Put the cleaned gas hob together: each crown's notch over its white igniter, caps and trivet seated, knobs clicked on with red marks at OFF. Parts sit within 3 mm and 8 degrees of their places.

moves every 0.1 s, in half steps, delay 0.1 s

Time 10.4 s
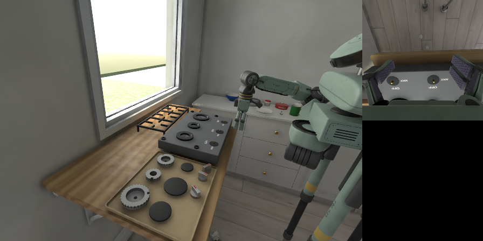C524 R583596462500600500457500410120e671555462

hold
B502498500
B506492501
B512485502
B517478503
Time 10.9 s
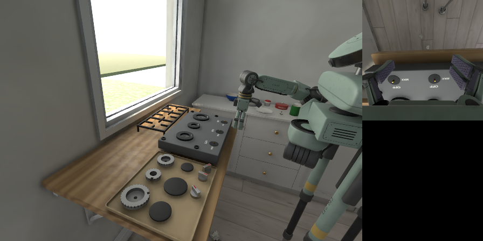C524 R582595464500600500458500409120e671555463

B522472504
B526466505
B528464505
B530462505
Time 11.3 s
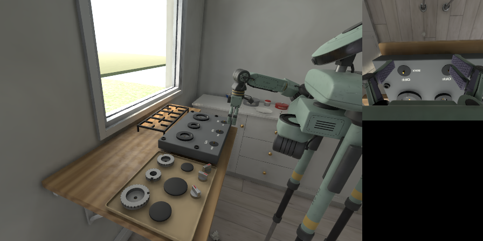C524 R578596479500600500459500409120e666555478

B529463506
B528464506
B526467505
B522472503
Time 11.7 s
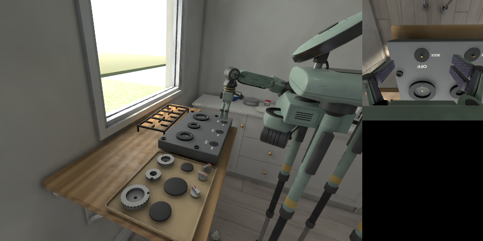C524 R571596498500600500460500408120e660555498

B517478503
B511486502
B506493501
hold
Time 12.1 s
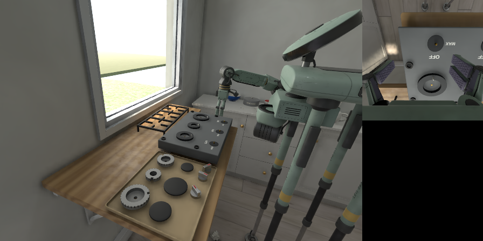C524 R568596508500600500461500408120e656556511

hold
hold
hold
hold
E510503
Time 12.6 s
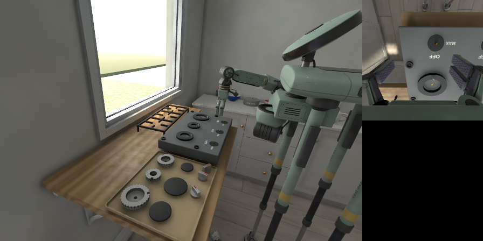C524 R568596508500600500461500408120e655556511

E535509
E564517
E584522
E581522
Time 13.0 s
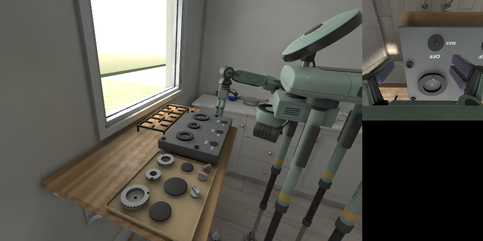C524 R567596508500600500461500408120e655556511

E558516
hold
hold
hold
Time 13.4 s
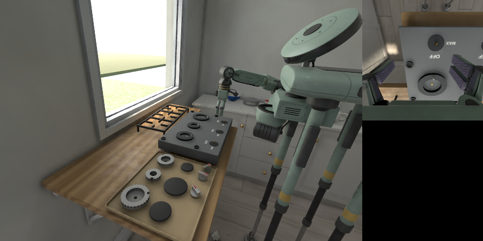C524 R567596508500600500461500408120e655556511

hold
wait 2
R486496482500500500460
R471494459500502500460
R453494437500506500460e445490527
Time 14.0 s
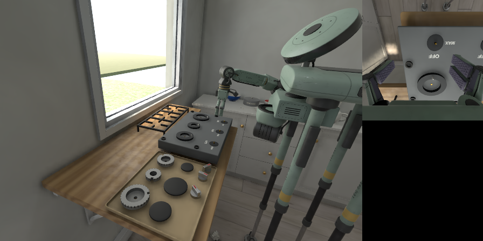C524 R566595505500600500461500408118e652553512

R442496421500510500461e419502542
R438500417500516500500e409496538
R436502413500522500500e395496534
R438500413498528500500e389498528
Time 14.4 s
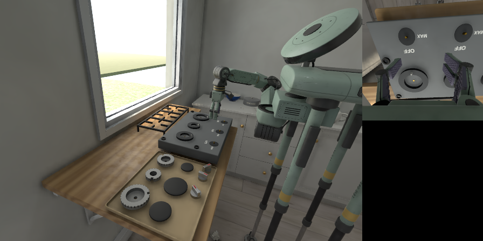C524 R554595490500600500453501411091e638552519

R434500411498532502500e392480512
R434500413500534502500e388480502
R438500413500534502500e376500501
R436500411498536502500e370508495
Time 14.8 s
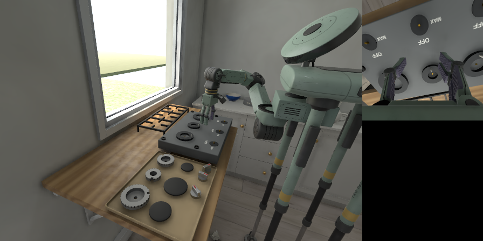C524 R540595471500600501434501424077e613549522

R434500413498536502500e374504483
R434500413498536502500e373512473
R436500413498534500500e379512464
R434500411500534500500e381512454
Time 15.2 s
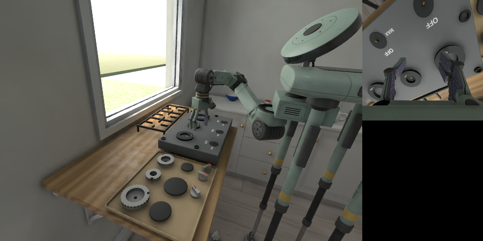C524 R526595451500600500417500445077e584550518

R436500413500534502500e397500444
R434500413500536502500e403504438
R434500413500536502500e413498430
R436502415498534502500e421504428
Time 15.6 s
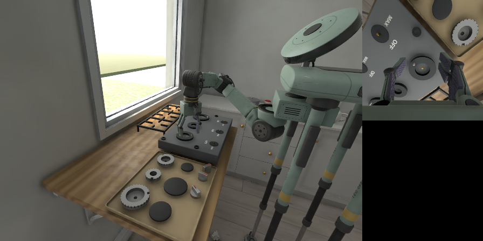C524 R512595431501600501405501469077e560551505

R434504413498534502500e422512424
R434510413500534502500e432508421
R434516413500534502500
R436522415498528504500
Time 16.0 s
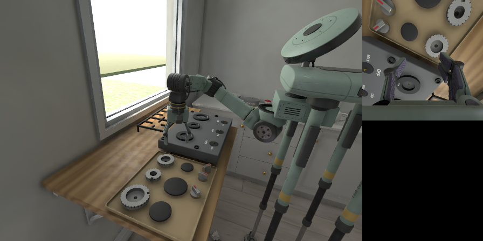C524 R496596409501600501400501497077e540552483

R436526419498522504500
R440530423500516502500
R443532427500510502500
R457536445
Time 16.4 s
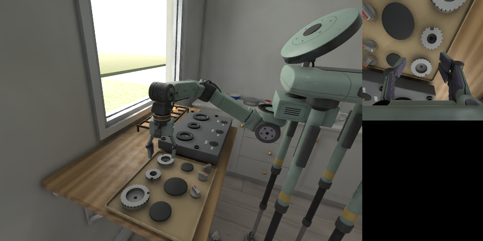C524 R484601393501600501401501512077e532554468

R471536467
R484522488
hold
hold
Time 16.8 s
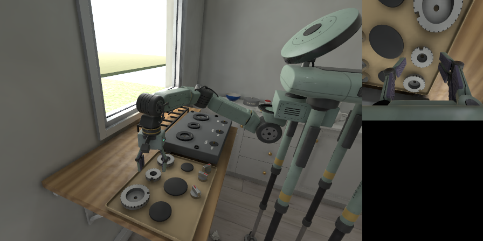C524 R477608384500600500401500513077e527558459

hold
R502516504500502500496
R504532506
R504540506
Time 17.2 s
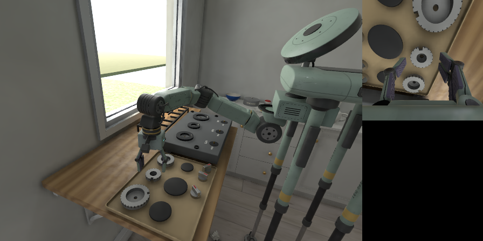C524 R478609385500600500401500514076e527559459

R502538502
R500524500
hold
hold
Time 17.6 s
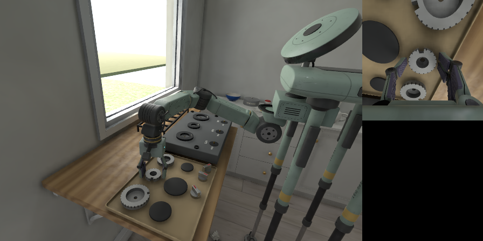C524 R478617385500600500401500514073e527562461

R500500500500500500478
hold
hold
hold
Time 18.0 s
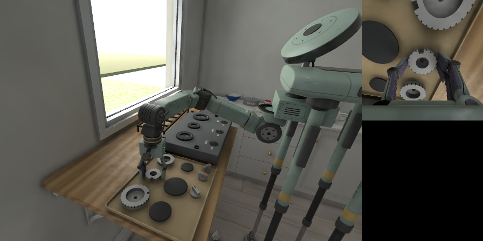C524 R478617385500600500401500514061e527562461

hold
hold
hold
hold
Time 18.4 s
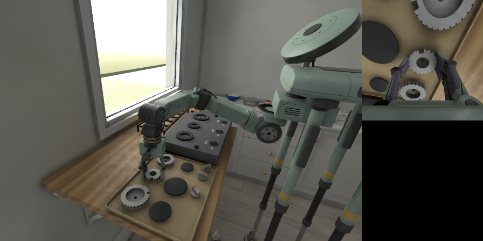C524 R478617385500600500401500514058e527562461

hold
hold
R500476500500500500490
R502450506500498500500
R515440530500494500500
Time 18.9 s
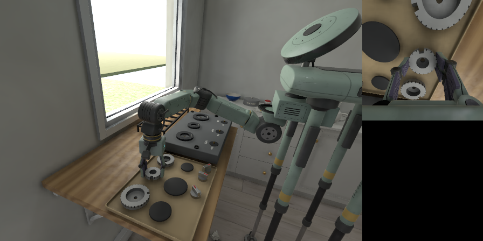C524 R478612386500600500401500514058e528559461

R529440557500490500500
R536450577500482500500
R540460583500472498500
R540466581500466498500
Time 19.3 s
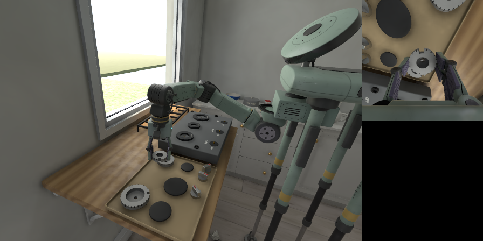C524 R486601401499600500400499500058e535554476

R538470579500462498500
R536474575500462498500
R536476575502462498500
R538480579502462498500
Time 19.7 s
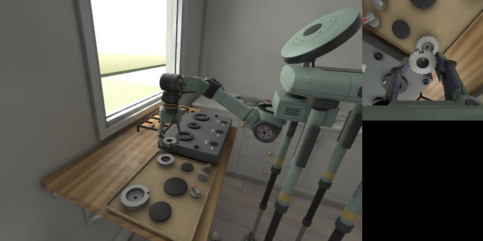C524 R494594417499600500404499472058e544554491

R538484581502462498500
R538490579500462498500
R538496577500464498500
R538498581500464500500e561510557
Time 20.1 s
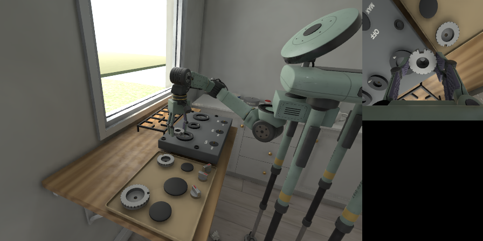C524 R501592433500600500414499449058e551557501

R538500581500462500500e569498553
R540500579502462498500e567504549
R538500579502464498500e573500544
R538502583500464498500e579502542
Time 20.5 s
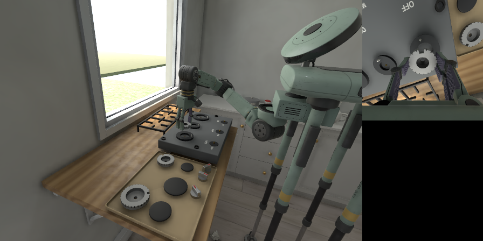C524 R510592450499600500432499427058e566559513

R542500587500466498500e589498540
R544502589500474500500e589500534
R542506589502482500500e595494528
R533520567502490498500e574500520
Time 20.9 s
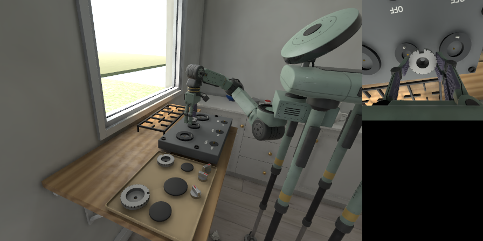C524 R519592470499600499450499413058e585559522

R519528538e540512513
R508520518
R502506506500500500500
hold
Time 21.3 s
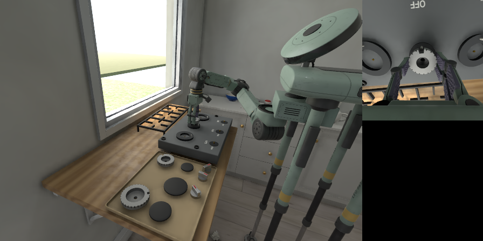C524 R523597478500600500453500412058e596561525

hold
R500508500
R500516500500502500500
R500518500
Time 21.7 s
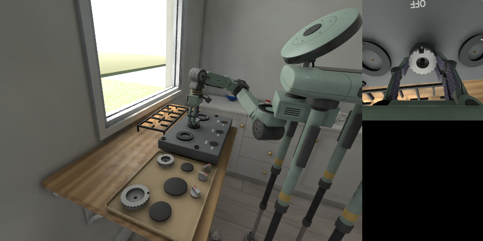C524 R523598478500600500452500412058e596561526

R500518500
R500516500
R500514500
R500508500
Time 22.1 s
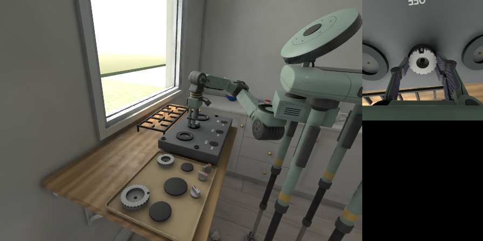C524 R523602478500600500452500412058e596563526

hold
hold
R500496500
R500484498
R500472500
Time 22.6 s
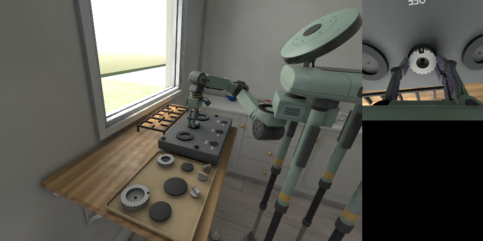C524 R523601478500600500452500412058e596563526

R500468500
R500470500
R500472500
R500484500
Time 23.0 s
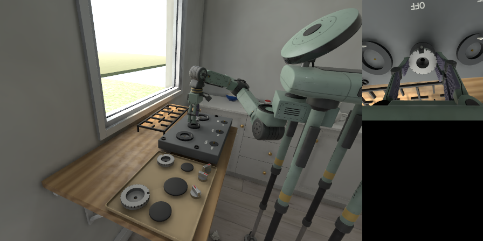C524 R523594478500600500452500412058e595559525

hold
hold
R500510500
R500518500
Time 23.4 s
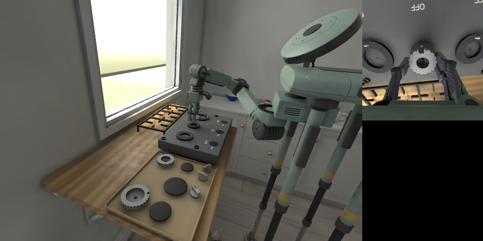C524 R523594478500600500452500412058e595560525

R500522500
R500522500
R500520500
R500520500
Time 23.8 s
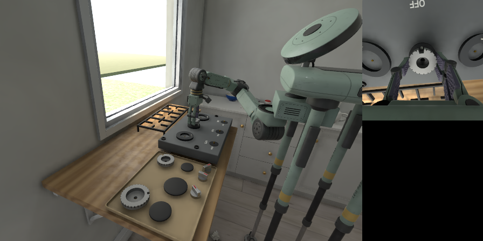C524 R523598478500600500452500412058e596561526

R500520500
R500520500
hold
hold
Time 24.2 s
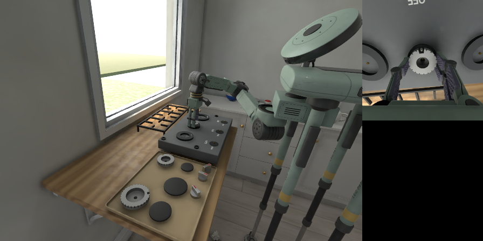C524 R523601478500600500452500412058e596564526

hold
R498508500500500500514
hold
hold
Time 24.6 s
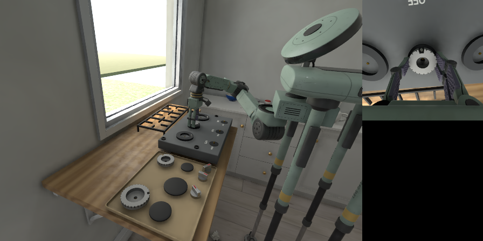C524 R523602478500600500452500412063e596564526

hold
hold
hold
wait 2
R498478498500500500515e500482494
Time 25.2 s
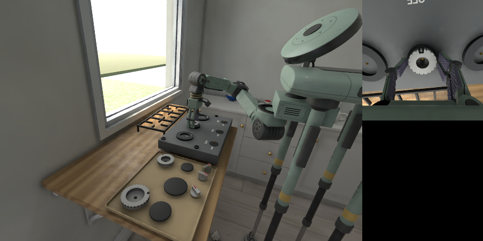C524 R523602477500600500452500412072e596564526

R494456490
R483452464500504500500
R467466435500508500500
R456482417500518500500
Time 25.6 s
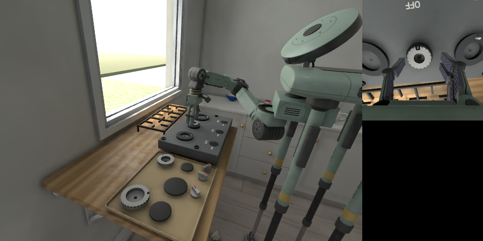C524 R520594472500600500450500413088e589556522

R454494409500528500500
R454500407500534502500e423474456
R454502407498536502500e419488456
R454502407498538502500e413502452
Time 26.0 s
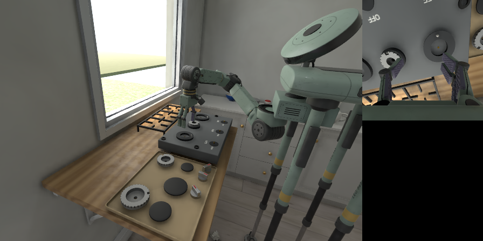C524 R510593452500600501432500426088e571550512

R454502409500538500500e415506448
R454502407500538500500e421500438
R454504409500536502500e423508436
R454508409498536502500e429510435
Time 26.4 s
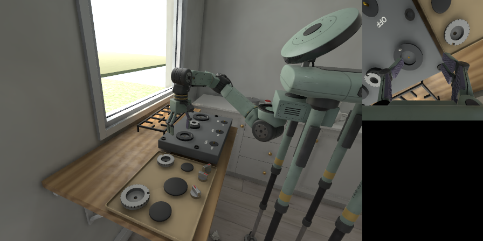C524 R500593431501600501414501449088e552551498

R454516411498534502500
R460534421500526502500
R465552433500518502500
R479558462
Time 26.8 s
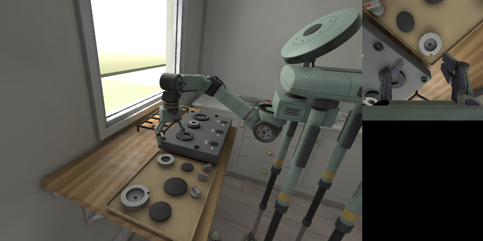C524 R491597414501600501405501468088e543551487

R492552486498502502500
R498532498
hold
hold
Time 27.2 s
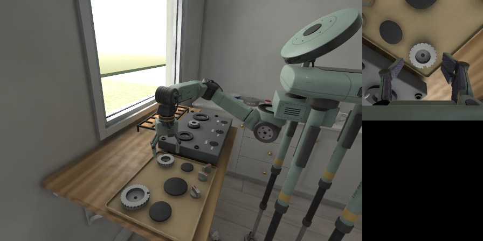C524 R489607409500600500404500472088e539555484

hold
R498518502
R498536500
R498542500
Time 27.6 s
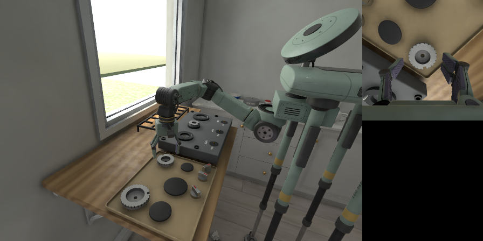C524 R489609409500600500404500472088e539556484

R500536500
R500522500
R500506500
hold
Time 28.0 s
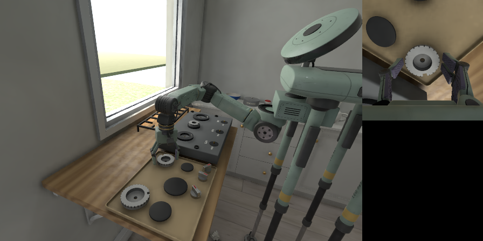C524 R488617409500600500404500472088e538559485

R500500500500500500478
R500500500
hold
hold
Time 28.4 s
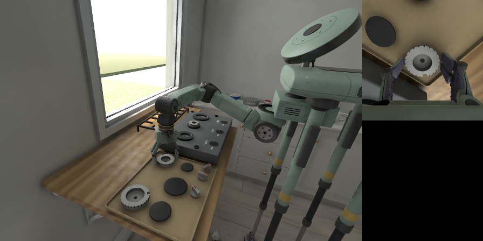C524 R488616409500600500404500472077e538559485

hold
hold
hold
hold
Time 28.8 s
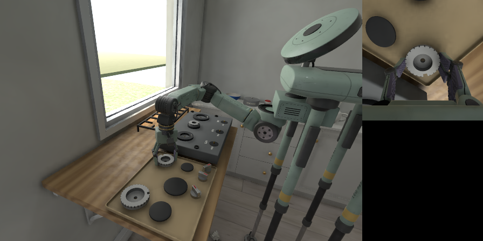C524 R488616409500600500404500472074e538559485

hold
hold
R500478500
R500454500500502500500
R502436502500516500500e506478494
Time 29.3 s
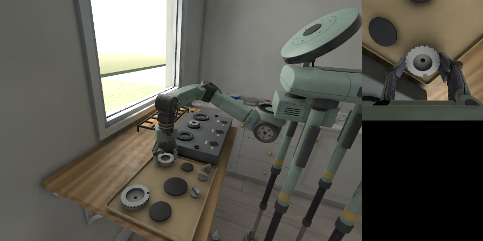C524 R488613409500600500404500472074e538558485

R504430504500532500500e502486494
R504440508500546500500e506484498
R506456510500556498500
R510468514500558498500e512486506
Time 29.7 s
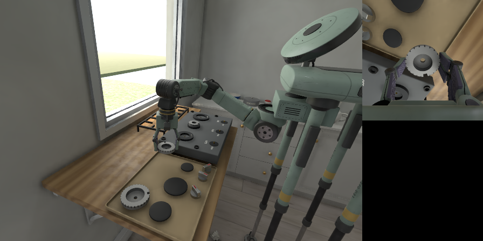C524 R489600410500600500400500500074e539554484

R512476520500560500500e510500514
R514480524500562500500e516492518
R515484526500560500500e522484518
R515486526500558500500e514502520
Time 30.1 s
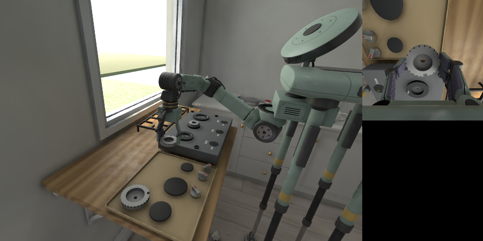C524 R492594415500600499410500544074e542552487

R515490528500560500500e514504522
R515494528500560498500
R519494528500562498500
R519494528500562500500e520504524
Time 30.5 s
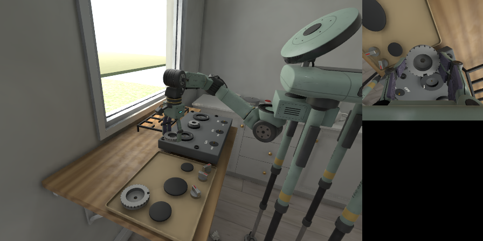C524 R496592422500600500444500583074e549549493

R517496530500560500500e517510526
R515498530500560500500e526494523
R517496528500562500500e524496522
R517498528500560498500e518508522
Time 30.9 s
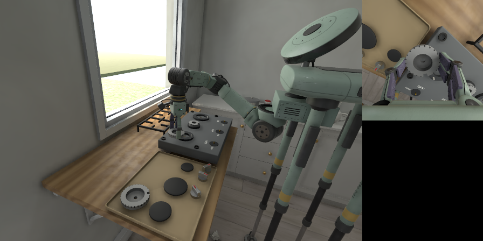C524 R499592428499600500482500598074e552550498

R517500530500560498500e524500522
R517500530500560500500e530492521
R521500532500560500500e524506524
R525504541500556498500e529512531
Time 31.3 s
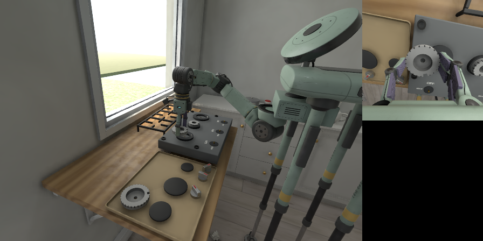C524 R504591434499600500529500596074e558550503

R527508549500548498500e545502533
R525518543500528500500e541506531
R519526530502510500500
R508520514
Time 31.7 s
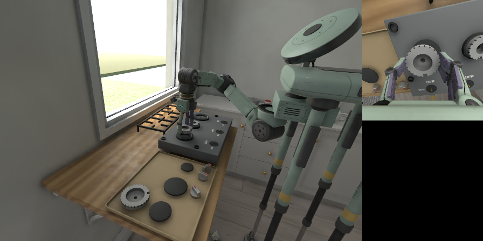C524 R509595444500600499555501583074e566552510

R502506504
hold
hold
R500508500
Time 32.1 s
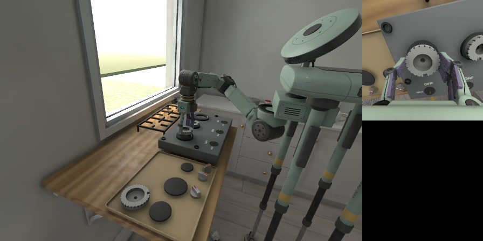C524 R510596445500600500555500583074e568553512

R502516500
R502518500
R500516500
R500516500
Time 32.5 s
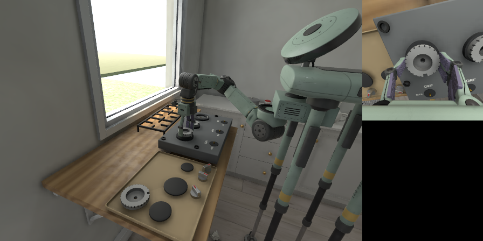C524 R510600445500600500555500583074e568554512

R500516500
R500510500
hold
hold
R500504500498500500514
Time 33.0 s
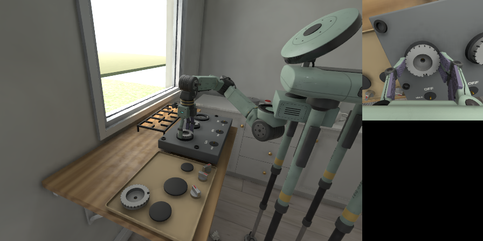C524 R510602445500600500555500583074e568555513

hold
R500504500500500500500
hold
hold
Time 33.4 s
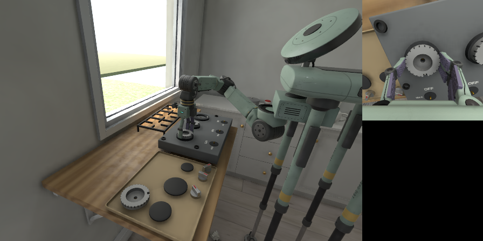C524 R510602445500600500555500583074e568555513

hold
hold
hold
hold
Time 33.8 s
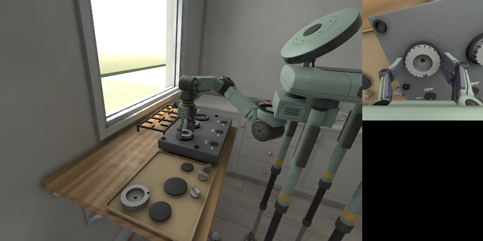C524 R510602445500600500555500583088e568555513

hold
R498476496
R492456486500500500522
R479458460
R465472429
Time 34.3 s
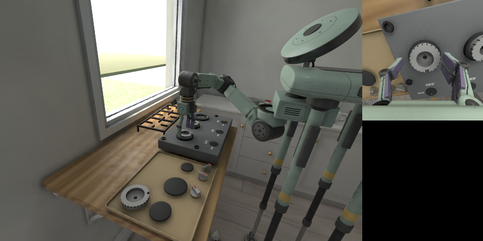C524 R509596442500600500556500583089e567553511

R456488411e427490436
R452498405e411518432
R452506405e417522428
R452510401e430510421
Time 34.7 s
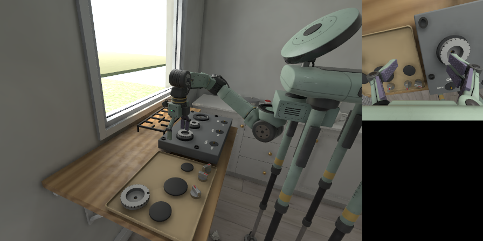C524 R499594423501600500555500583110e551551498

R452512401
R452514403
R452518405
R452520407
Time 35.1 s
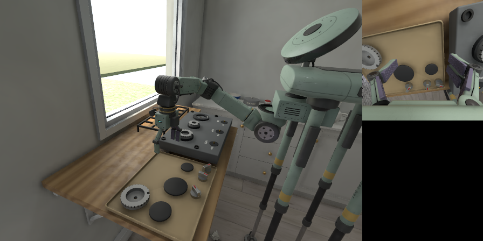C524 R487597399501600501555499583110e535553474

R450520403
R452520405
R452522403
R452522407
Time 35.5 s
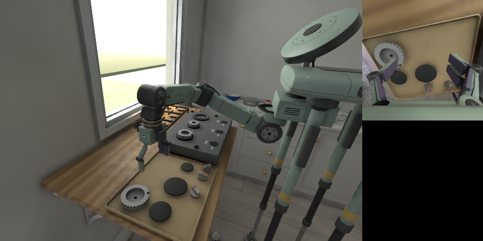C524 R478601380501600500555499583110e528555456

R452522409
R456524411
R467530437
R479534460
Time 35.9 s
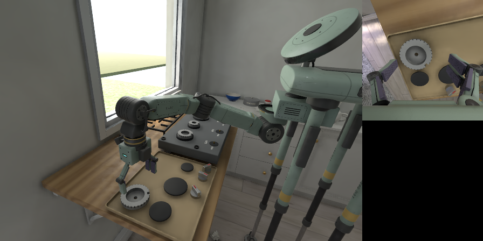C524 R469606361501600500555499583110e525561431

R486522482
hold
hold
hold
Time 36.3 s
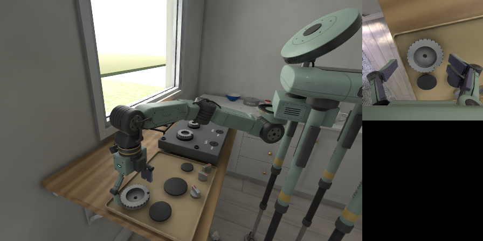C524 R466610357500600500555500583110e526564423

R502512506
R504526508
R502534506
R500532502
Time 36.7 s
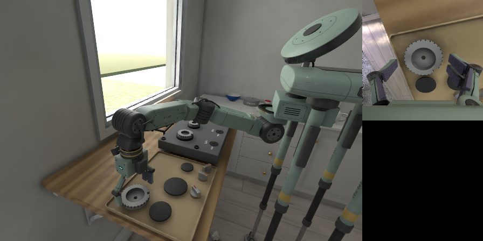C524 R467614358500600500555500583110e524566427

R500518500
R500506500
hold
R500500500500500500474
hold
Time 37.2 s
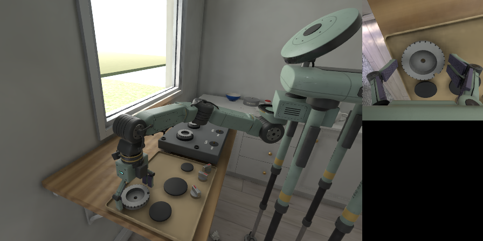C524 R467617358500600500555500583110e524567428

hold
hold
hold
hold
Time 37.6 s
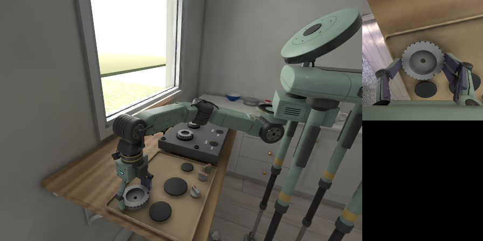C524 R467617358500600500555500583092e524567428

hold
hold
R500500500500500500490
hold
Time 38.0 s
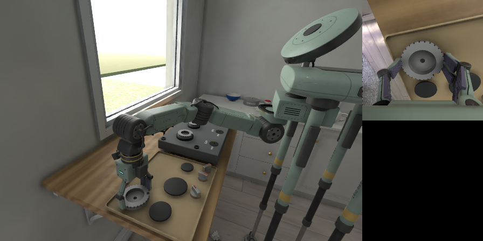C524 R467617358500600500555500583091e524567428

hold
hold
hold
R502478502
R506454512
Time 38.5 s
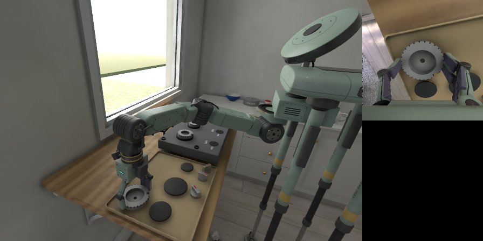C524 R467617358500600500555500583091e524567428

R517444536
R529450565500502500500
R538460585500504498500
R544468595500506498500
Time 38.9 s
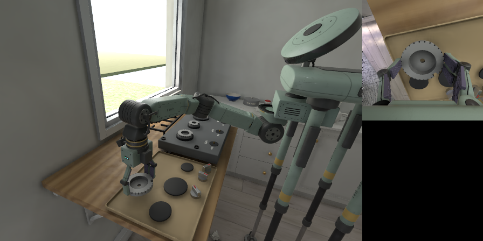C524 R470607366499600500556501583091e525560437

R544472595500508498500e526466609
R544474597500512498500
R546474599500514498500
R546472599500514498500e532500597
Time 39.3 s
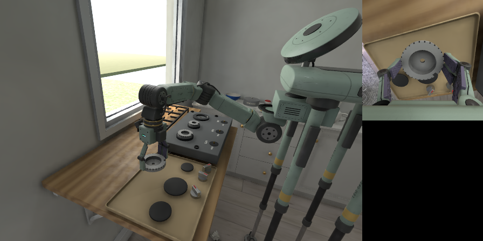C524 R480600387499600500561501579091e530553461

R544472595500514496500e532510589
R544476597502514496500e544498585
R546478597502514498500
R546480597500514500500
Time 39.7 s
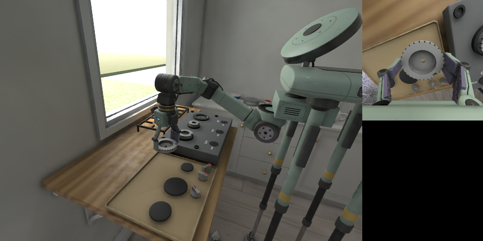C524 R491594411499600500570501571091e542551486

R546486601500514498500
R546490601500514498500
R546496601500516498500e571510573
R546498601500516498500
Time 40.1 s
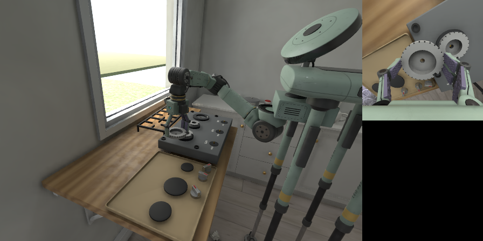C524 R500591430499600499576501564091e554551500

R546500599500514498500
R548500601502514498500
R548500601502514498500e591502548
R546500601500514498500
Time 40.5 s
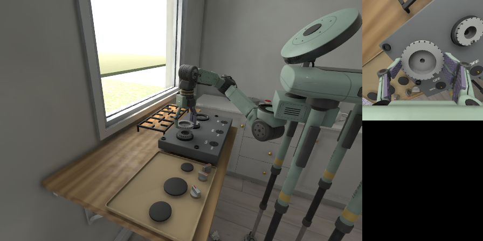C524 R511591454499600500584501554091e577554517

R546498601500514498500
R544500597500514498500
R544500599502514500500
R546500599502514500500e586514520
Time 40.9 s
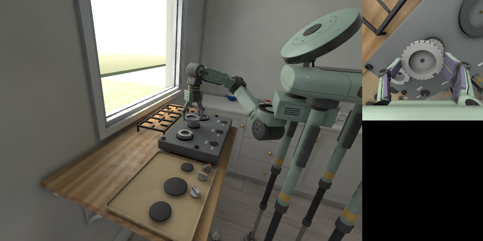C524 R521591476500600499589501545091e596558524

R546500599500512500500e588506512
R546500597500508498500e590486498
R546502597502506498500e582492496
R542504593502504500500
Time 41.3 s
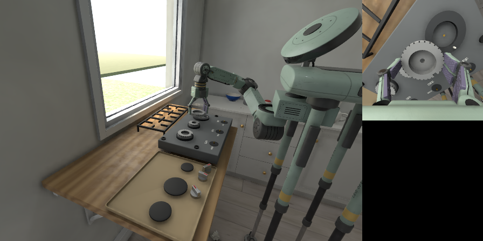C524 R530591496500600499592500538091e611558526

R529520567
R515534536e530510499
R506524512e516496496
R502506502
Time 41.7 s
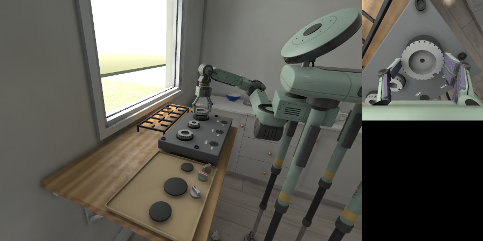C524 R538596511500600500593500536091e623560525

hold
hold
R500508500
R500514500
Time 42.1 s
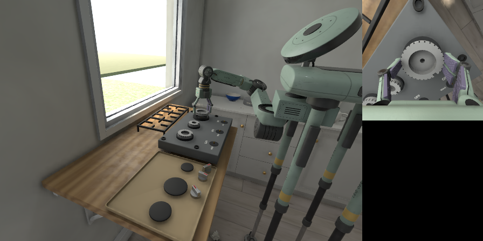C524 R538597511500600500593500536091e623560526

R500518500
R500518500
R500516500
R500514500
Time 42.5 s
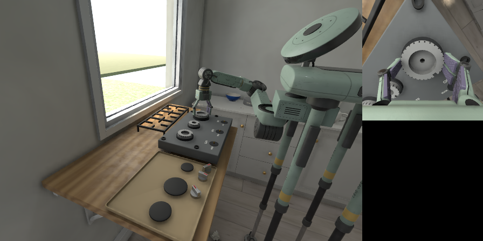C524 R538600511500600500593500537091e624562526

R500510500
hold
hold
R500504500500500500514
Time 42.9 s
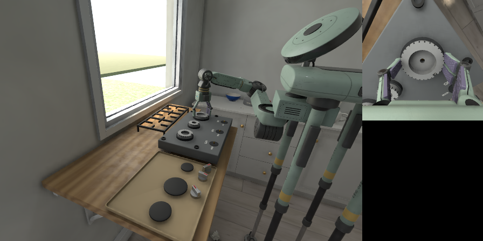C524 R538602511500600500593500537091e624563526

hold
hold
hold
hold
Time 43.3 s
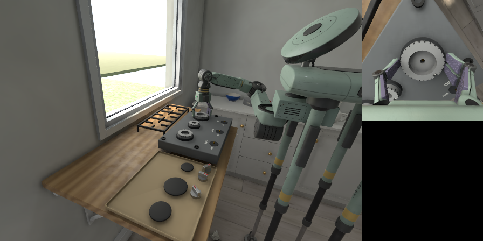C524 R538602511500600500593500537105e624563526

hold
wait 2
R500478496500500500480
R496456488
R487456458500498500500
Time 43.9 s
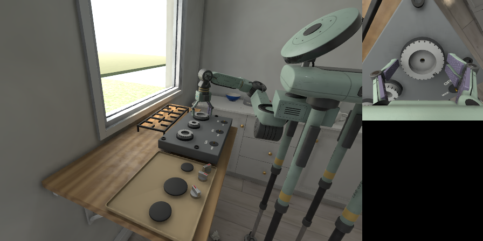C524 R538601511500600500593500537104e624562526

R478470424500494500500
R472486405500490500500
R468494397500484500500
R468500395498476500500
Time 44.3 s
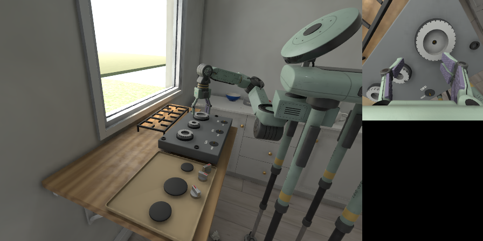C524 R532593493500600500591500542085e613553524

R470500395498472500500
R468500393500468500500e416490488
R468500397500466500500e414492484
R468500395498462500500
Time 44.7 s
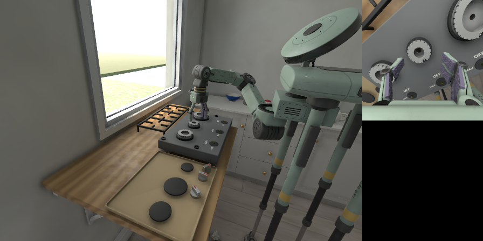C524 R525593470500600501579500561085e595550521

R470500397498462500500e402506476
R470500395498464500500e391522472
R468502397498464500500e399512462
R468500395498464502500e407496448
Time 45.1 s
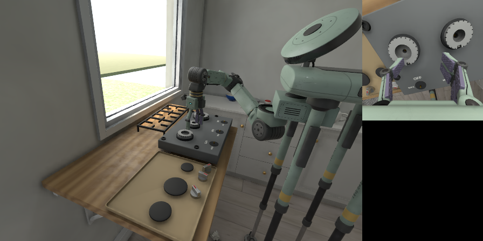C524 R520593450500600500562499579085e578551516

R468500395500464502500e413492440
R468500395500464500500
R468502397498464500500
R470504397498462502500
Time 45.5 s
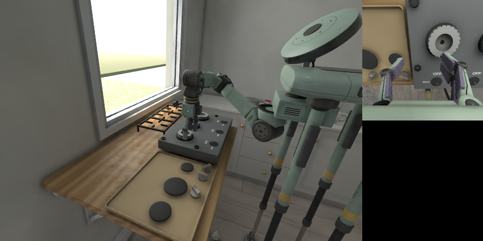C524 R512593423501600501534499594085e553550498

R470506397498464502500
R468510395498464502500
R468514397500464502500
R468516397500464500500
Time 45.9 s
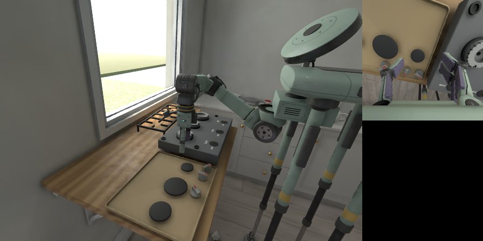C524 R505595400500600500506500600085e539550479

R468516395498462500500e448524407
R468518397498464502500e456526407
R466518397498466502500
R466516399498474502500
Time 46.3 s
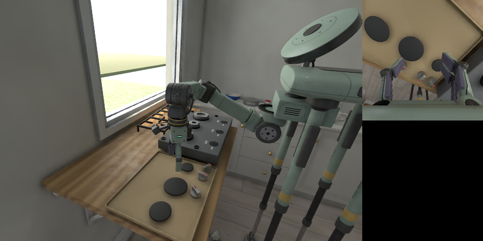C524 R498599377501600501478500598085e528555457

R468516399498480502500
R468518399498486502500
R470522407500490502500
R475526431
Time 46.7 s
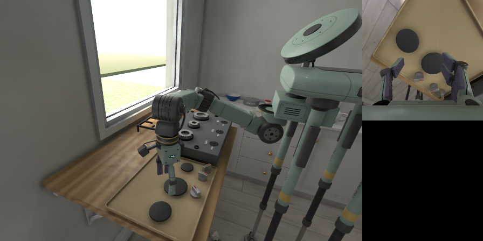C524 R492603355501600500464500593085e526559433

R483530458
R490520482
hold
R498500502
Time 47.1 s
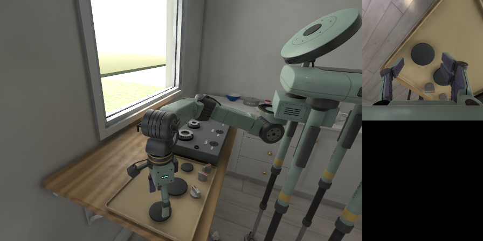C524 R489608346501600501463500593085e526562427

hold
R500504500
R500518502
R500534502
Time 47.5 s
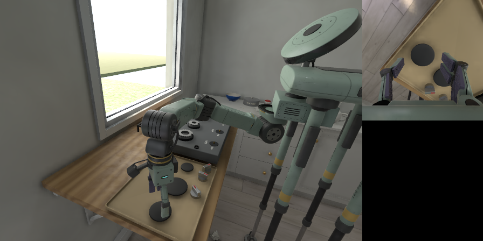C524 R489608346500600500463500593085e526562427

R500540502
R500538502
R500522500
R500508500
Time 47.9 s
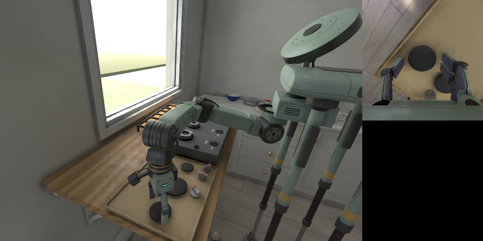C524 R489616347500600500463500593085e524566429

hold
R500500500500500500474
hold
hold
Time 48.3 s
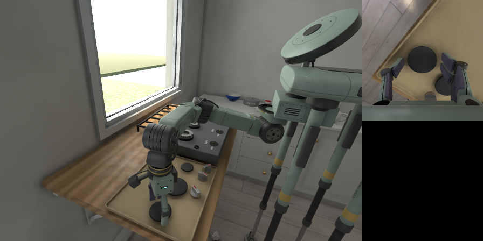C524 R489617347500600500463500593083e524566429

hold
hold
hold
hold
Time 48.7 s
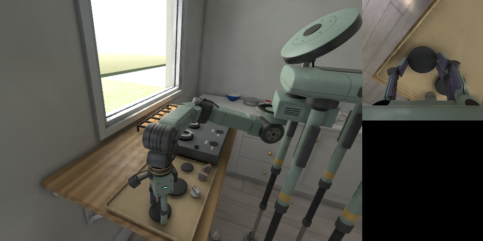C524 R489617347500600500463500593068e524566429

hold
hold
hold
R502480504
R502458512
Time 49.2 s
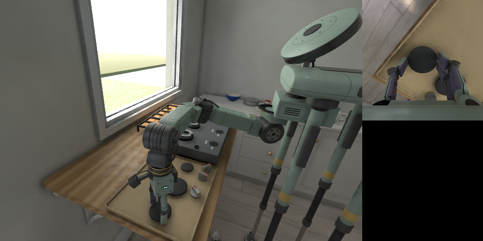C524 R489617347500600500463500593068e524566429

R507450536
R515454562
R516464584500498500500
R518472592
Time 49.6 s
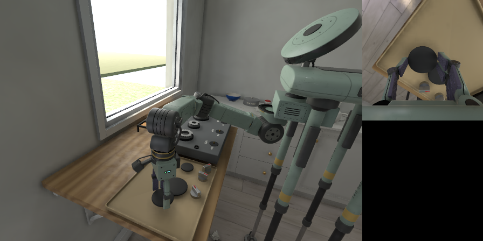C524 R491606357499600500463500593068e525559442

R520476596500498498500
R522476594500496498500
R522474596
R522474598e526496589
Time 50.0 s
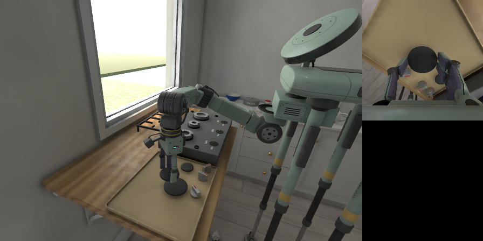C524 R496601378499600499461500592068e530556463

R522476598502496498500
R520476598
R520476598500496498500
R520478598500496498500
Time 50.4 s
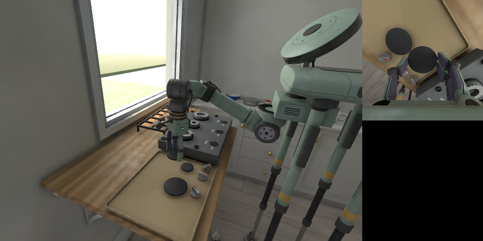C524 R500595399499600500459500591068e538555482

R520480600
R522484596502496498500
R522488598
R520492600500498500500
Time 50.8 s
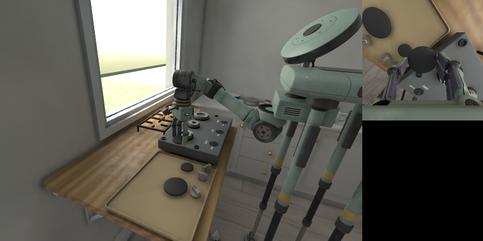C524 R504592418500600500457500590068e546556494

R520498598500498500500
R518504590e567500555
R515514566e555494539
R509522540e532506525
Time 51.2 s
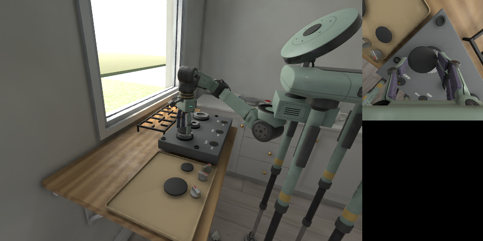C524 R508592439500600499455500589068e560558509

R504518518
R500504504
R500498500
hold
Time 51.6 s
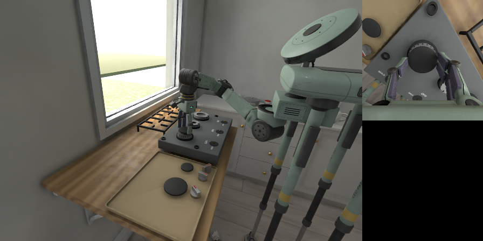C524 R510595445500600500455500589068e564559512

R500500500
R500506500
R500514500
R500518500
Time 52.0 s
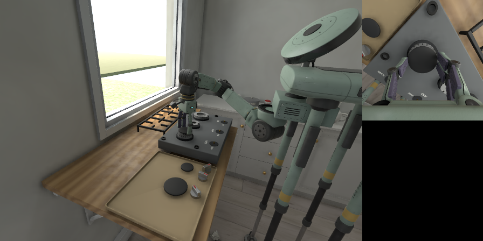C524 R510596445500600500455500589068e564560513

R500516500
R500508500
hold
hold
R500504500500500500514
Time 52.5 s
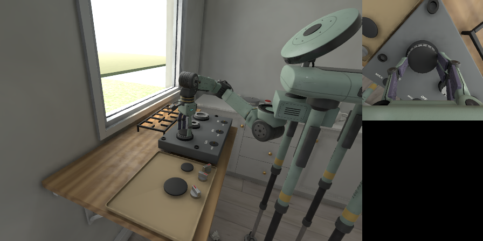C524 R510598445500600500455500589068e564561513

hold
hold
hold
hold
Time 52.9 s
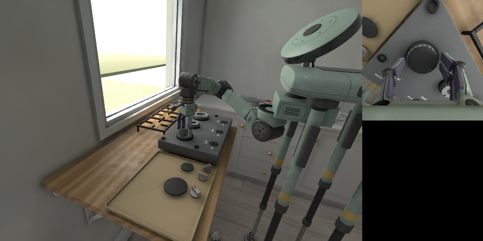C524 R510599445500600500455500589082e564561513

hold
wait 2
R500478492
R500458480500498500489
R503462450500496500500
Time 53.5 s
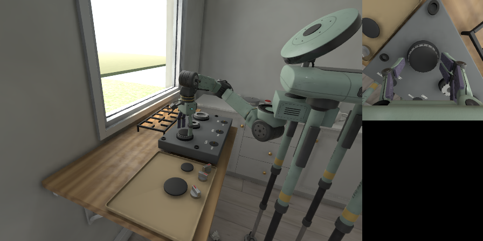C524 R510594443500600500455500589082e563558511

R504478418500492500500
R504492400500486500500
R506502394500480500500
R506512392500478500500
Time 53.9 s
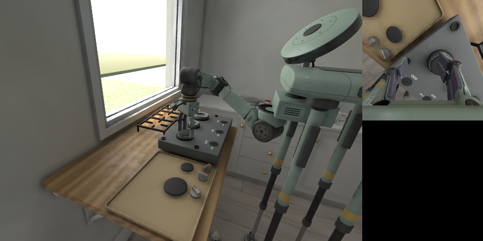C524 R511591425500600500448500585071e555554503

R504522398500480500500
R504538408498482500500
R504554426498484500500
R503558458
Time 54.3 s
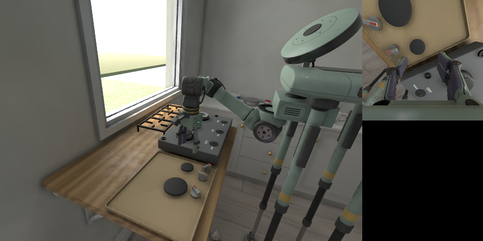C524 R512599402500600501435500576071e541554486

R500554486e484530500
R500532500
R500510502498498500500
hold
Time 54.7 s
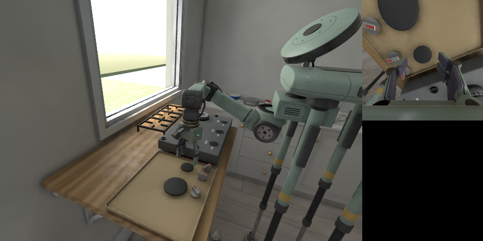C524 R512607400500600500434500575071e539557486

hold
R500518500
R500538500
R500544500
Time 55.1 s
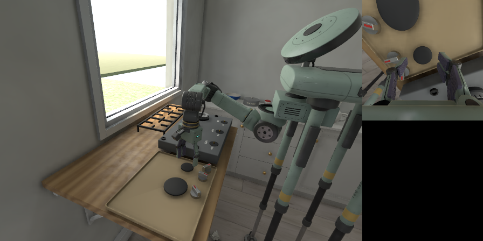C524 R512610401500600500433500574071e539558486

R500538500
R500522500
R500506500
hold
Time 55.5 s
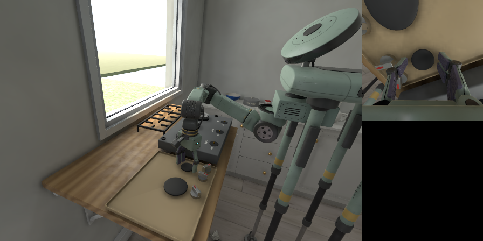C524 R512616401500600500433500574071e538562487

R500500500500500500474
hold
hold
hold
hold
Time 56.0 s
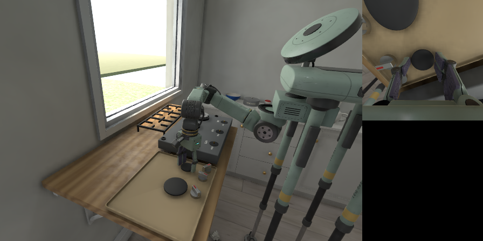C524 R512616401500600500433500574054e538562487

hold
hold
hold
hold
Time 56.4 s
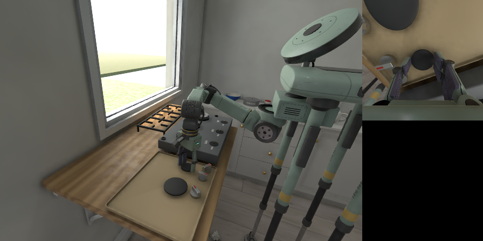C524 R512616401500600500433500574053e538562487

hold
R500478500
R500454502
R502432506
R502420516
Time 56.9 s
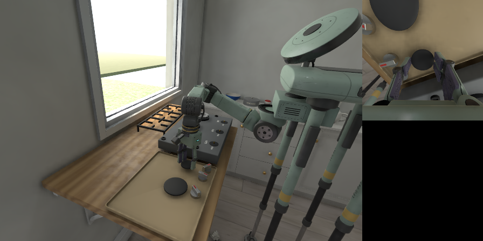C524 R512610401500600500433500574053e539558487

R505422538
R509434560
R512448580
R514466590
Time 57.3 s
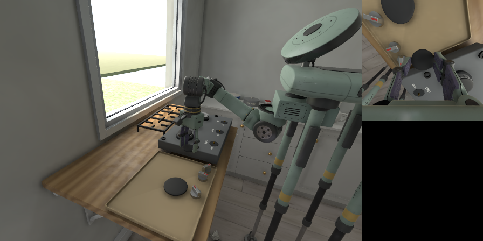C524 R513595409500600500433500574053e545553491

R514480594e551518563
R514488598
R514494600
R516498598e579498556
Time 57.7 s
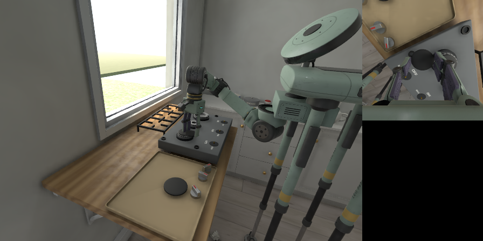C524 R516589430500600499433500574053e557556506

R516502596e583496552
R516500598e585496546
R514502600e587496538
R514502598e579504532
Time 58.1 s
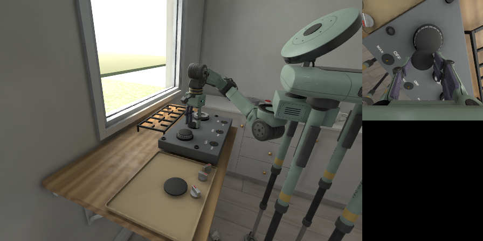C524 R520589454500600499433501574053e580557519

R514504596e579498526
R512508590e574500522
R511520566
R505530536
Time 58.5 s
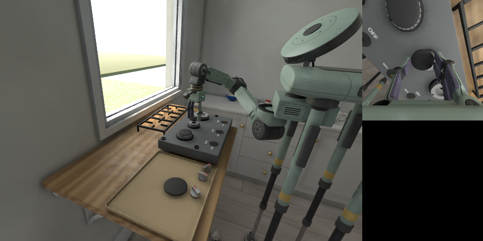C524 R523590472500600499433501574053e592557523

R500522514
hold
hold
hold
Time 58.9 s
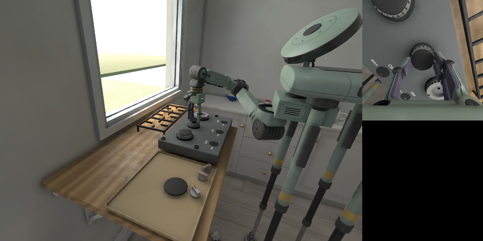C524 R523594477500600500433500574053e595561525

R500500500
R502504500
R502510500
R500516500
R500518500
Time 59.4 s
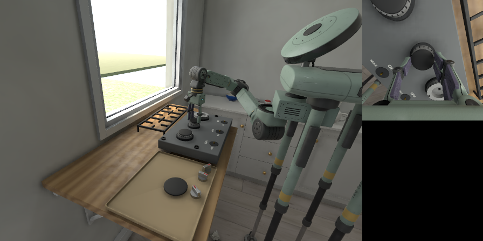C524 R524596477500600500433500574053e595561525

R500514500
hold
hold
R500504500500500500513
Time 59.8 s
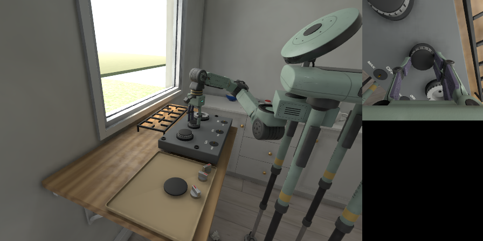C524 R524598477500600500433500574053e595562526

hold
hold
hold
hold
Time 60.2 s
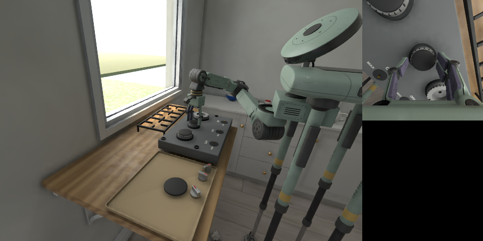C524 R524598477500600500433500574066e595562526

R500498500
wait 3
R498478494
R496460482500502500537
R491464452
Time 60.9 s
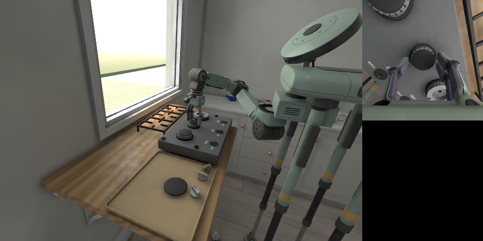C524 R523595476500600500433500575066e594560525

R482478422
R478490404
R478498398
R476500395
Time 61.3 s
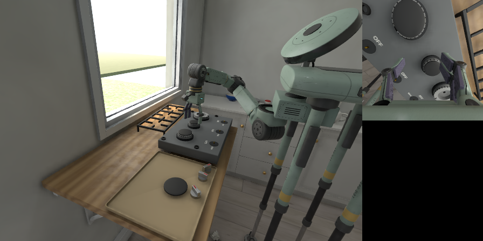C524 R519591459500600500434500575091e581552517

R476500397
R476500393e413500452
R478502398e413510450
R476504395e419498440
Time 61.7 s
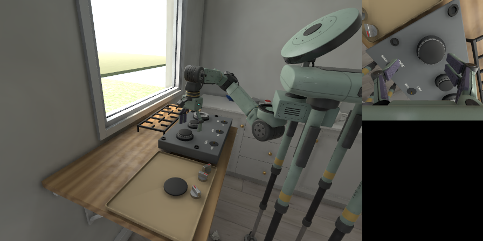C524 R515591439501600501434500575103e567549509

R476502395e417508434
R478508396e421514430
R476518397e433504427
R476522399e442502423
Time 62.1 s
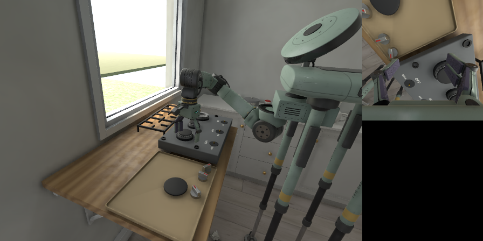C524 R509592413501600500434500575103e545550490

R478526402e436528425
R478532404e440534423
R476538403e452522419
R478538406e464514421
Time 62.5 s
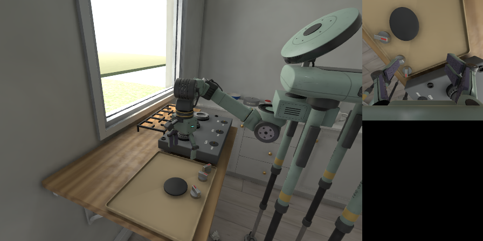C524 R505598393501600500434500575103e535554476

R482538412e470514425
R485538438e479516448
R489536462e487516470
R494522484e492514490
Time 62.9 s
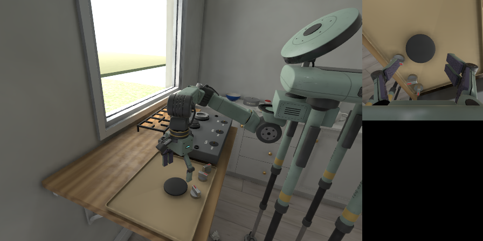C524 R501606375501600501434500575103e528557460

R498508496e498504500
hold
hold
R498516502
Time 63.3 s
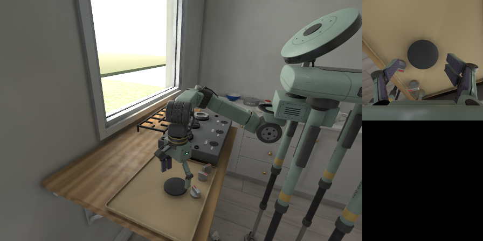C524 R500609373500600500434500575103e527559458

R498534500
R500542500
R500534500
R500520502500500502500
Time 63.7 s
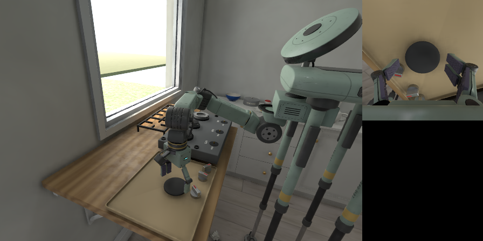C524 R500615373500600500434500575103e526561459

R500506500
hold
R500498500500500500474
R500500500
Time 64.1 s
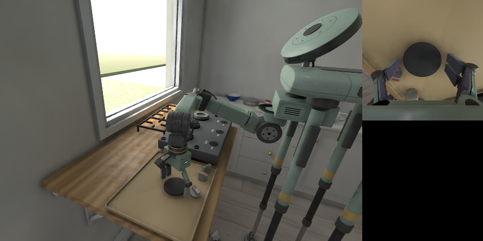C524 R500618373500600500434500575103e526562460

hold
hold
hold
hold
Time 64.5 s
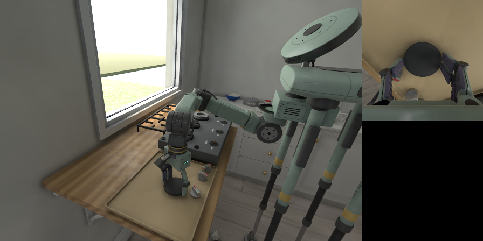C524 R500618373500600500434500575086e526562460

hold
hold
hold
hold
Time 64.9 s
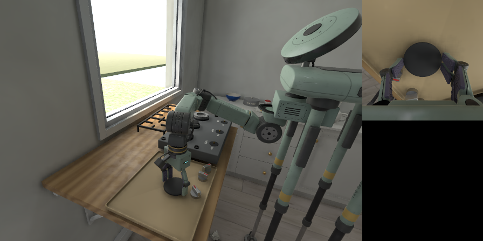C524 R500618373500600500434500575086e526562460

R500478500
R502454504
R506438518
R509434538
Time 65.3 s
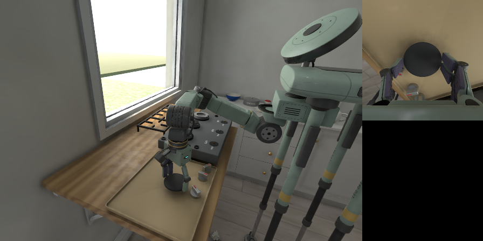C524 R501611374500600500434500575086e527560459

R517442560
R522452580
R524464589
R526466595
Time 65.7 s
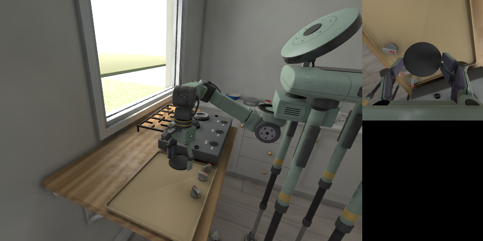C524 R504599388499600499434500575086e533554471

R526466597
R526470595e544504575
R526474599
R526480601
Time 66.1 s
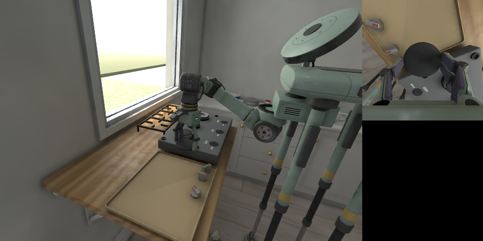C524 R511592412499600500434500575086e546554493

R526488601
R528494599
R528496599
R526498599e581504560
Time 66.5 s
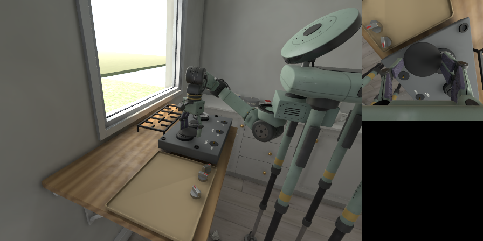C524 R516590431499600500434500575086e556557505

R526500601e587502556
R528500603e595498550
R526500599e595496542
R526500599e597492532
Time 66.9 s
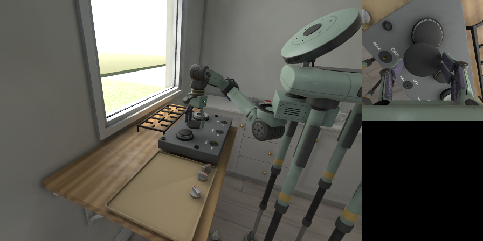C524 R523590456499600500434500575086e581558520

R526498599e595494526
R528498599e586506522
R526498599e588496512
R526500599e580502508
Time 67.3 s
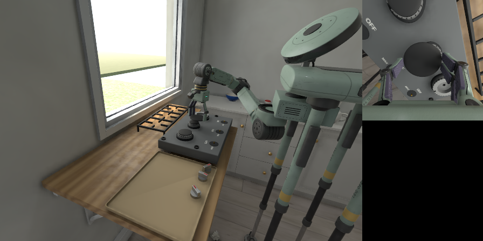C524 R528590476499600499434500575086e596558525

R528500599e574500504
R526500601e574496500
R526502597e560500497
R524508591e556492491
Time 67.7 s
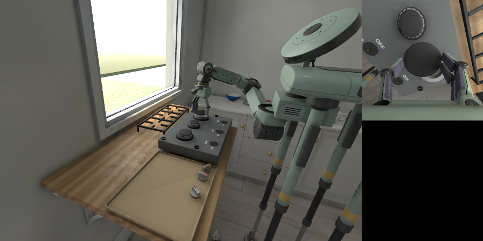C524 R535591501499600499434500575086e617559526

R519520568e544494493
R511526536e522510500
R504520514e508510502
Re500502500
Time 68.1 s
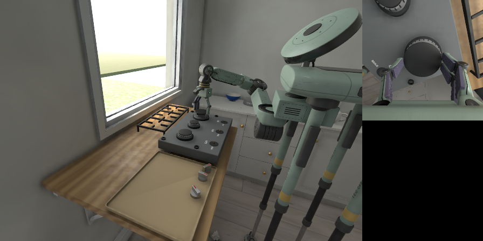C524 R538595511500600500434500575086e624559525

hold
hold
hold
hold
R500506500
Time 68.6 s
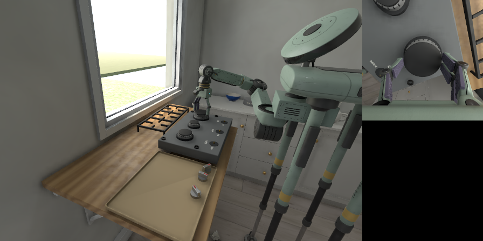C524 R538596511500600500434500575086e624559525

R498514502
R498516502
R500516500
hold
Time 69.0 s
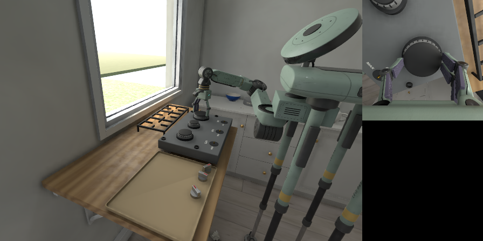C524 R537599511500600500434500575086e624561525

hold
R500504500500500498514
hold
hold
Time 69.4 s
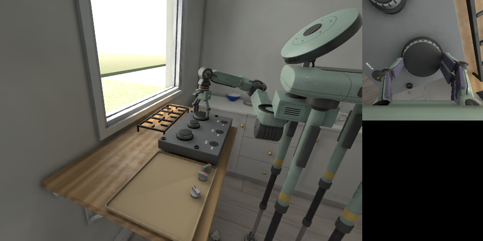C524 R537599511500600500434500575088e624561526

hold
hold
hold
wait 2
R498478500
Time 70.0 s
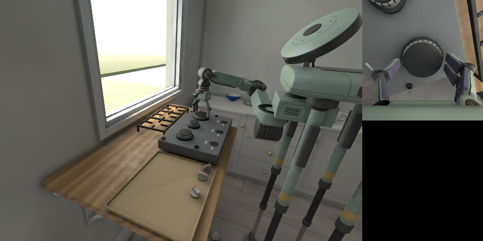C524 R537600511500600500434500575100e624561526

R490460502500498500476
R462462509
R434472519500496500500
R416486522500488500500
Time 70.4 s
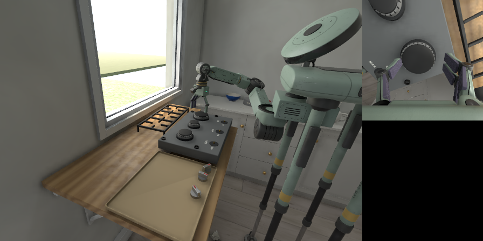C524 R532592512500600500433500574092e619558525

R407496524500480502500
R405504524502476502500
R403508526502474502500
R405512526502474502500
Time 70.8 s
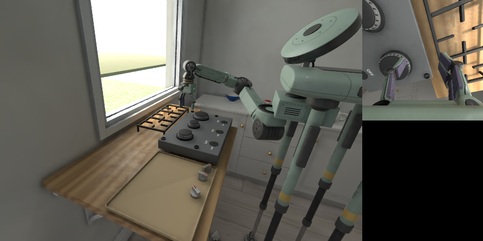C524 R512592518500600500422500563076e600557525

R403518526502472502500
R407524524502474500500
R405528524502474500500
R409528524502478502500
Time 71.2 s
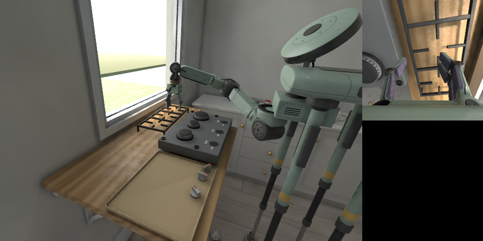C524 R488596524501600500410501544076e574561519

R411530524502480502500
R430524519502488502500
R450518515
R476510510
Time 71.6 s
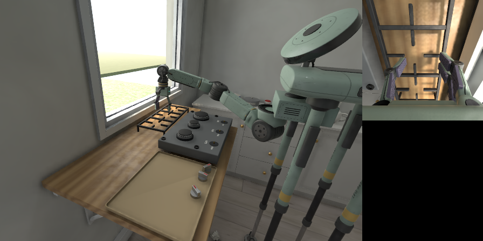C524 R473601528501600500407501536076e557564510

R492504504
hold
hold
R486508506
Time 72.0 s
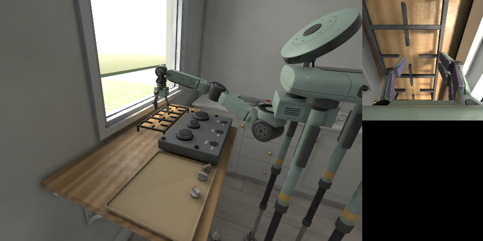C524 R472602528500600500407500536076e557565509

R476518510
R476528508
R484532508
R492530504
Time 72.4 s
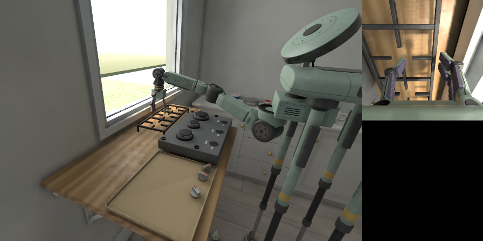C524 R467606530500600500407500536076e552566506

R496528500
R500518500
hold
hold
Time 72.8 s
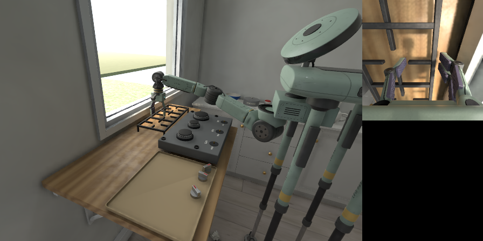C524 R467611530500600500407500535076e552569507

R500500500500500500460
R500500500500500500460
R500500500500500500460
R500500500500500500460
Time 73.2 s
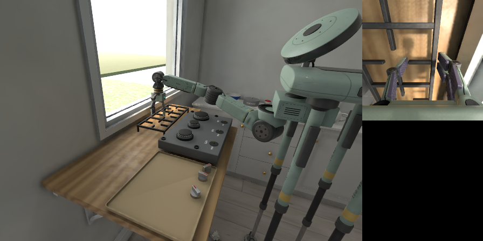C524 R467611530500600500407500535066e552569507

R498500502500500500460
R498500502500500500490
R498500502500500500490
R498500500500500502490
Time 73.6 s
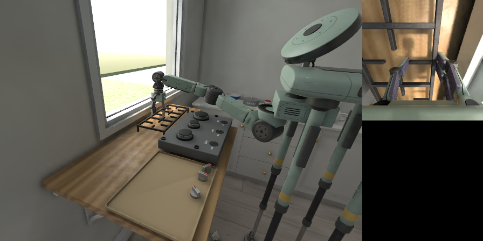C524 R467611530500600500406500535062e552569507

hold
hold
hold
hold
R500496500502500504500
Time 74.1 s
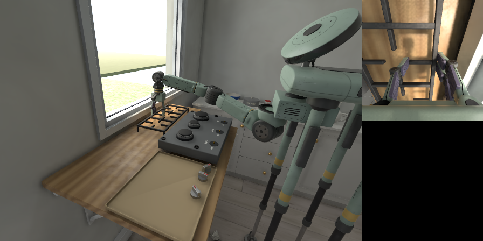C524 R467611530500600500406500535062e552569507

R502490500502500508500
R504480500506500516500
R506470498508500522500
R510464496509500526500
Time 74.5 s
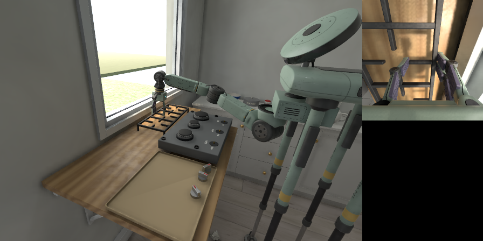C524 R468609530494600502407494535062e556569510

R512462496509500528500
R514460496511500530500
R516460494511500530500
R518460492511500530500
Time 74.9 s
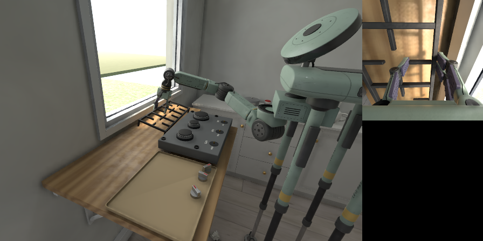C524 R471602529475596510410473534062e571566519

R520462492511500530500
R522462492511498532500
R524460490511498532500
R526462491509498530500
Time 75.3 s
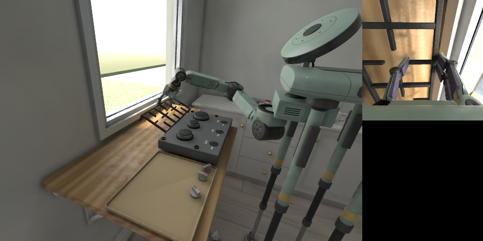C524 R475596527455587518418452531062e588565525

R526466491509498530500
R526466491509500528500
R524466490510500524500
R516454488506498516500
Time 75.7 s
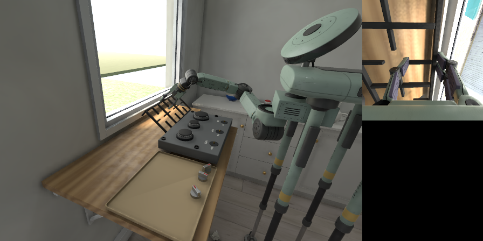C524 R481590525438574524431433527062e603567528

R508438484504500510500
R495428470
R489432456500502498500
R483430446500502500500
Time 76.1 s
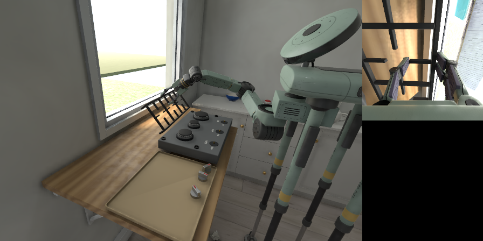C524 R481579521433569526435428525062e607564528

R483432444500502500500
R491436440e452482487
R501444436500500498500e456494491
R521456432e472500495
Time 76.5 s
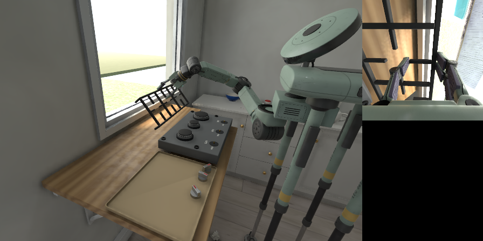C524 R478566506434570528436428527062e596556523

R543466433500500500500e490506502
R561476443
R573484451
R579490460
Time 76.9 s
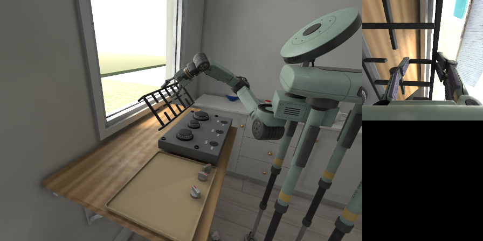C524 R489562493433569528437427527062e598556524

R585494464
R587494466
R585494468
R585494468
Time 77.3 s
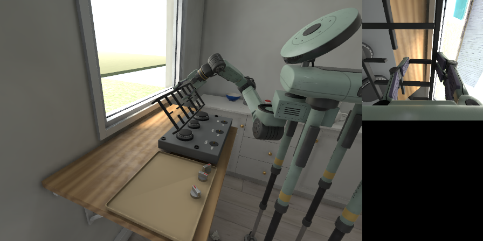C524 R505562486433569528437427527062e606556525

R581494468
R577498470
R565502475e542498497
R550508483e536502499
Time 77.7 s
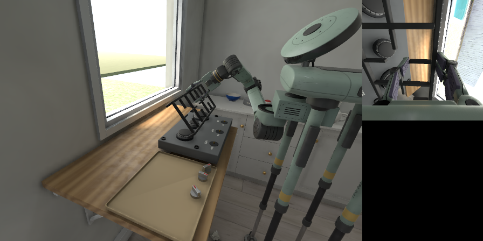C524 R521562479433569528437427527062e615556525

R536508489e524504500
R518502494
R508498498
R504494500498500498500
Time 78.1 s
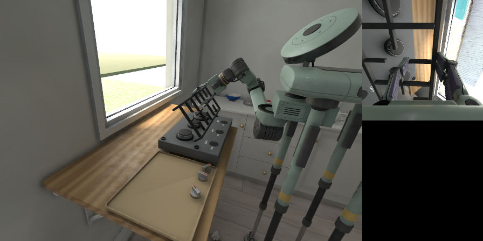C524 R527565477433569528436427526062e621557525

hold
R504492498
R510502496498500496500
R516514494
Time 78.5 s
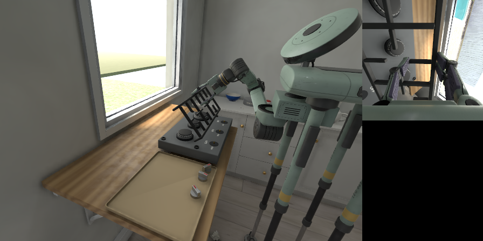C524 R528566477433569528436428527062e621558525

R516518494
R512516496
R504512498498502494500
R498508502496502492500
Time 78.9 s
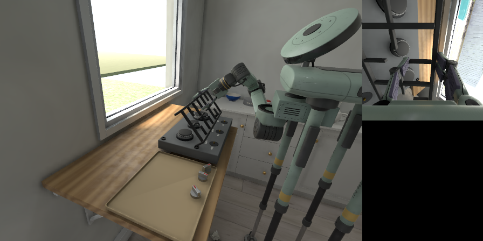C524 R530571476434570528436428527062e623560526

R490504504494500488500
R486504506492500482500
R480508508490500476500
R478512510489500474500
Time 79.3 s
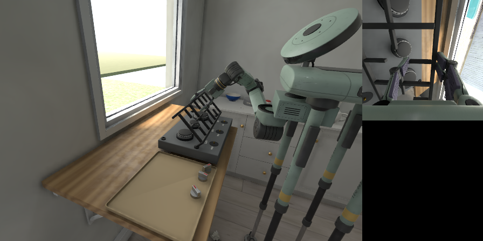C524 R525574478443579524428438531062e618558525

R476514512489500472500
R474518511487500470500
R474520509487500470500
R476520510487500470500
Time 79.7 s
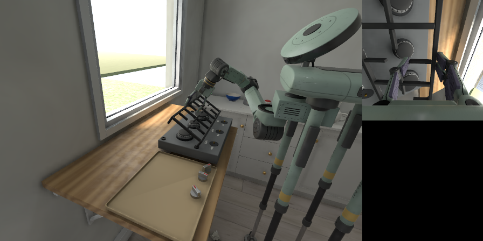C524 R519580481462591516416458535062e608556525

R478522510487500470500
R478524508489502472500
R480526508489502472500
R484524506489502474500
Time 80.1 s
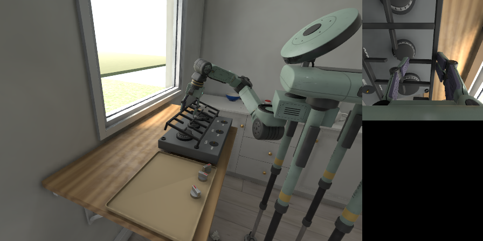C524 R514586483481598508410479538062e599556524

R488522506490500476500
R490518504490500480500
R492514502492500484500
R494512502494500486500
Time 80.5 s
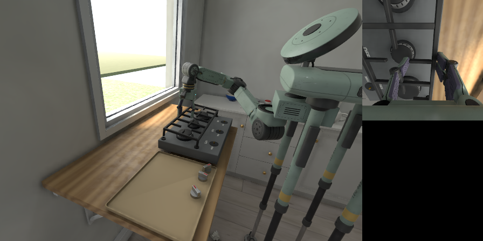C524 R511593484500600500408500539062e588558523

R496510502494502488500
R498506500496502490500
hold
hold
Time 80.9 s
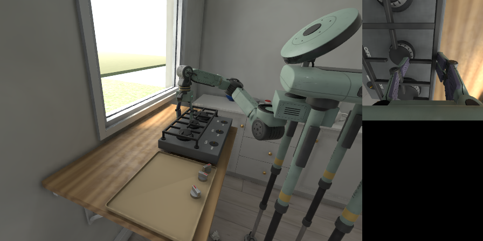C524 R510595484506600498408507539062e585559522

R502502500500500500512
hold
R500502500
hold
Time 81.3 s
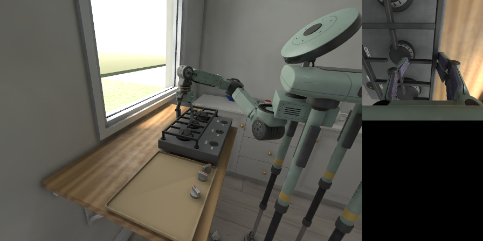C524 R510595484506600498408506539071e585559522

hold
hold
R502480498
R504460490500500500460
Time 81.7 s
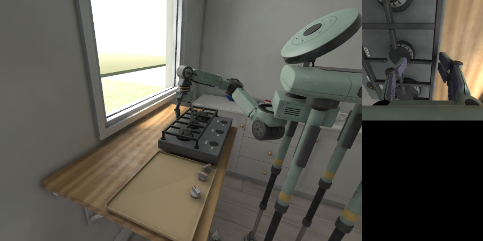C524 R510595484506600498408507539074e585559522

R509456464500502500460
R517468436500504500460
R522482416502508500461
R524492408502512500500
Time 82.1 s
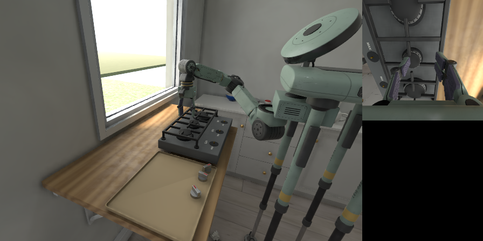C524 R513587474506600498409506541055e584554520

R526498403500516500500
R526500403500520502500
R526500403500522502500e466488479
R526500403500520502500e446510481
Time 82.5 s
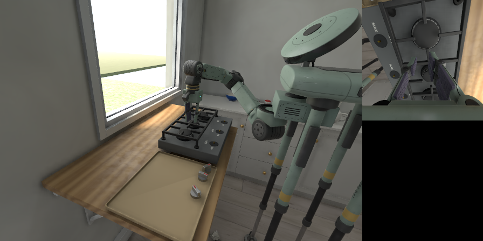C524 R519587453504600499415504553028e580547515

R526502401500520502500e443506475
R524500404500522502500e445498467
R526498405500522502500e439498461
R526500405500520502500e433502455
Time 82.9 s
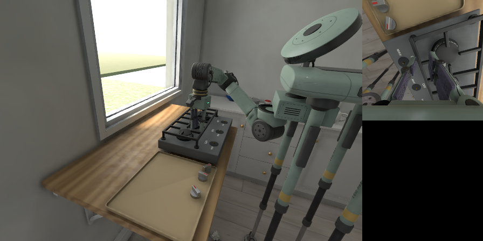C524 R524587431502600499425502566028e568547509

R526502403500520502500e429504447
R526506403500520502500e431504439
R524518408500520502500e431512437
R522534416500518502500e431528441
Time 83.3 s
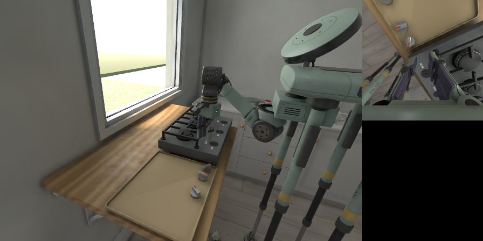C524 R531588407500600500437500578028e550548493

R515558440498512500500e443542459
R509574468498506500500e464540483
R504568486e482528498
R502550494e492520502
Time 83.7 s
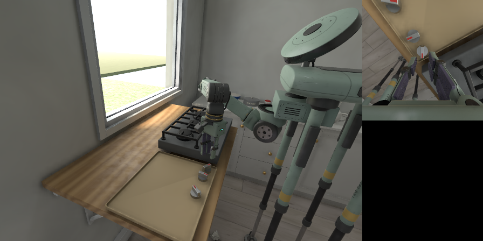C524 R533601398500600500442500581028e541554487

R500528500e498512504
Re500506502
R500500502500502500500
R500498500
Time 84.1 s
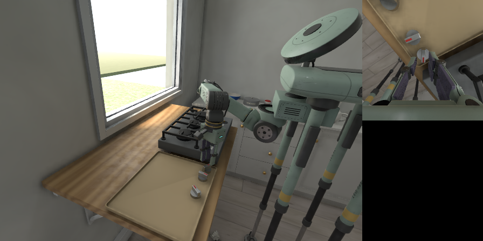C524 R533606398500600500442500581028e540557487

hold
R500500500
hold
R498508500
R496524502500502500500
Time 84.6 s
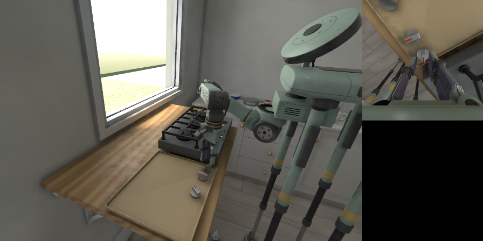C524 R533607398500600500443500582028e540557487

R496536502
R498540500
R500530500
hold
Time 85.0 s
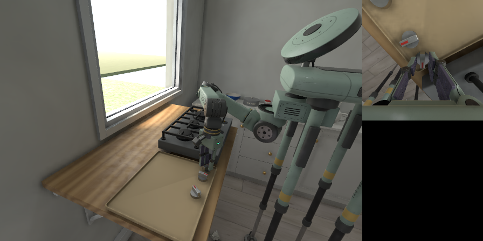C524 R533614398500600500443500582028e539560488

hold
R500498500500500500472
hold
hold
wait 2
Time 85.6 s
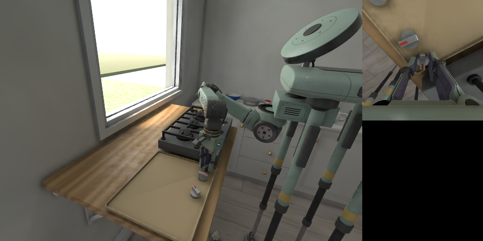C524 R533615398500600500443500582028e539560488

hold
hold
hold
hold
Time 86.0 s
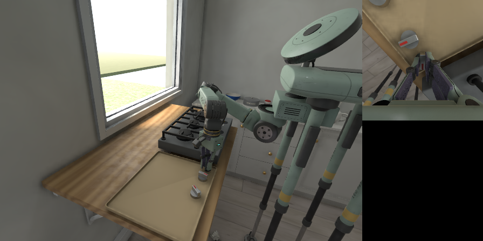C524 R533615398500600500443500582011e539560488

hold
hold
hold
hold
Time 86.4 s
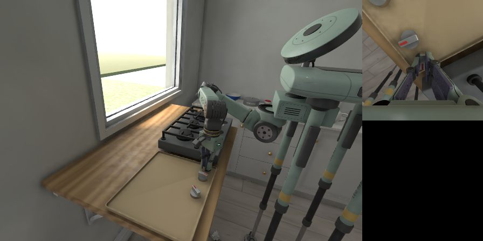C524 R533615398500600500443500582011e539560488

hold
R500478500
R500454500
R502432502500492500500
R504422508500480500500
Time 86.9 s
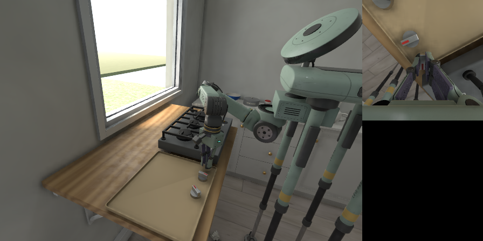C524 R533608398500600500442500582011e541556488

R509434526500462500500
R517450546500446500500e507526528
R521472556502440500500e519522540
R523484556502438500500e533506545
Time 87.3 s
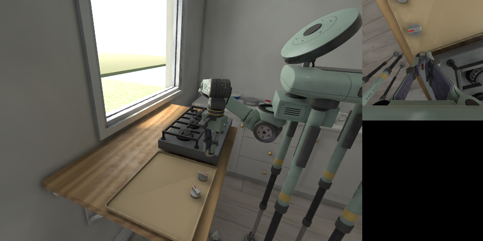C524 R535595404500600499423500564011e542558491

R523490556502438500500e543498549
R523494556502438498500e547498551
R523496556502438498500e545506547
R521496556500438500500e555504549
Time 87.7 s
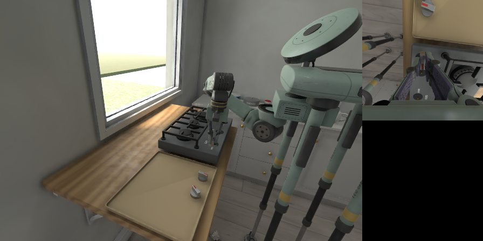C524 R540592416499600500402500522011e551558502

R521496556500438500500e567494549
R523498556502438498500e573488548
R523498556502438498500e567498541
R523500556502436500500e561512539
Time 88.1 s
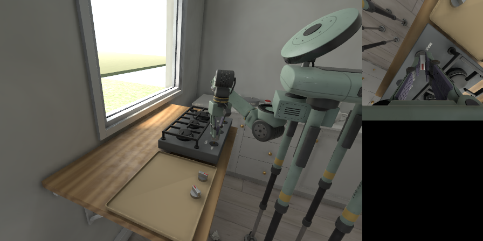C524 R545592429500600500403499475011e565558513

R521500556500438500500e567512537
R523500558500438498500e577506536
R523500558502438498500e581504532
R523500560502438500500e587506528
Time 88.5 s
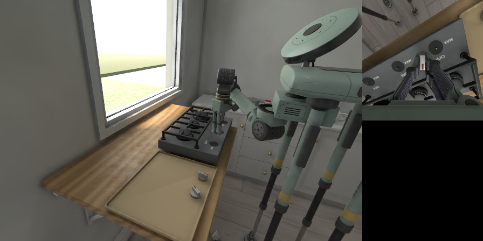C524 R550592444500600499430499429011e586561523

R529502571500446500500e601514526
R532506579500458500500e614518522
R525516565502476500500e600510512
R515524540e572502503
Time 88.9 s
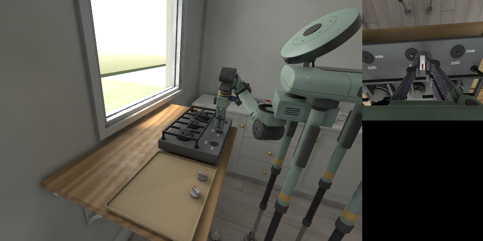C524 R556592457500600499458499409011e604564528

R508518518e538498499
R502506504500500500500
hold
hold
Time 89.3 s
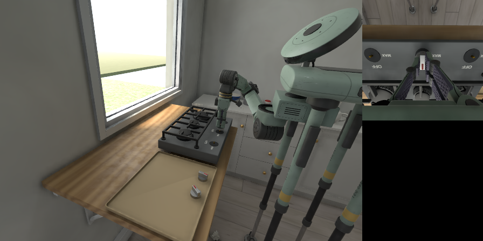C524 R558596463500600500461500408011e613565528

R500504500e508492496
R498508502e516486494
R498508500e516486494
R500508500e516488494
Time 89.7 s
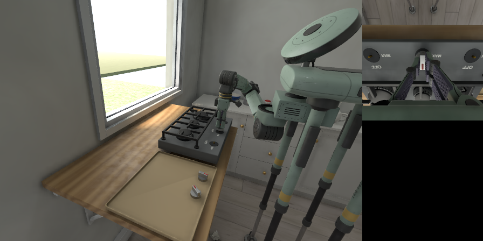C524 R558597463500600500461500408011e616562527

R500510500e512494498
R500510500
hold
hold
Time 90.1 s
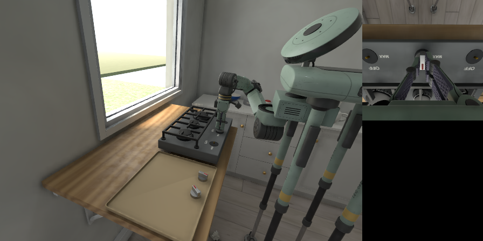C524 R558599463500600500461500408011e617562527

R500500500
hold
R500502500
R500508500
R500514500
R500518500
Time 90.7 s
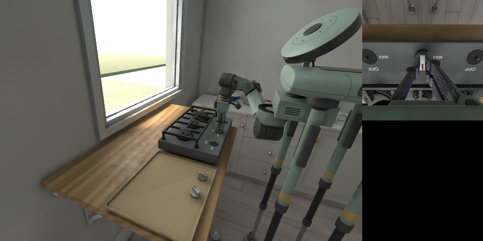C524 R558600463500600500461500408011e617562527

R500526500
R500534500
R500540500
hold
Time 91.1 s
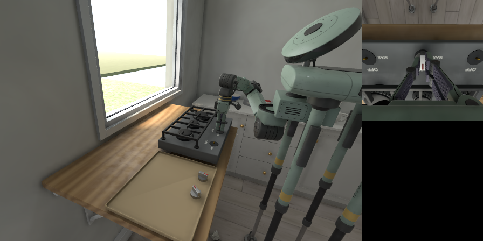C524 R558600463499600500461500408011e617563527

hold
R500516502
R500500500
R500496500
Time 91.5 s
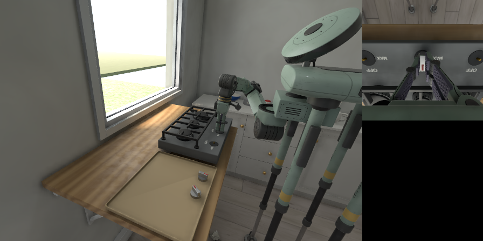C524 R558601463500600500461500408011e617563527

hold
hold
hold
hold
R500496500500500500513
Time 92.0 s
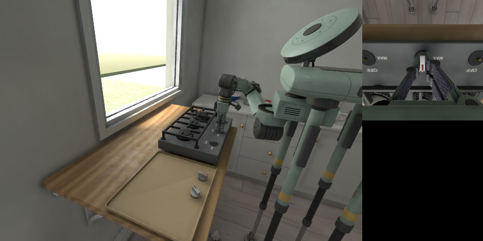C524 R558601463500600500461500408011e617563527

hold
hold
hold
hold
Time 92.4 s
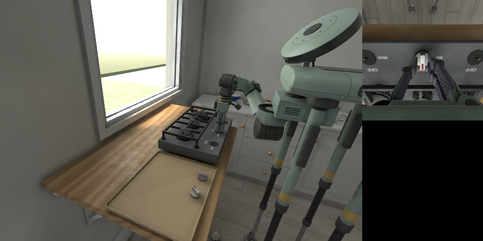C524 R558600463500600500461500408024e617563527

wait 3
R500478500
R496456494500500500504e494470490
R487454466e470446481
R475464437500504500500e445432473
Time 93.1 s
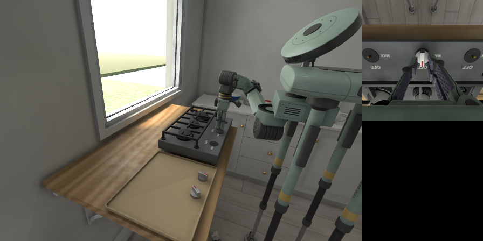C524 R557594462500600500461500408025e614557525

R466482417500512500500e427428464
R462500405500516500500e397450466
R460510403500520500500e371478467
R458512401498526500500e361496463
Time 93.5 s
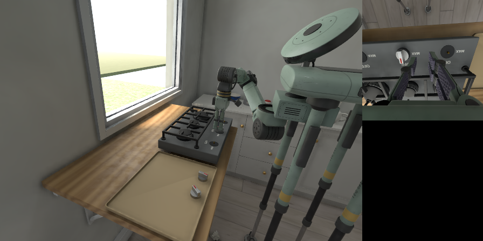C524 R551591446500600501454501411028e600546519

R460514401498528502500e365504453
R462514403498526502500e369512443
R462514405498526500500e373522435
R460516405498526500500e377532427
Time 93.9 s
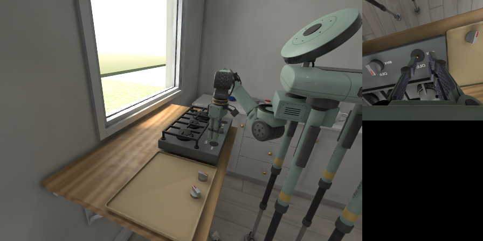C524 R542593424500600501438501422028e570546508

R458518401498526502500e386534418
R460516401498526502500e402530412
R462516403500526502500e422520410
R460516403500526502500e438508409
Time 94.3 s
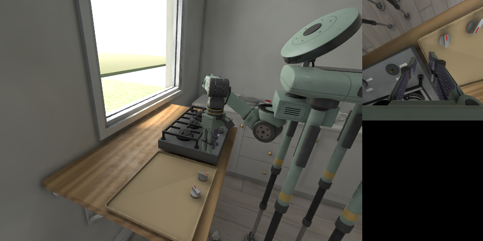C524 R533597403500600500424501435028e545551491

R460516403498524502500e444518409
R460516401498524502500e450518407
R460520405498518500500
R462522413498510500500
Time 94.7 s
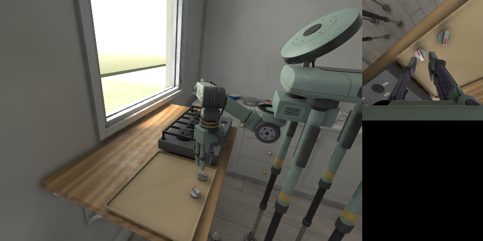C524 R524600378500600501412501452028e531554464

R471528435
R481532460
R490522482
hold
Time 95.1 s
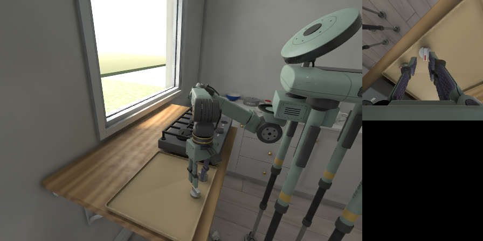C524 R519605366501600500411501455028e528556455

hold
hold
R500518500
R498534498
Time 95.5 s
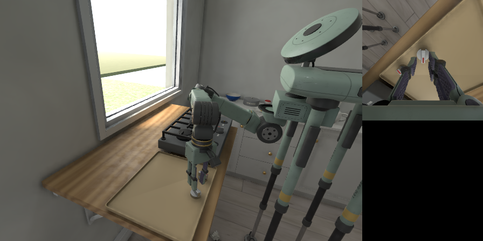C524 R519607366500600500411500454028e527557455

R498540498
R500534498
R500520500
R500506500
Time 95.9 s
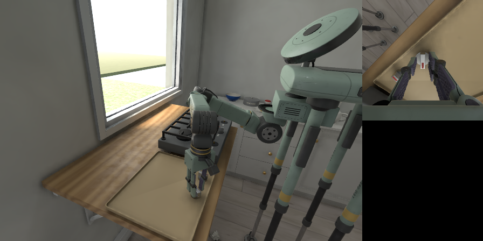C524 R518614365501600500411500455028e526560455

hold
R500500500500500502472
hold
R500500500500500500500
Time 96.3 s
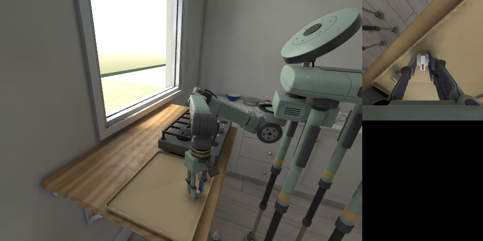C524 R518615365500600500411500455026e526560455

hold
hold
hold
hold
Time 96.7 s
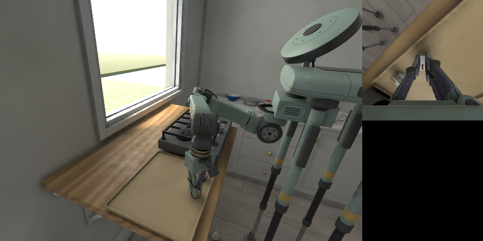C524 R518615365500600500411500455011e526560455

hold
hold
hold
R500474502
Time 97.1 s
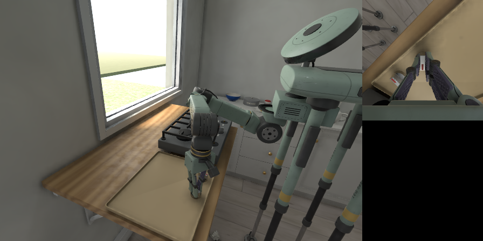C524 R518615365500600500411500455011e526560455

R504450510
R515444538500494500500
R527448567500488500500
R532458585500478500500
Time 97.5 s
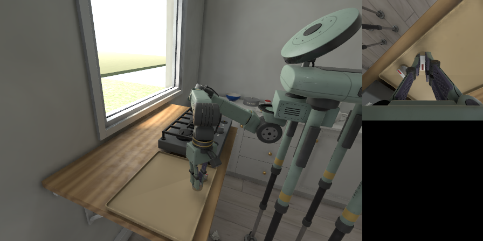C524 R521605371499600499412499452011e530555463

R536468591502468498500
R538476591502464498500
R536478591502464498500
R538478597502462498500
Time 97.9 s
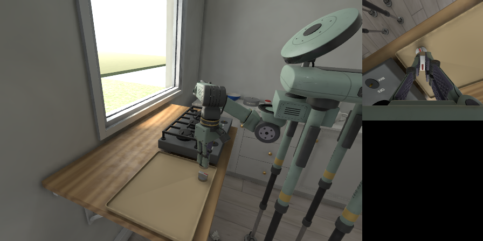C524 R527598388499600499424499435011e534556477

R538480597502462498500e544514579
R538482597502462498500e560500583
R538484593502464498500e574490582
R540488597502468500500e590490586
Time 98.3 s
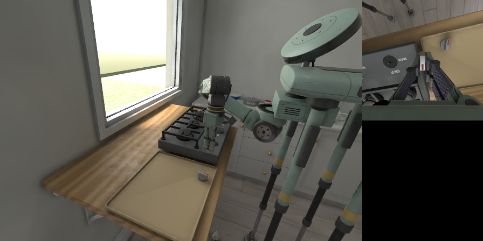C524 R537593411500600499448499415011e549559500

R538494597502476500500e594500582
R529512571502486498500e577504560
R517528544e559498539
R508522518e532494519
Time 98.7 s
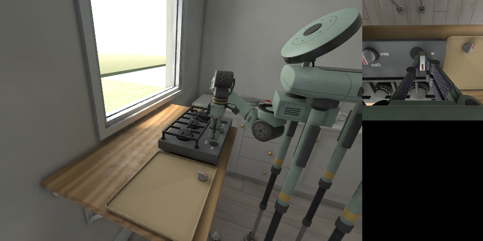C524 R543593428499600499461499408011e564559512

hold
R500500500
hold
R500500500
R500504500
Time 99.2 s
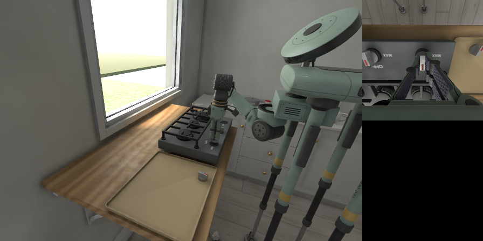C524 R544596430500600500461500408011e568558514

R500506500
R500508500
R500508500
R500510500
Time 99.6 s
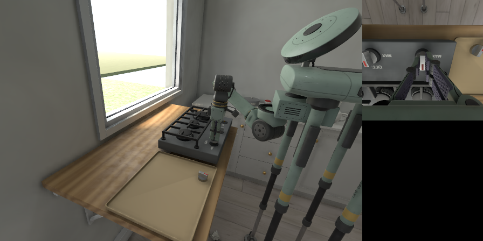C524 R544597430500600500461500408011e567559515

R500510500
R500506500
hold
hold
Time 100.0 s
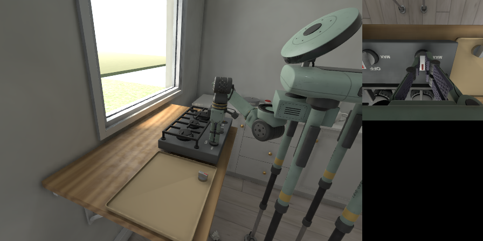C524 R544599430500600500461500408011e567560515

R500508500
R500516500
R500518500
R500524500
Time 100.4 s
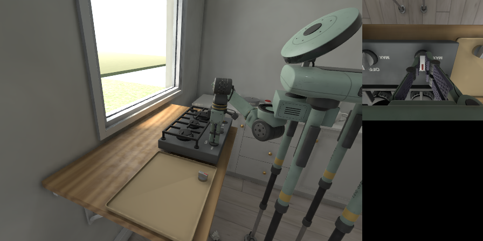C524 R544600430500600500461500408011e567560515

R500532500
R500538500500500498500
hold
hold
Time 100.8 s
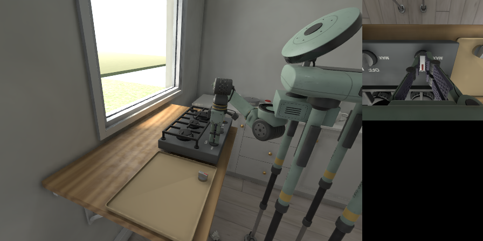C524 R544601430499600500461500408012e567561515

hold
R500514500
R500500500
R500496500
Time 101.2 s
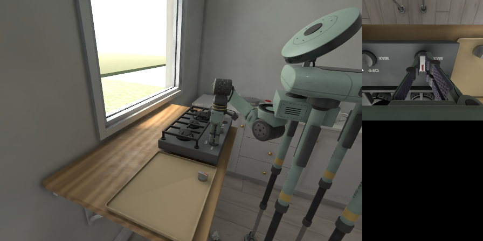C524 R544601430500600500461500408011e567561515

hold
hold
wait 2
R500496500500500500513
hold
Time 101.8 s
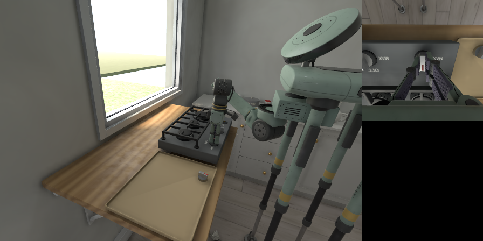C524 R544601430500600500461500408012e567561515

hold
hold
hold
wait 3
R500476498500500500504
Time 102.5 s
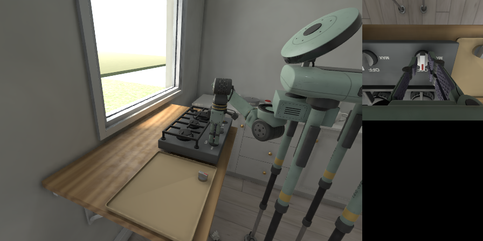C524 R544600430500600500461500408024e567561515

R496454492
R485454462500502500500
R473468431500506500500e457444441
R466492411500510500500e443450427
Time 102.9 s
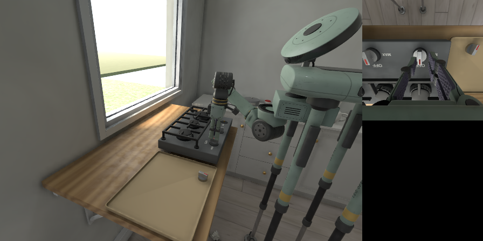C524 R542592425500600500460500408028e562552508

R462510403500512500500e420482418
R462526403500514500500e416504418
R462536403498514502500e418520416
R464542405498512502500e430522419
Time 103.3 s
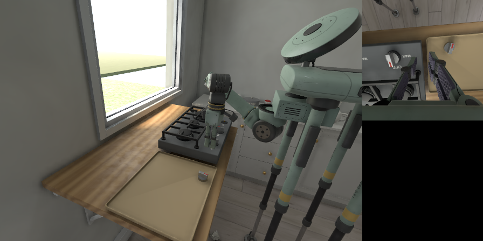C524 R535594406501600501453501412028e549550494

R466544413498510502500e448512425
R475544439498506502500
R485540462
R492524482
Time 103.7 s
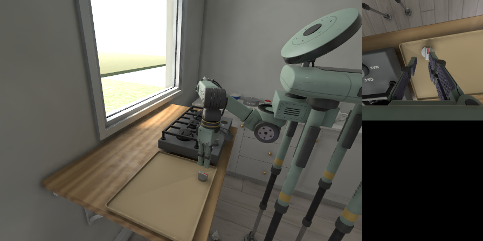C524 R528603388500600501446501416028e536553477

R498508496
R500502502500500500500
hold
R500504500
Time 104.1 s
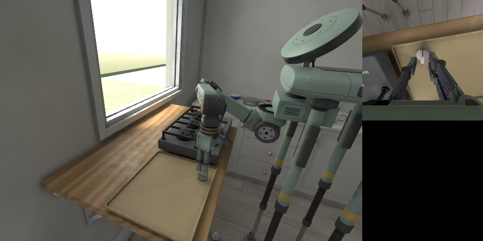C524 R527606386500600500446500416028e535554476

R502516500
R502532500
R500538500
R500536500
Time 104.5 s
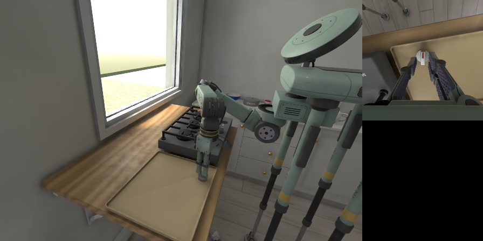C524 R527610386500600500446500416028e534555476

R502522500
R500506500
hold
R500500500500500500472
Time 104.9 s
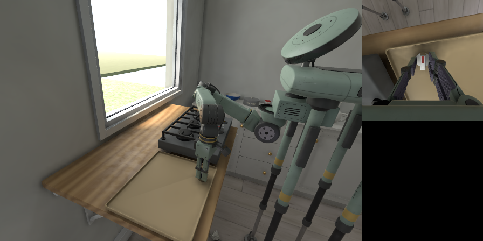C524 R527615386500600500446500416028e534557476

hold
hold
hold
hold
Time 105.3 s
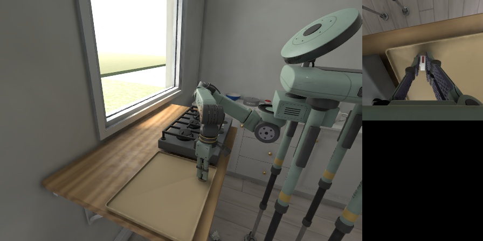C524 R527615386500600500446500416012e534557476

hold
hold
hold
hold
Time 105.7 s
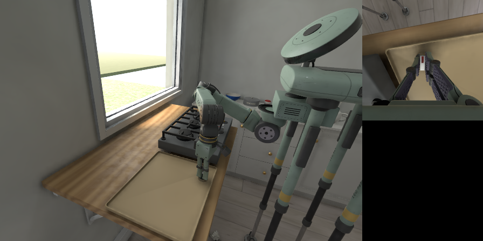C524 R527615386500600500446500416011e534557476

hold
R500476502
R504452508
R511438528500506500500
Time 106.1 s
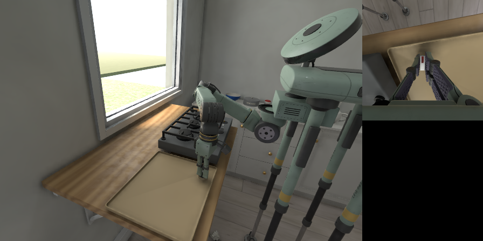C524 R528610387500600500446500416011e535555477

R519434550500514500500
R527436567500530500500e533498555
R531444573500546498500e537502561
R529456571500556498500
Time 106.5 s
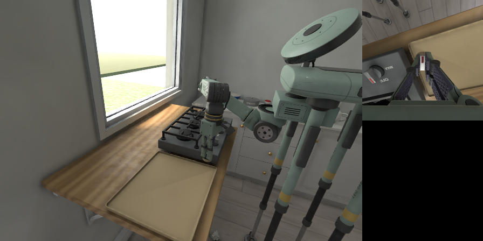C524 R533596400500600499429499429011e543553489

R527464567502562498500
R527474563502564498500
R525480561502562498500
R525484565502562498500e553506551
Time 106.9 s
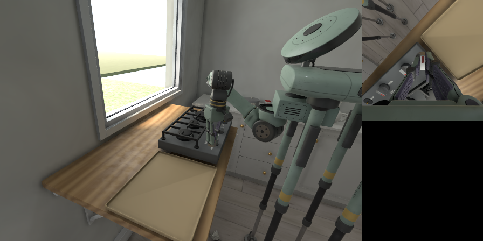C524 R538590413500600499407500464011e554548498

R527488565500564500500e551518551
R527494565500562500500e569504549
R527496567502562498500
R527498565502562498500
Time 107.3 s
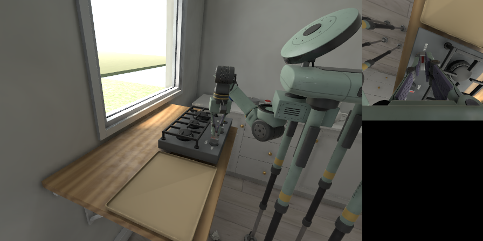C524 R545587429500600500401500517011e572549512

R527500567500564500500
R527500565500562500500
R527500565500560498500
R525500563500560498500
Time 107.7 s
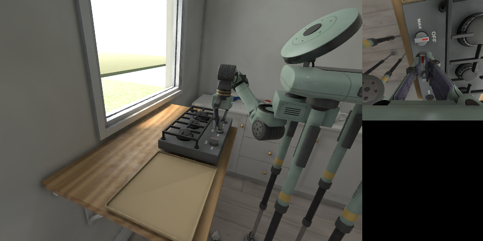C524 R551587443500600499421500561011e594549520

R525500565502562500500
R527500567502562500500
R527500565500560498500
R527500565500560498500
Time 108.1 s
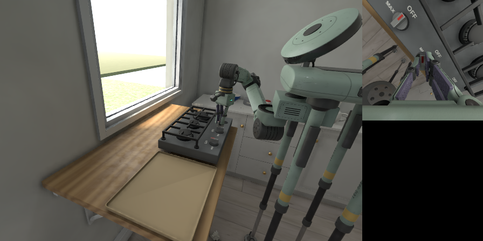C524 R556588456500600500453500588011e611550522

R525500563502560500500
R527502565502562500500
R527504567502562500500
R529506573500560500500e591506472
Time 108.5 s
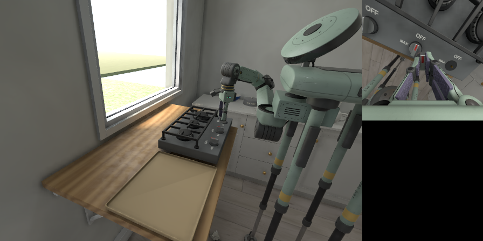C524 R562588471500600500498500600011e631552520

R534510583500556500500e597502460
R536516587502542500500
R534522587502528500500
R525528565502514498500
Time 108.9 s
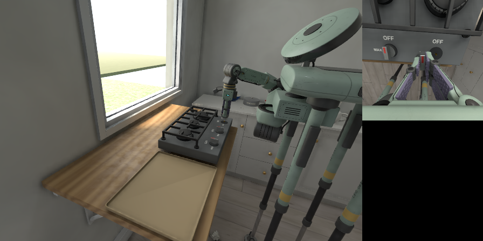C524 R570592491499600499537501593011e654557513

R515532538
R506520516
hold
hold
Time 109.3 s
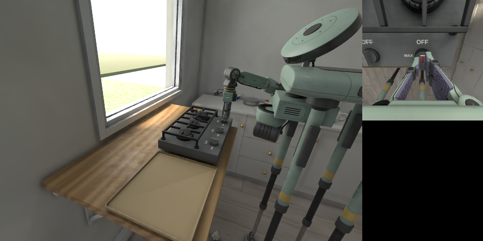C524 R572596497500600500539500592011e657561513

R500500498
R500502498
R500504500
R498506500
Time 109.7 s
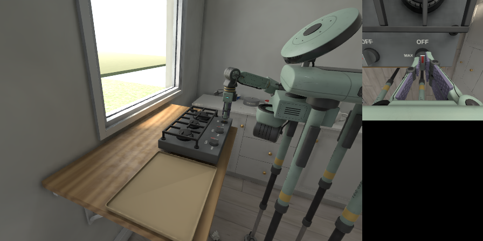C524 R572596496500600500539500592011e657561513

R498508500
R500510500
R500510500
R500510500
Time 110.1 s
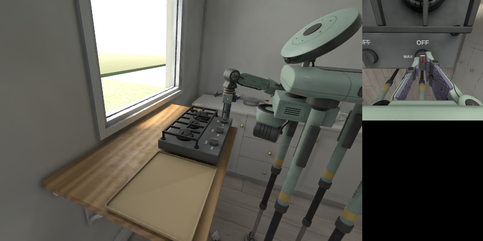C524 R572598496500600500539500592011e657562513

hold
hold
hold
R500508500
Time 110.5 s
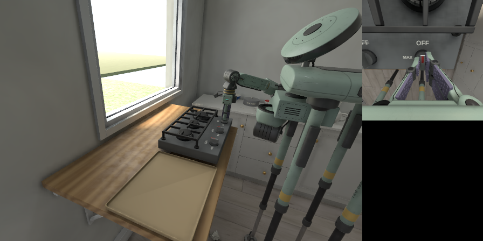C524 R572599496500600500539500592011e657562513

R500514500
R500516500
R500522500500500500500
R500530500
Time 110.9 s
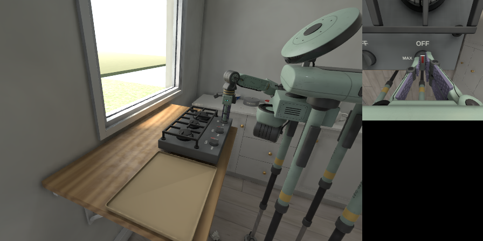C524 R572600496500600500539500592011e657563513

R500538500
hold
hold
R500534500
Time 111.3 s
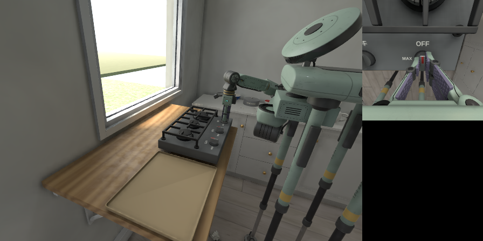C524 R572601496500600500539500592011e657563513

hold
R500532500
R500516500
R500500500
R500496500
hold
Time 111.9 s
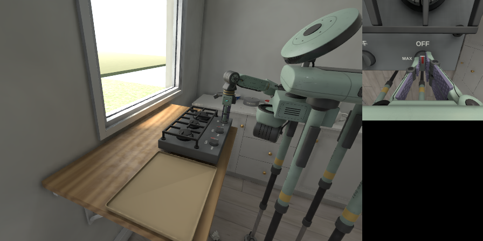C524 R572601496500600500539500592011e658563513

hold
hold
hold
R500496500500500500511
hold
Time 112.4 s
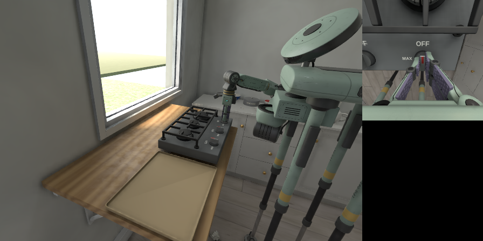C524 R572601496500600500539500592011e658563513

hold
hold
R500488500500500500540
R500464500500500500540
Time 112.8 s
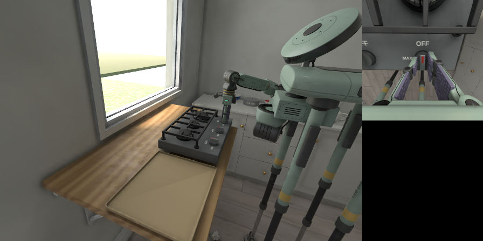C524 R572599496500600500539500592025e657562513

R500440500500500500540
R500420500
R500416500
R500430500e482472496
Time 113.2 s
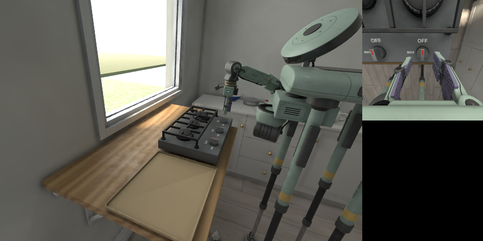C524 R572585496500600500539500592054e656557512

R500454500e482488504
R500482500e490498506
hold
R500502500
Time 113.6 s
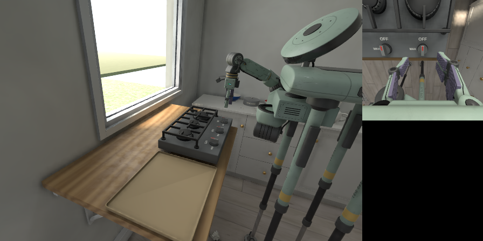C524 R572577496500600500539500592065e653553512

hold
hold
hold
hold
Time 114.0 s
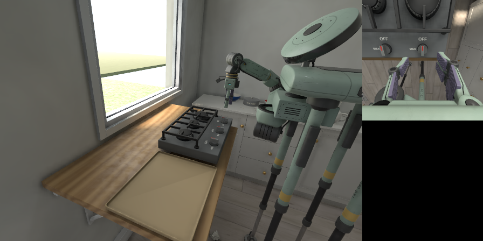C524 R572577496500600500539500592065e653553512

hold
hold
hold
hold
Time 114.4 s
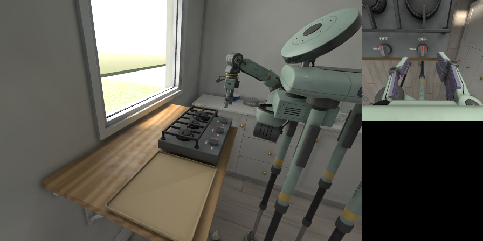C524 R572577496500600500539500592065e653553512

done
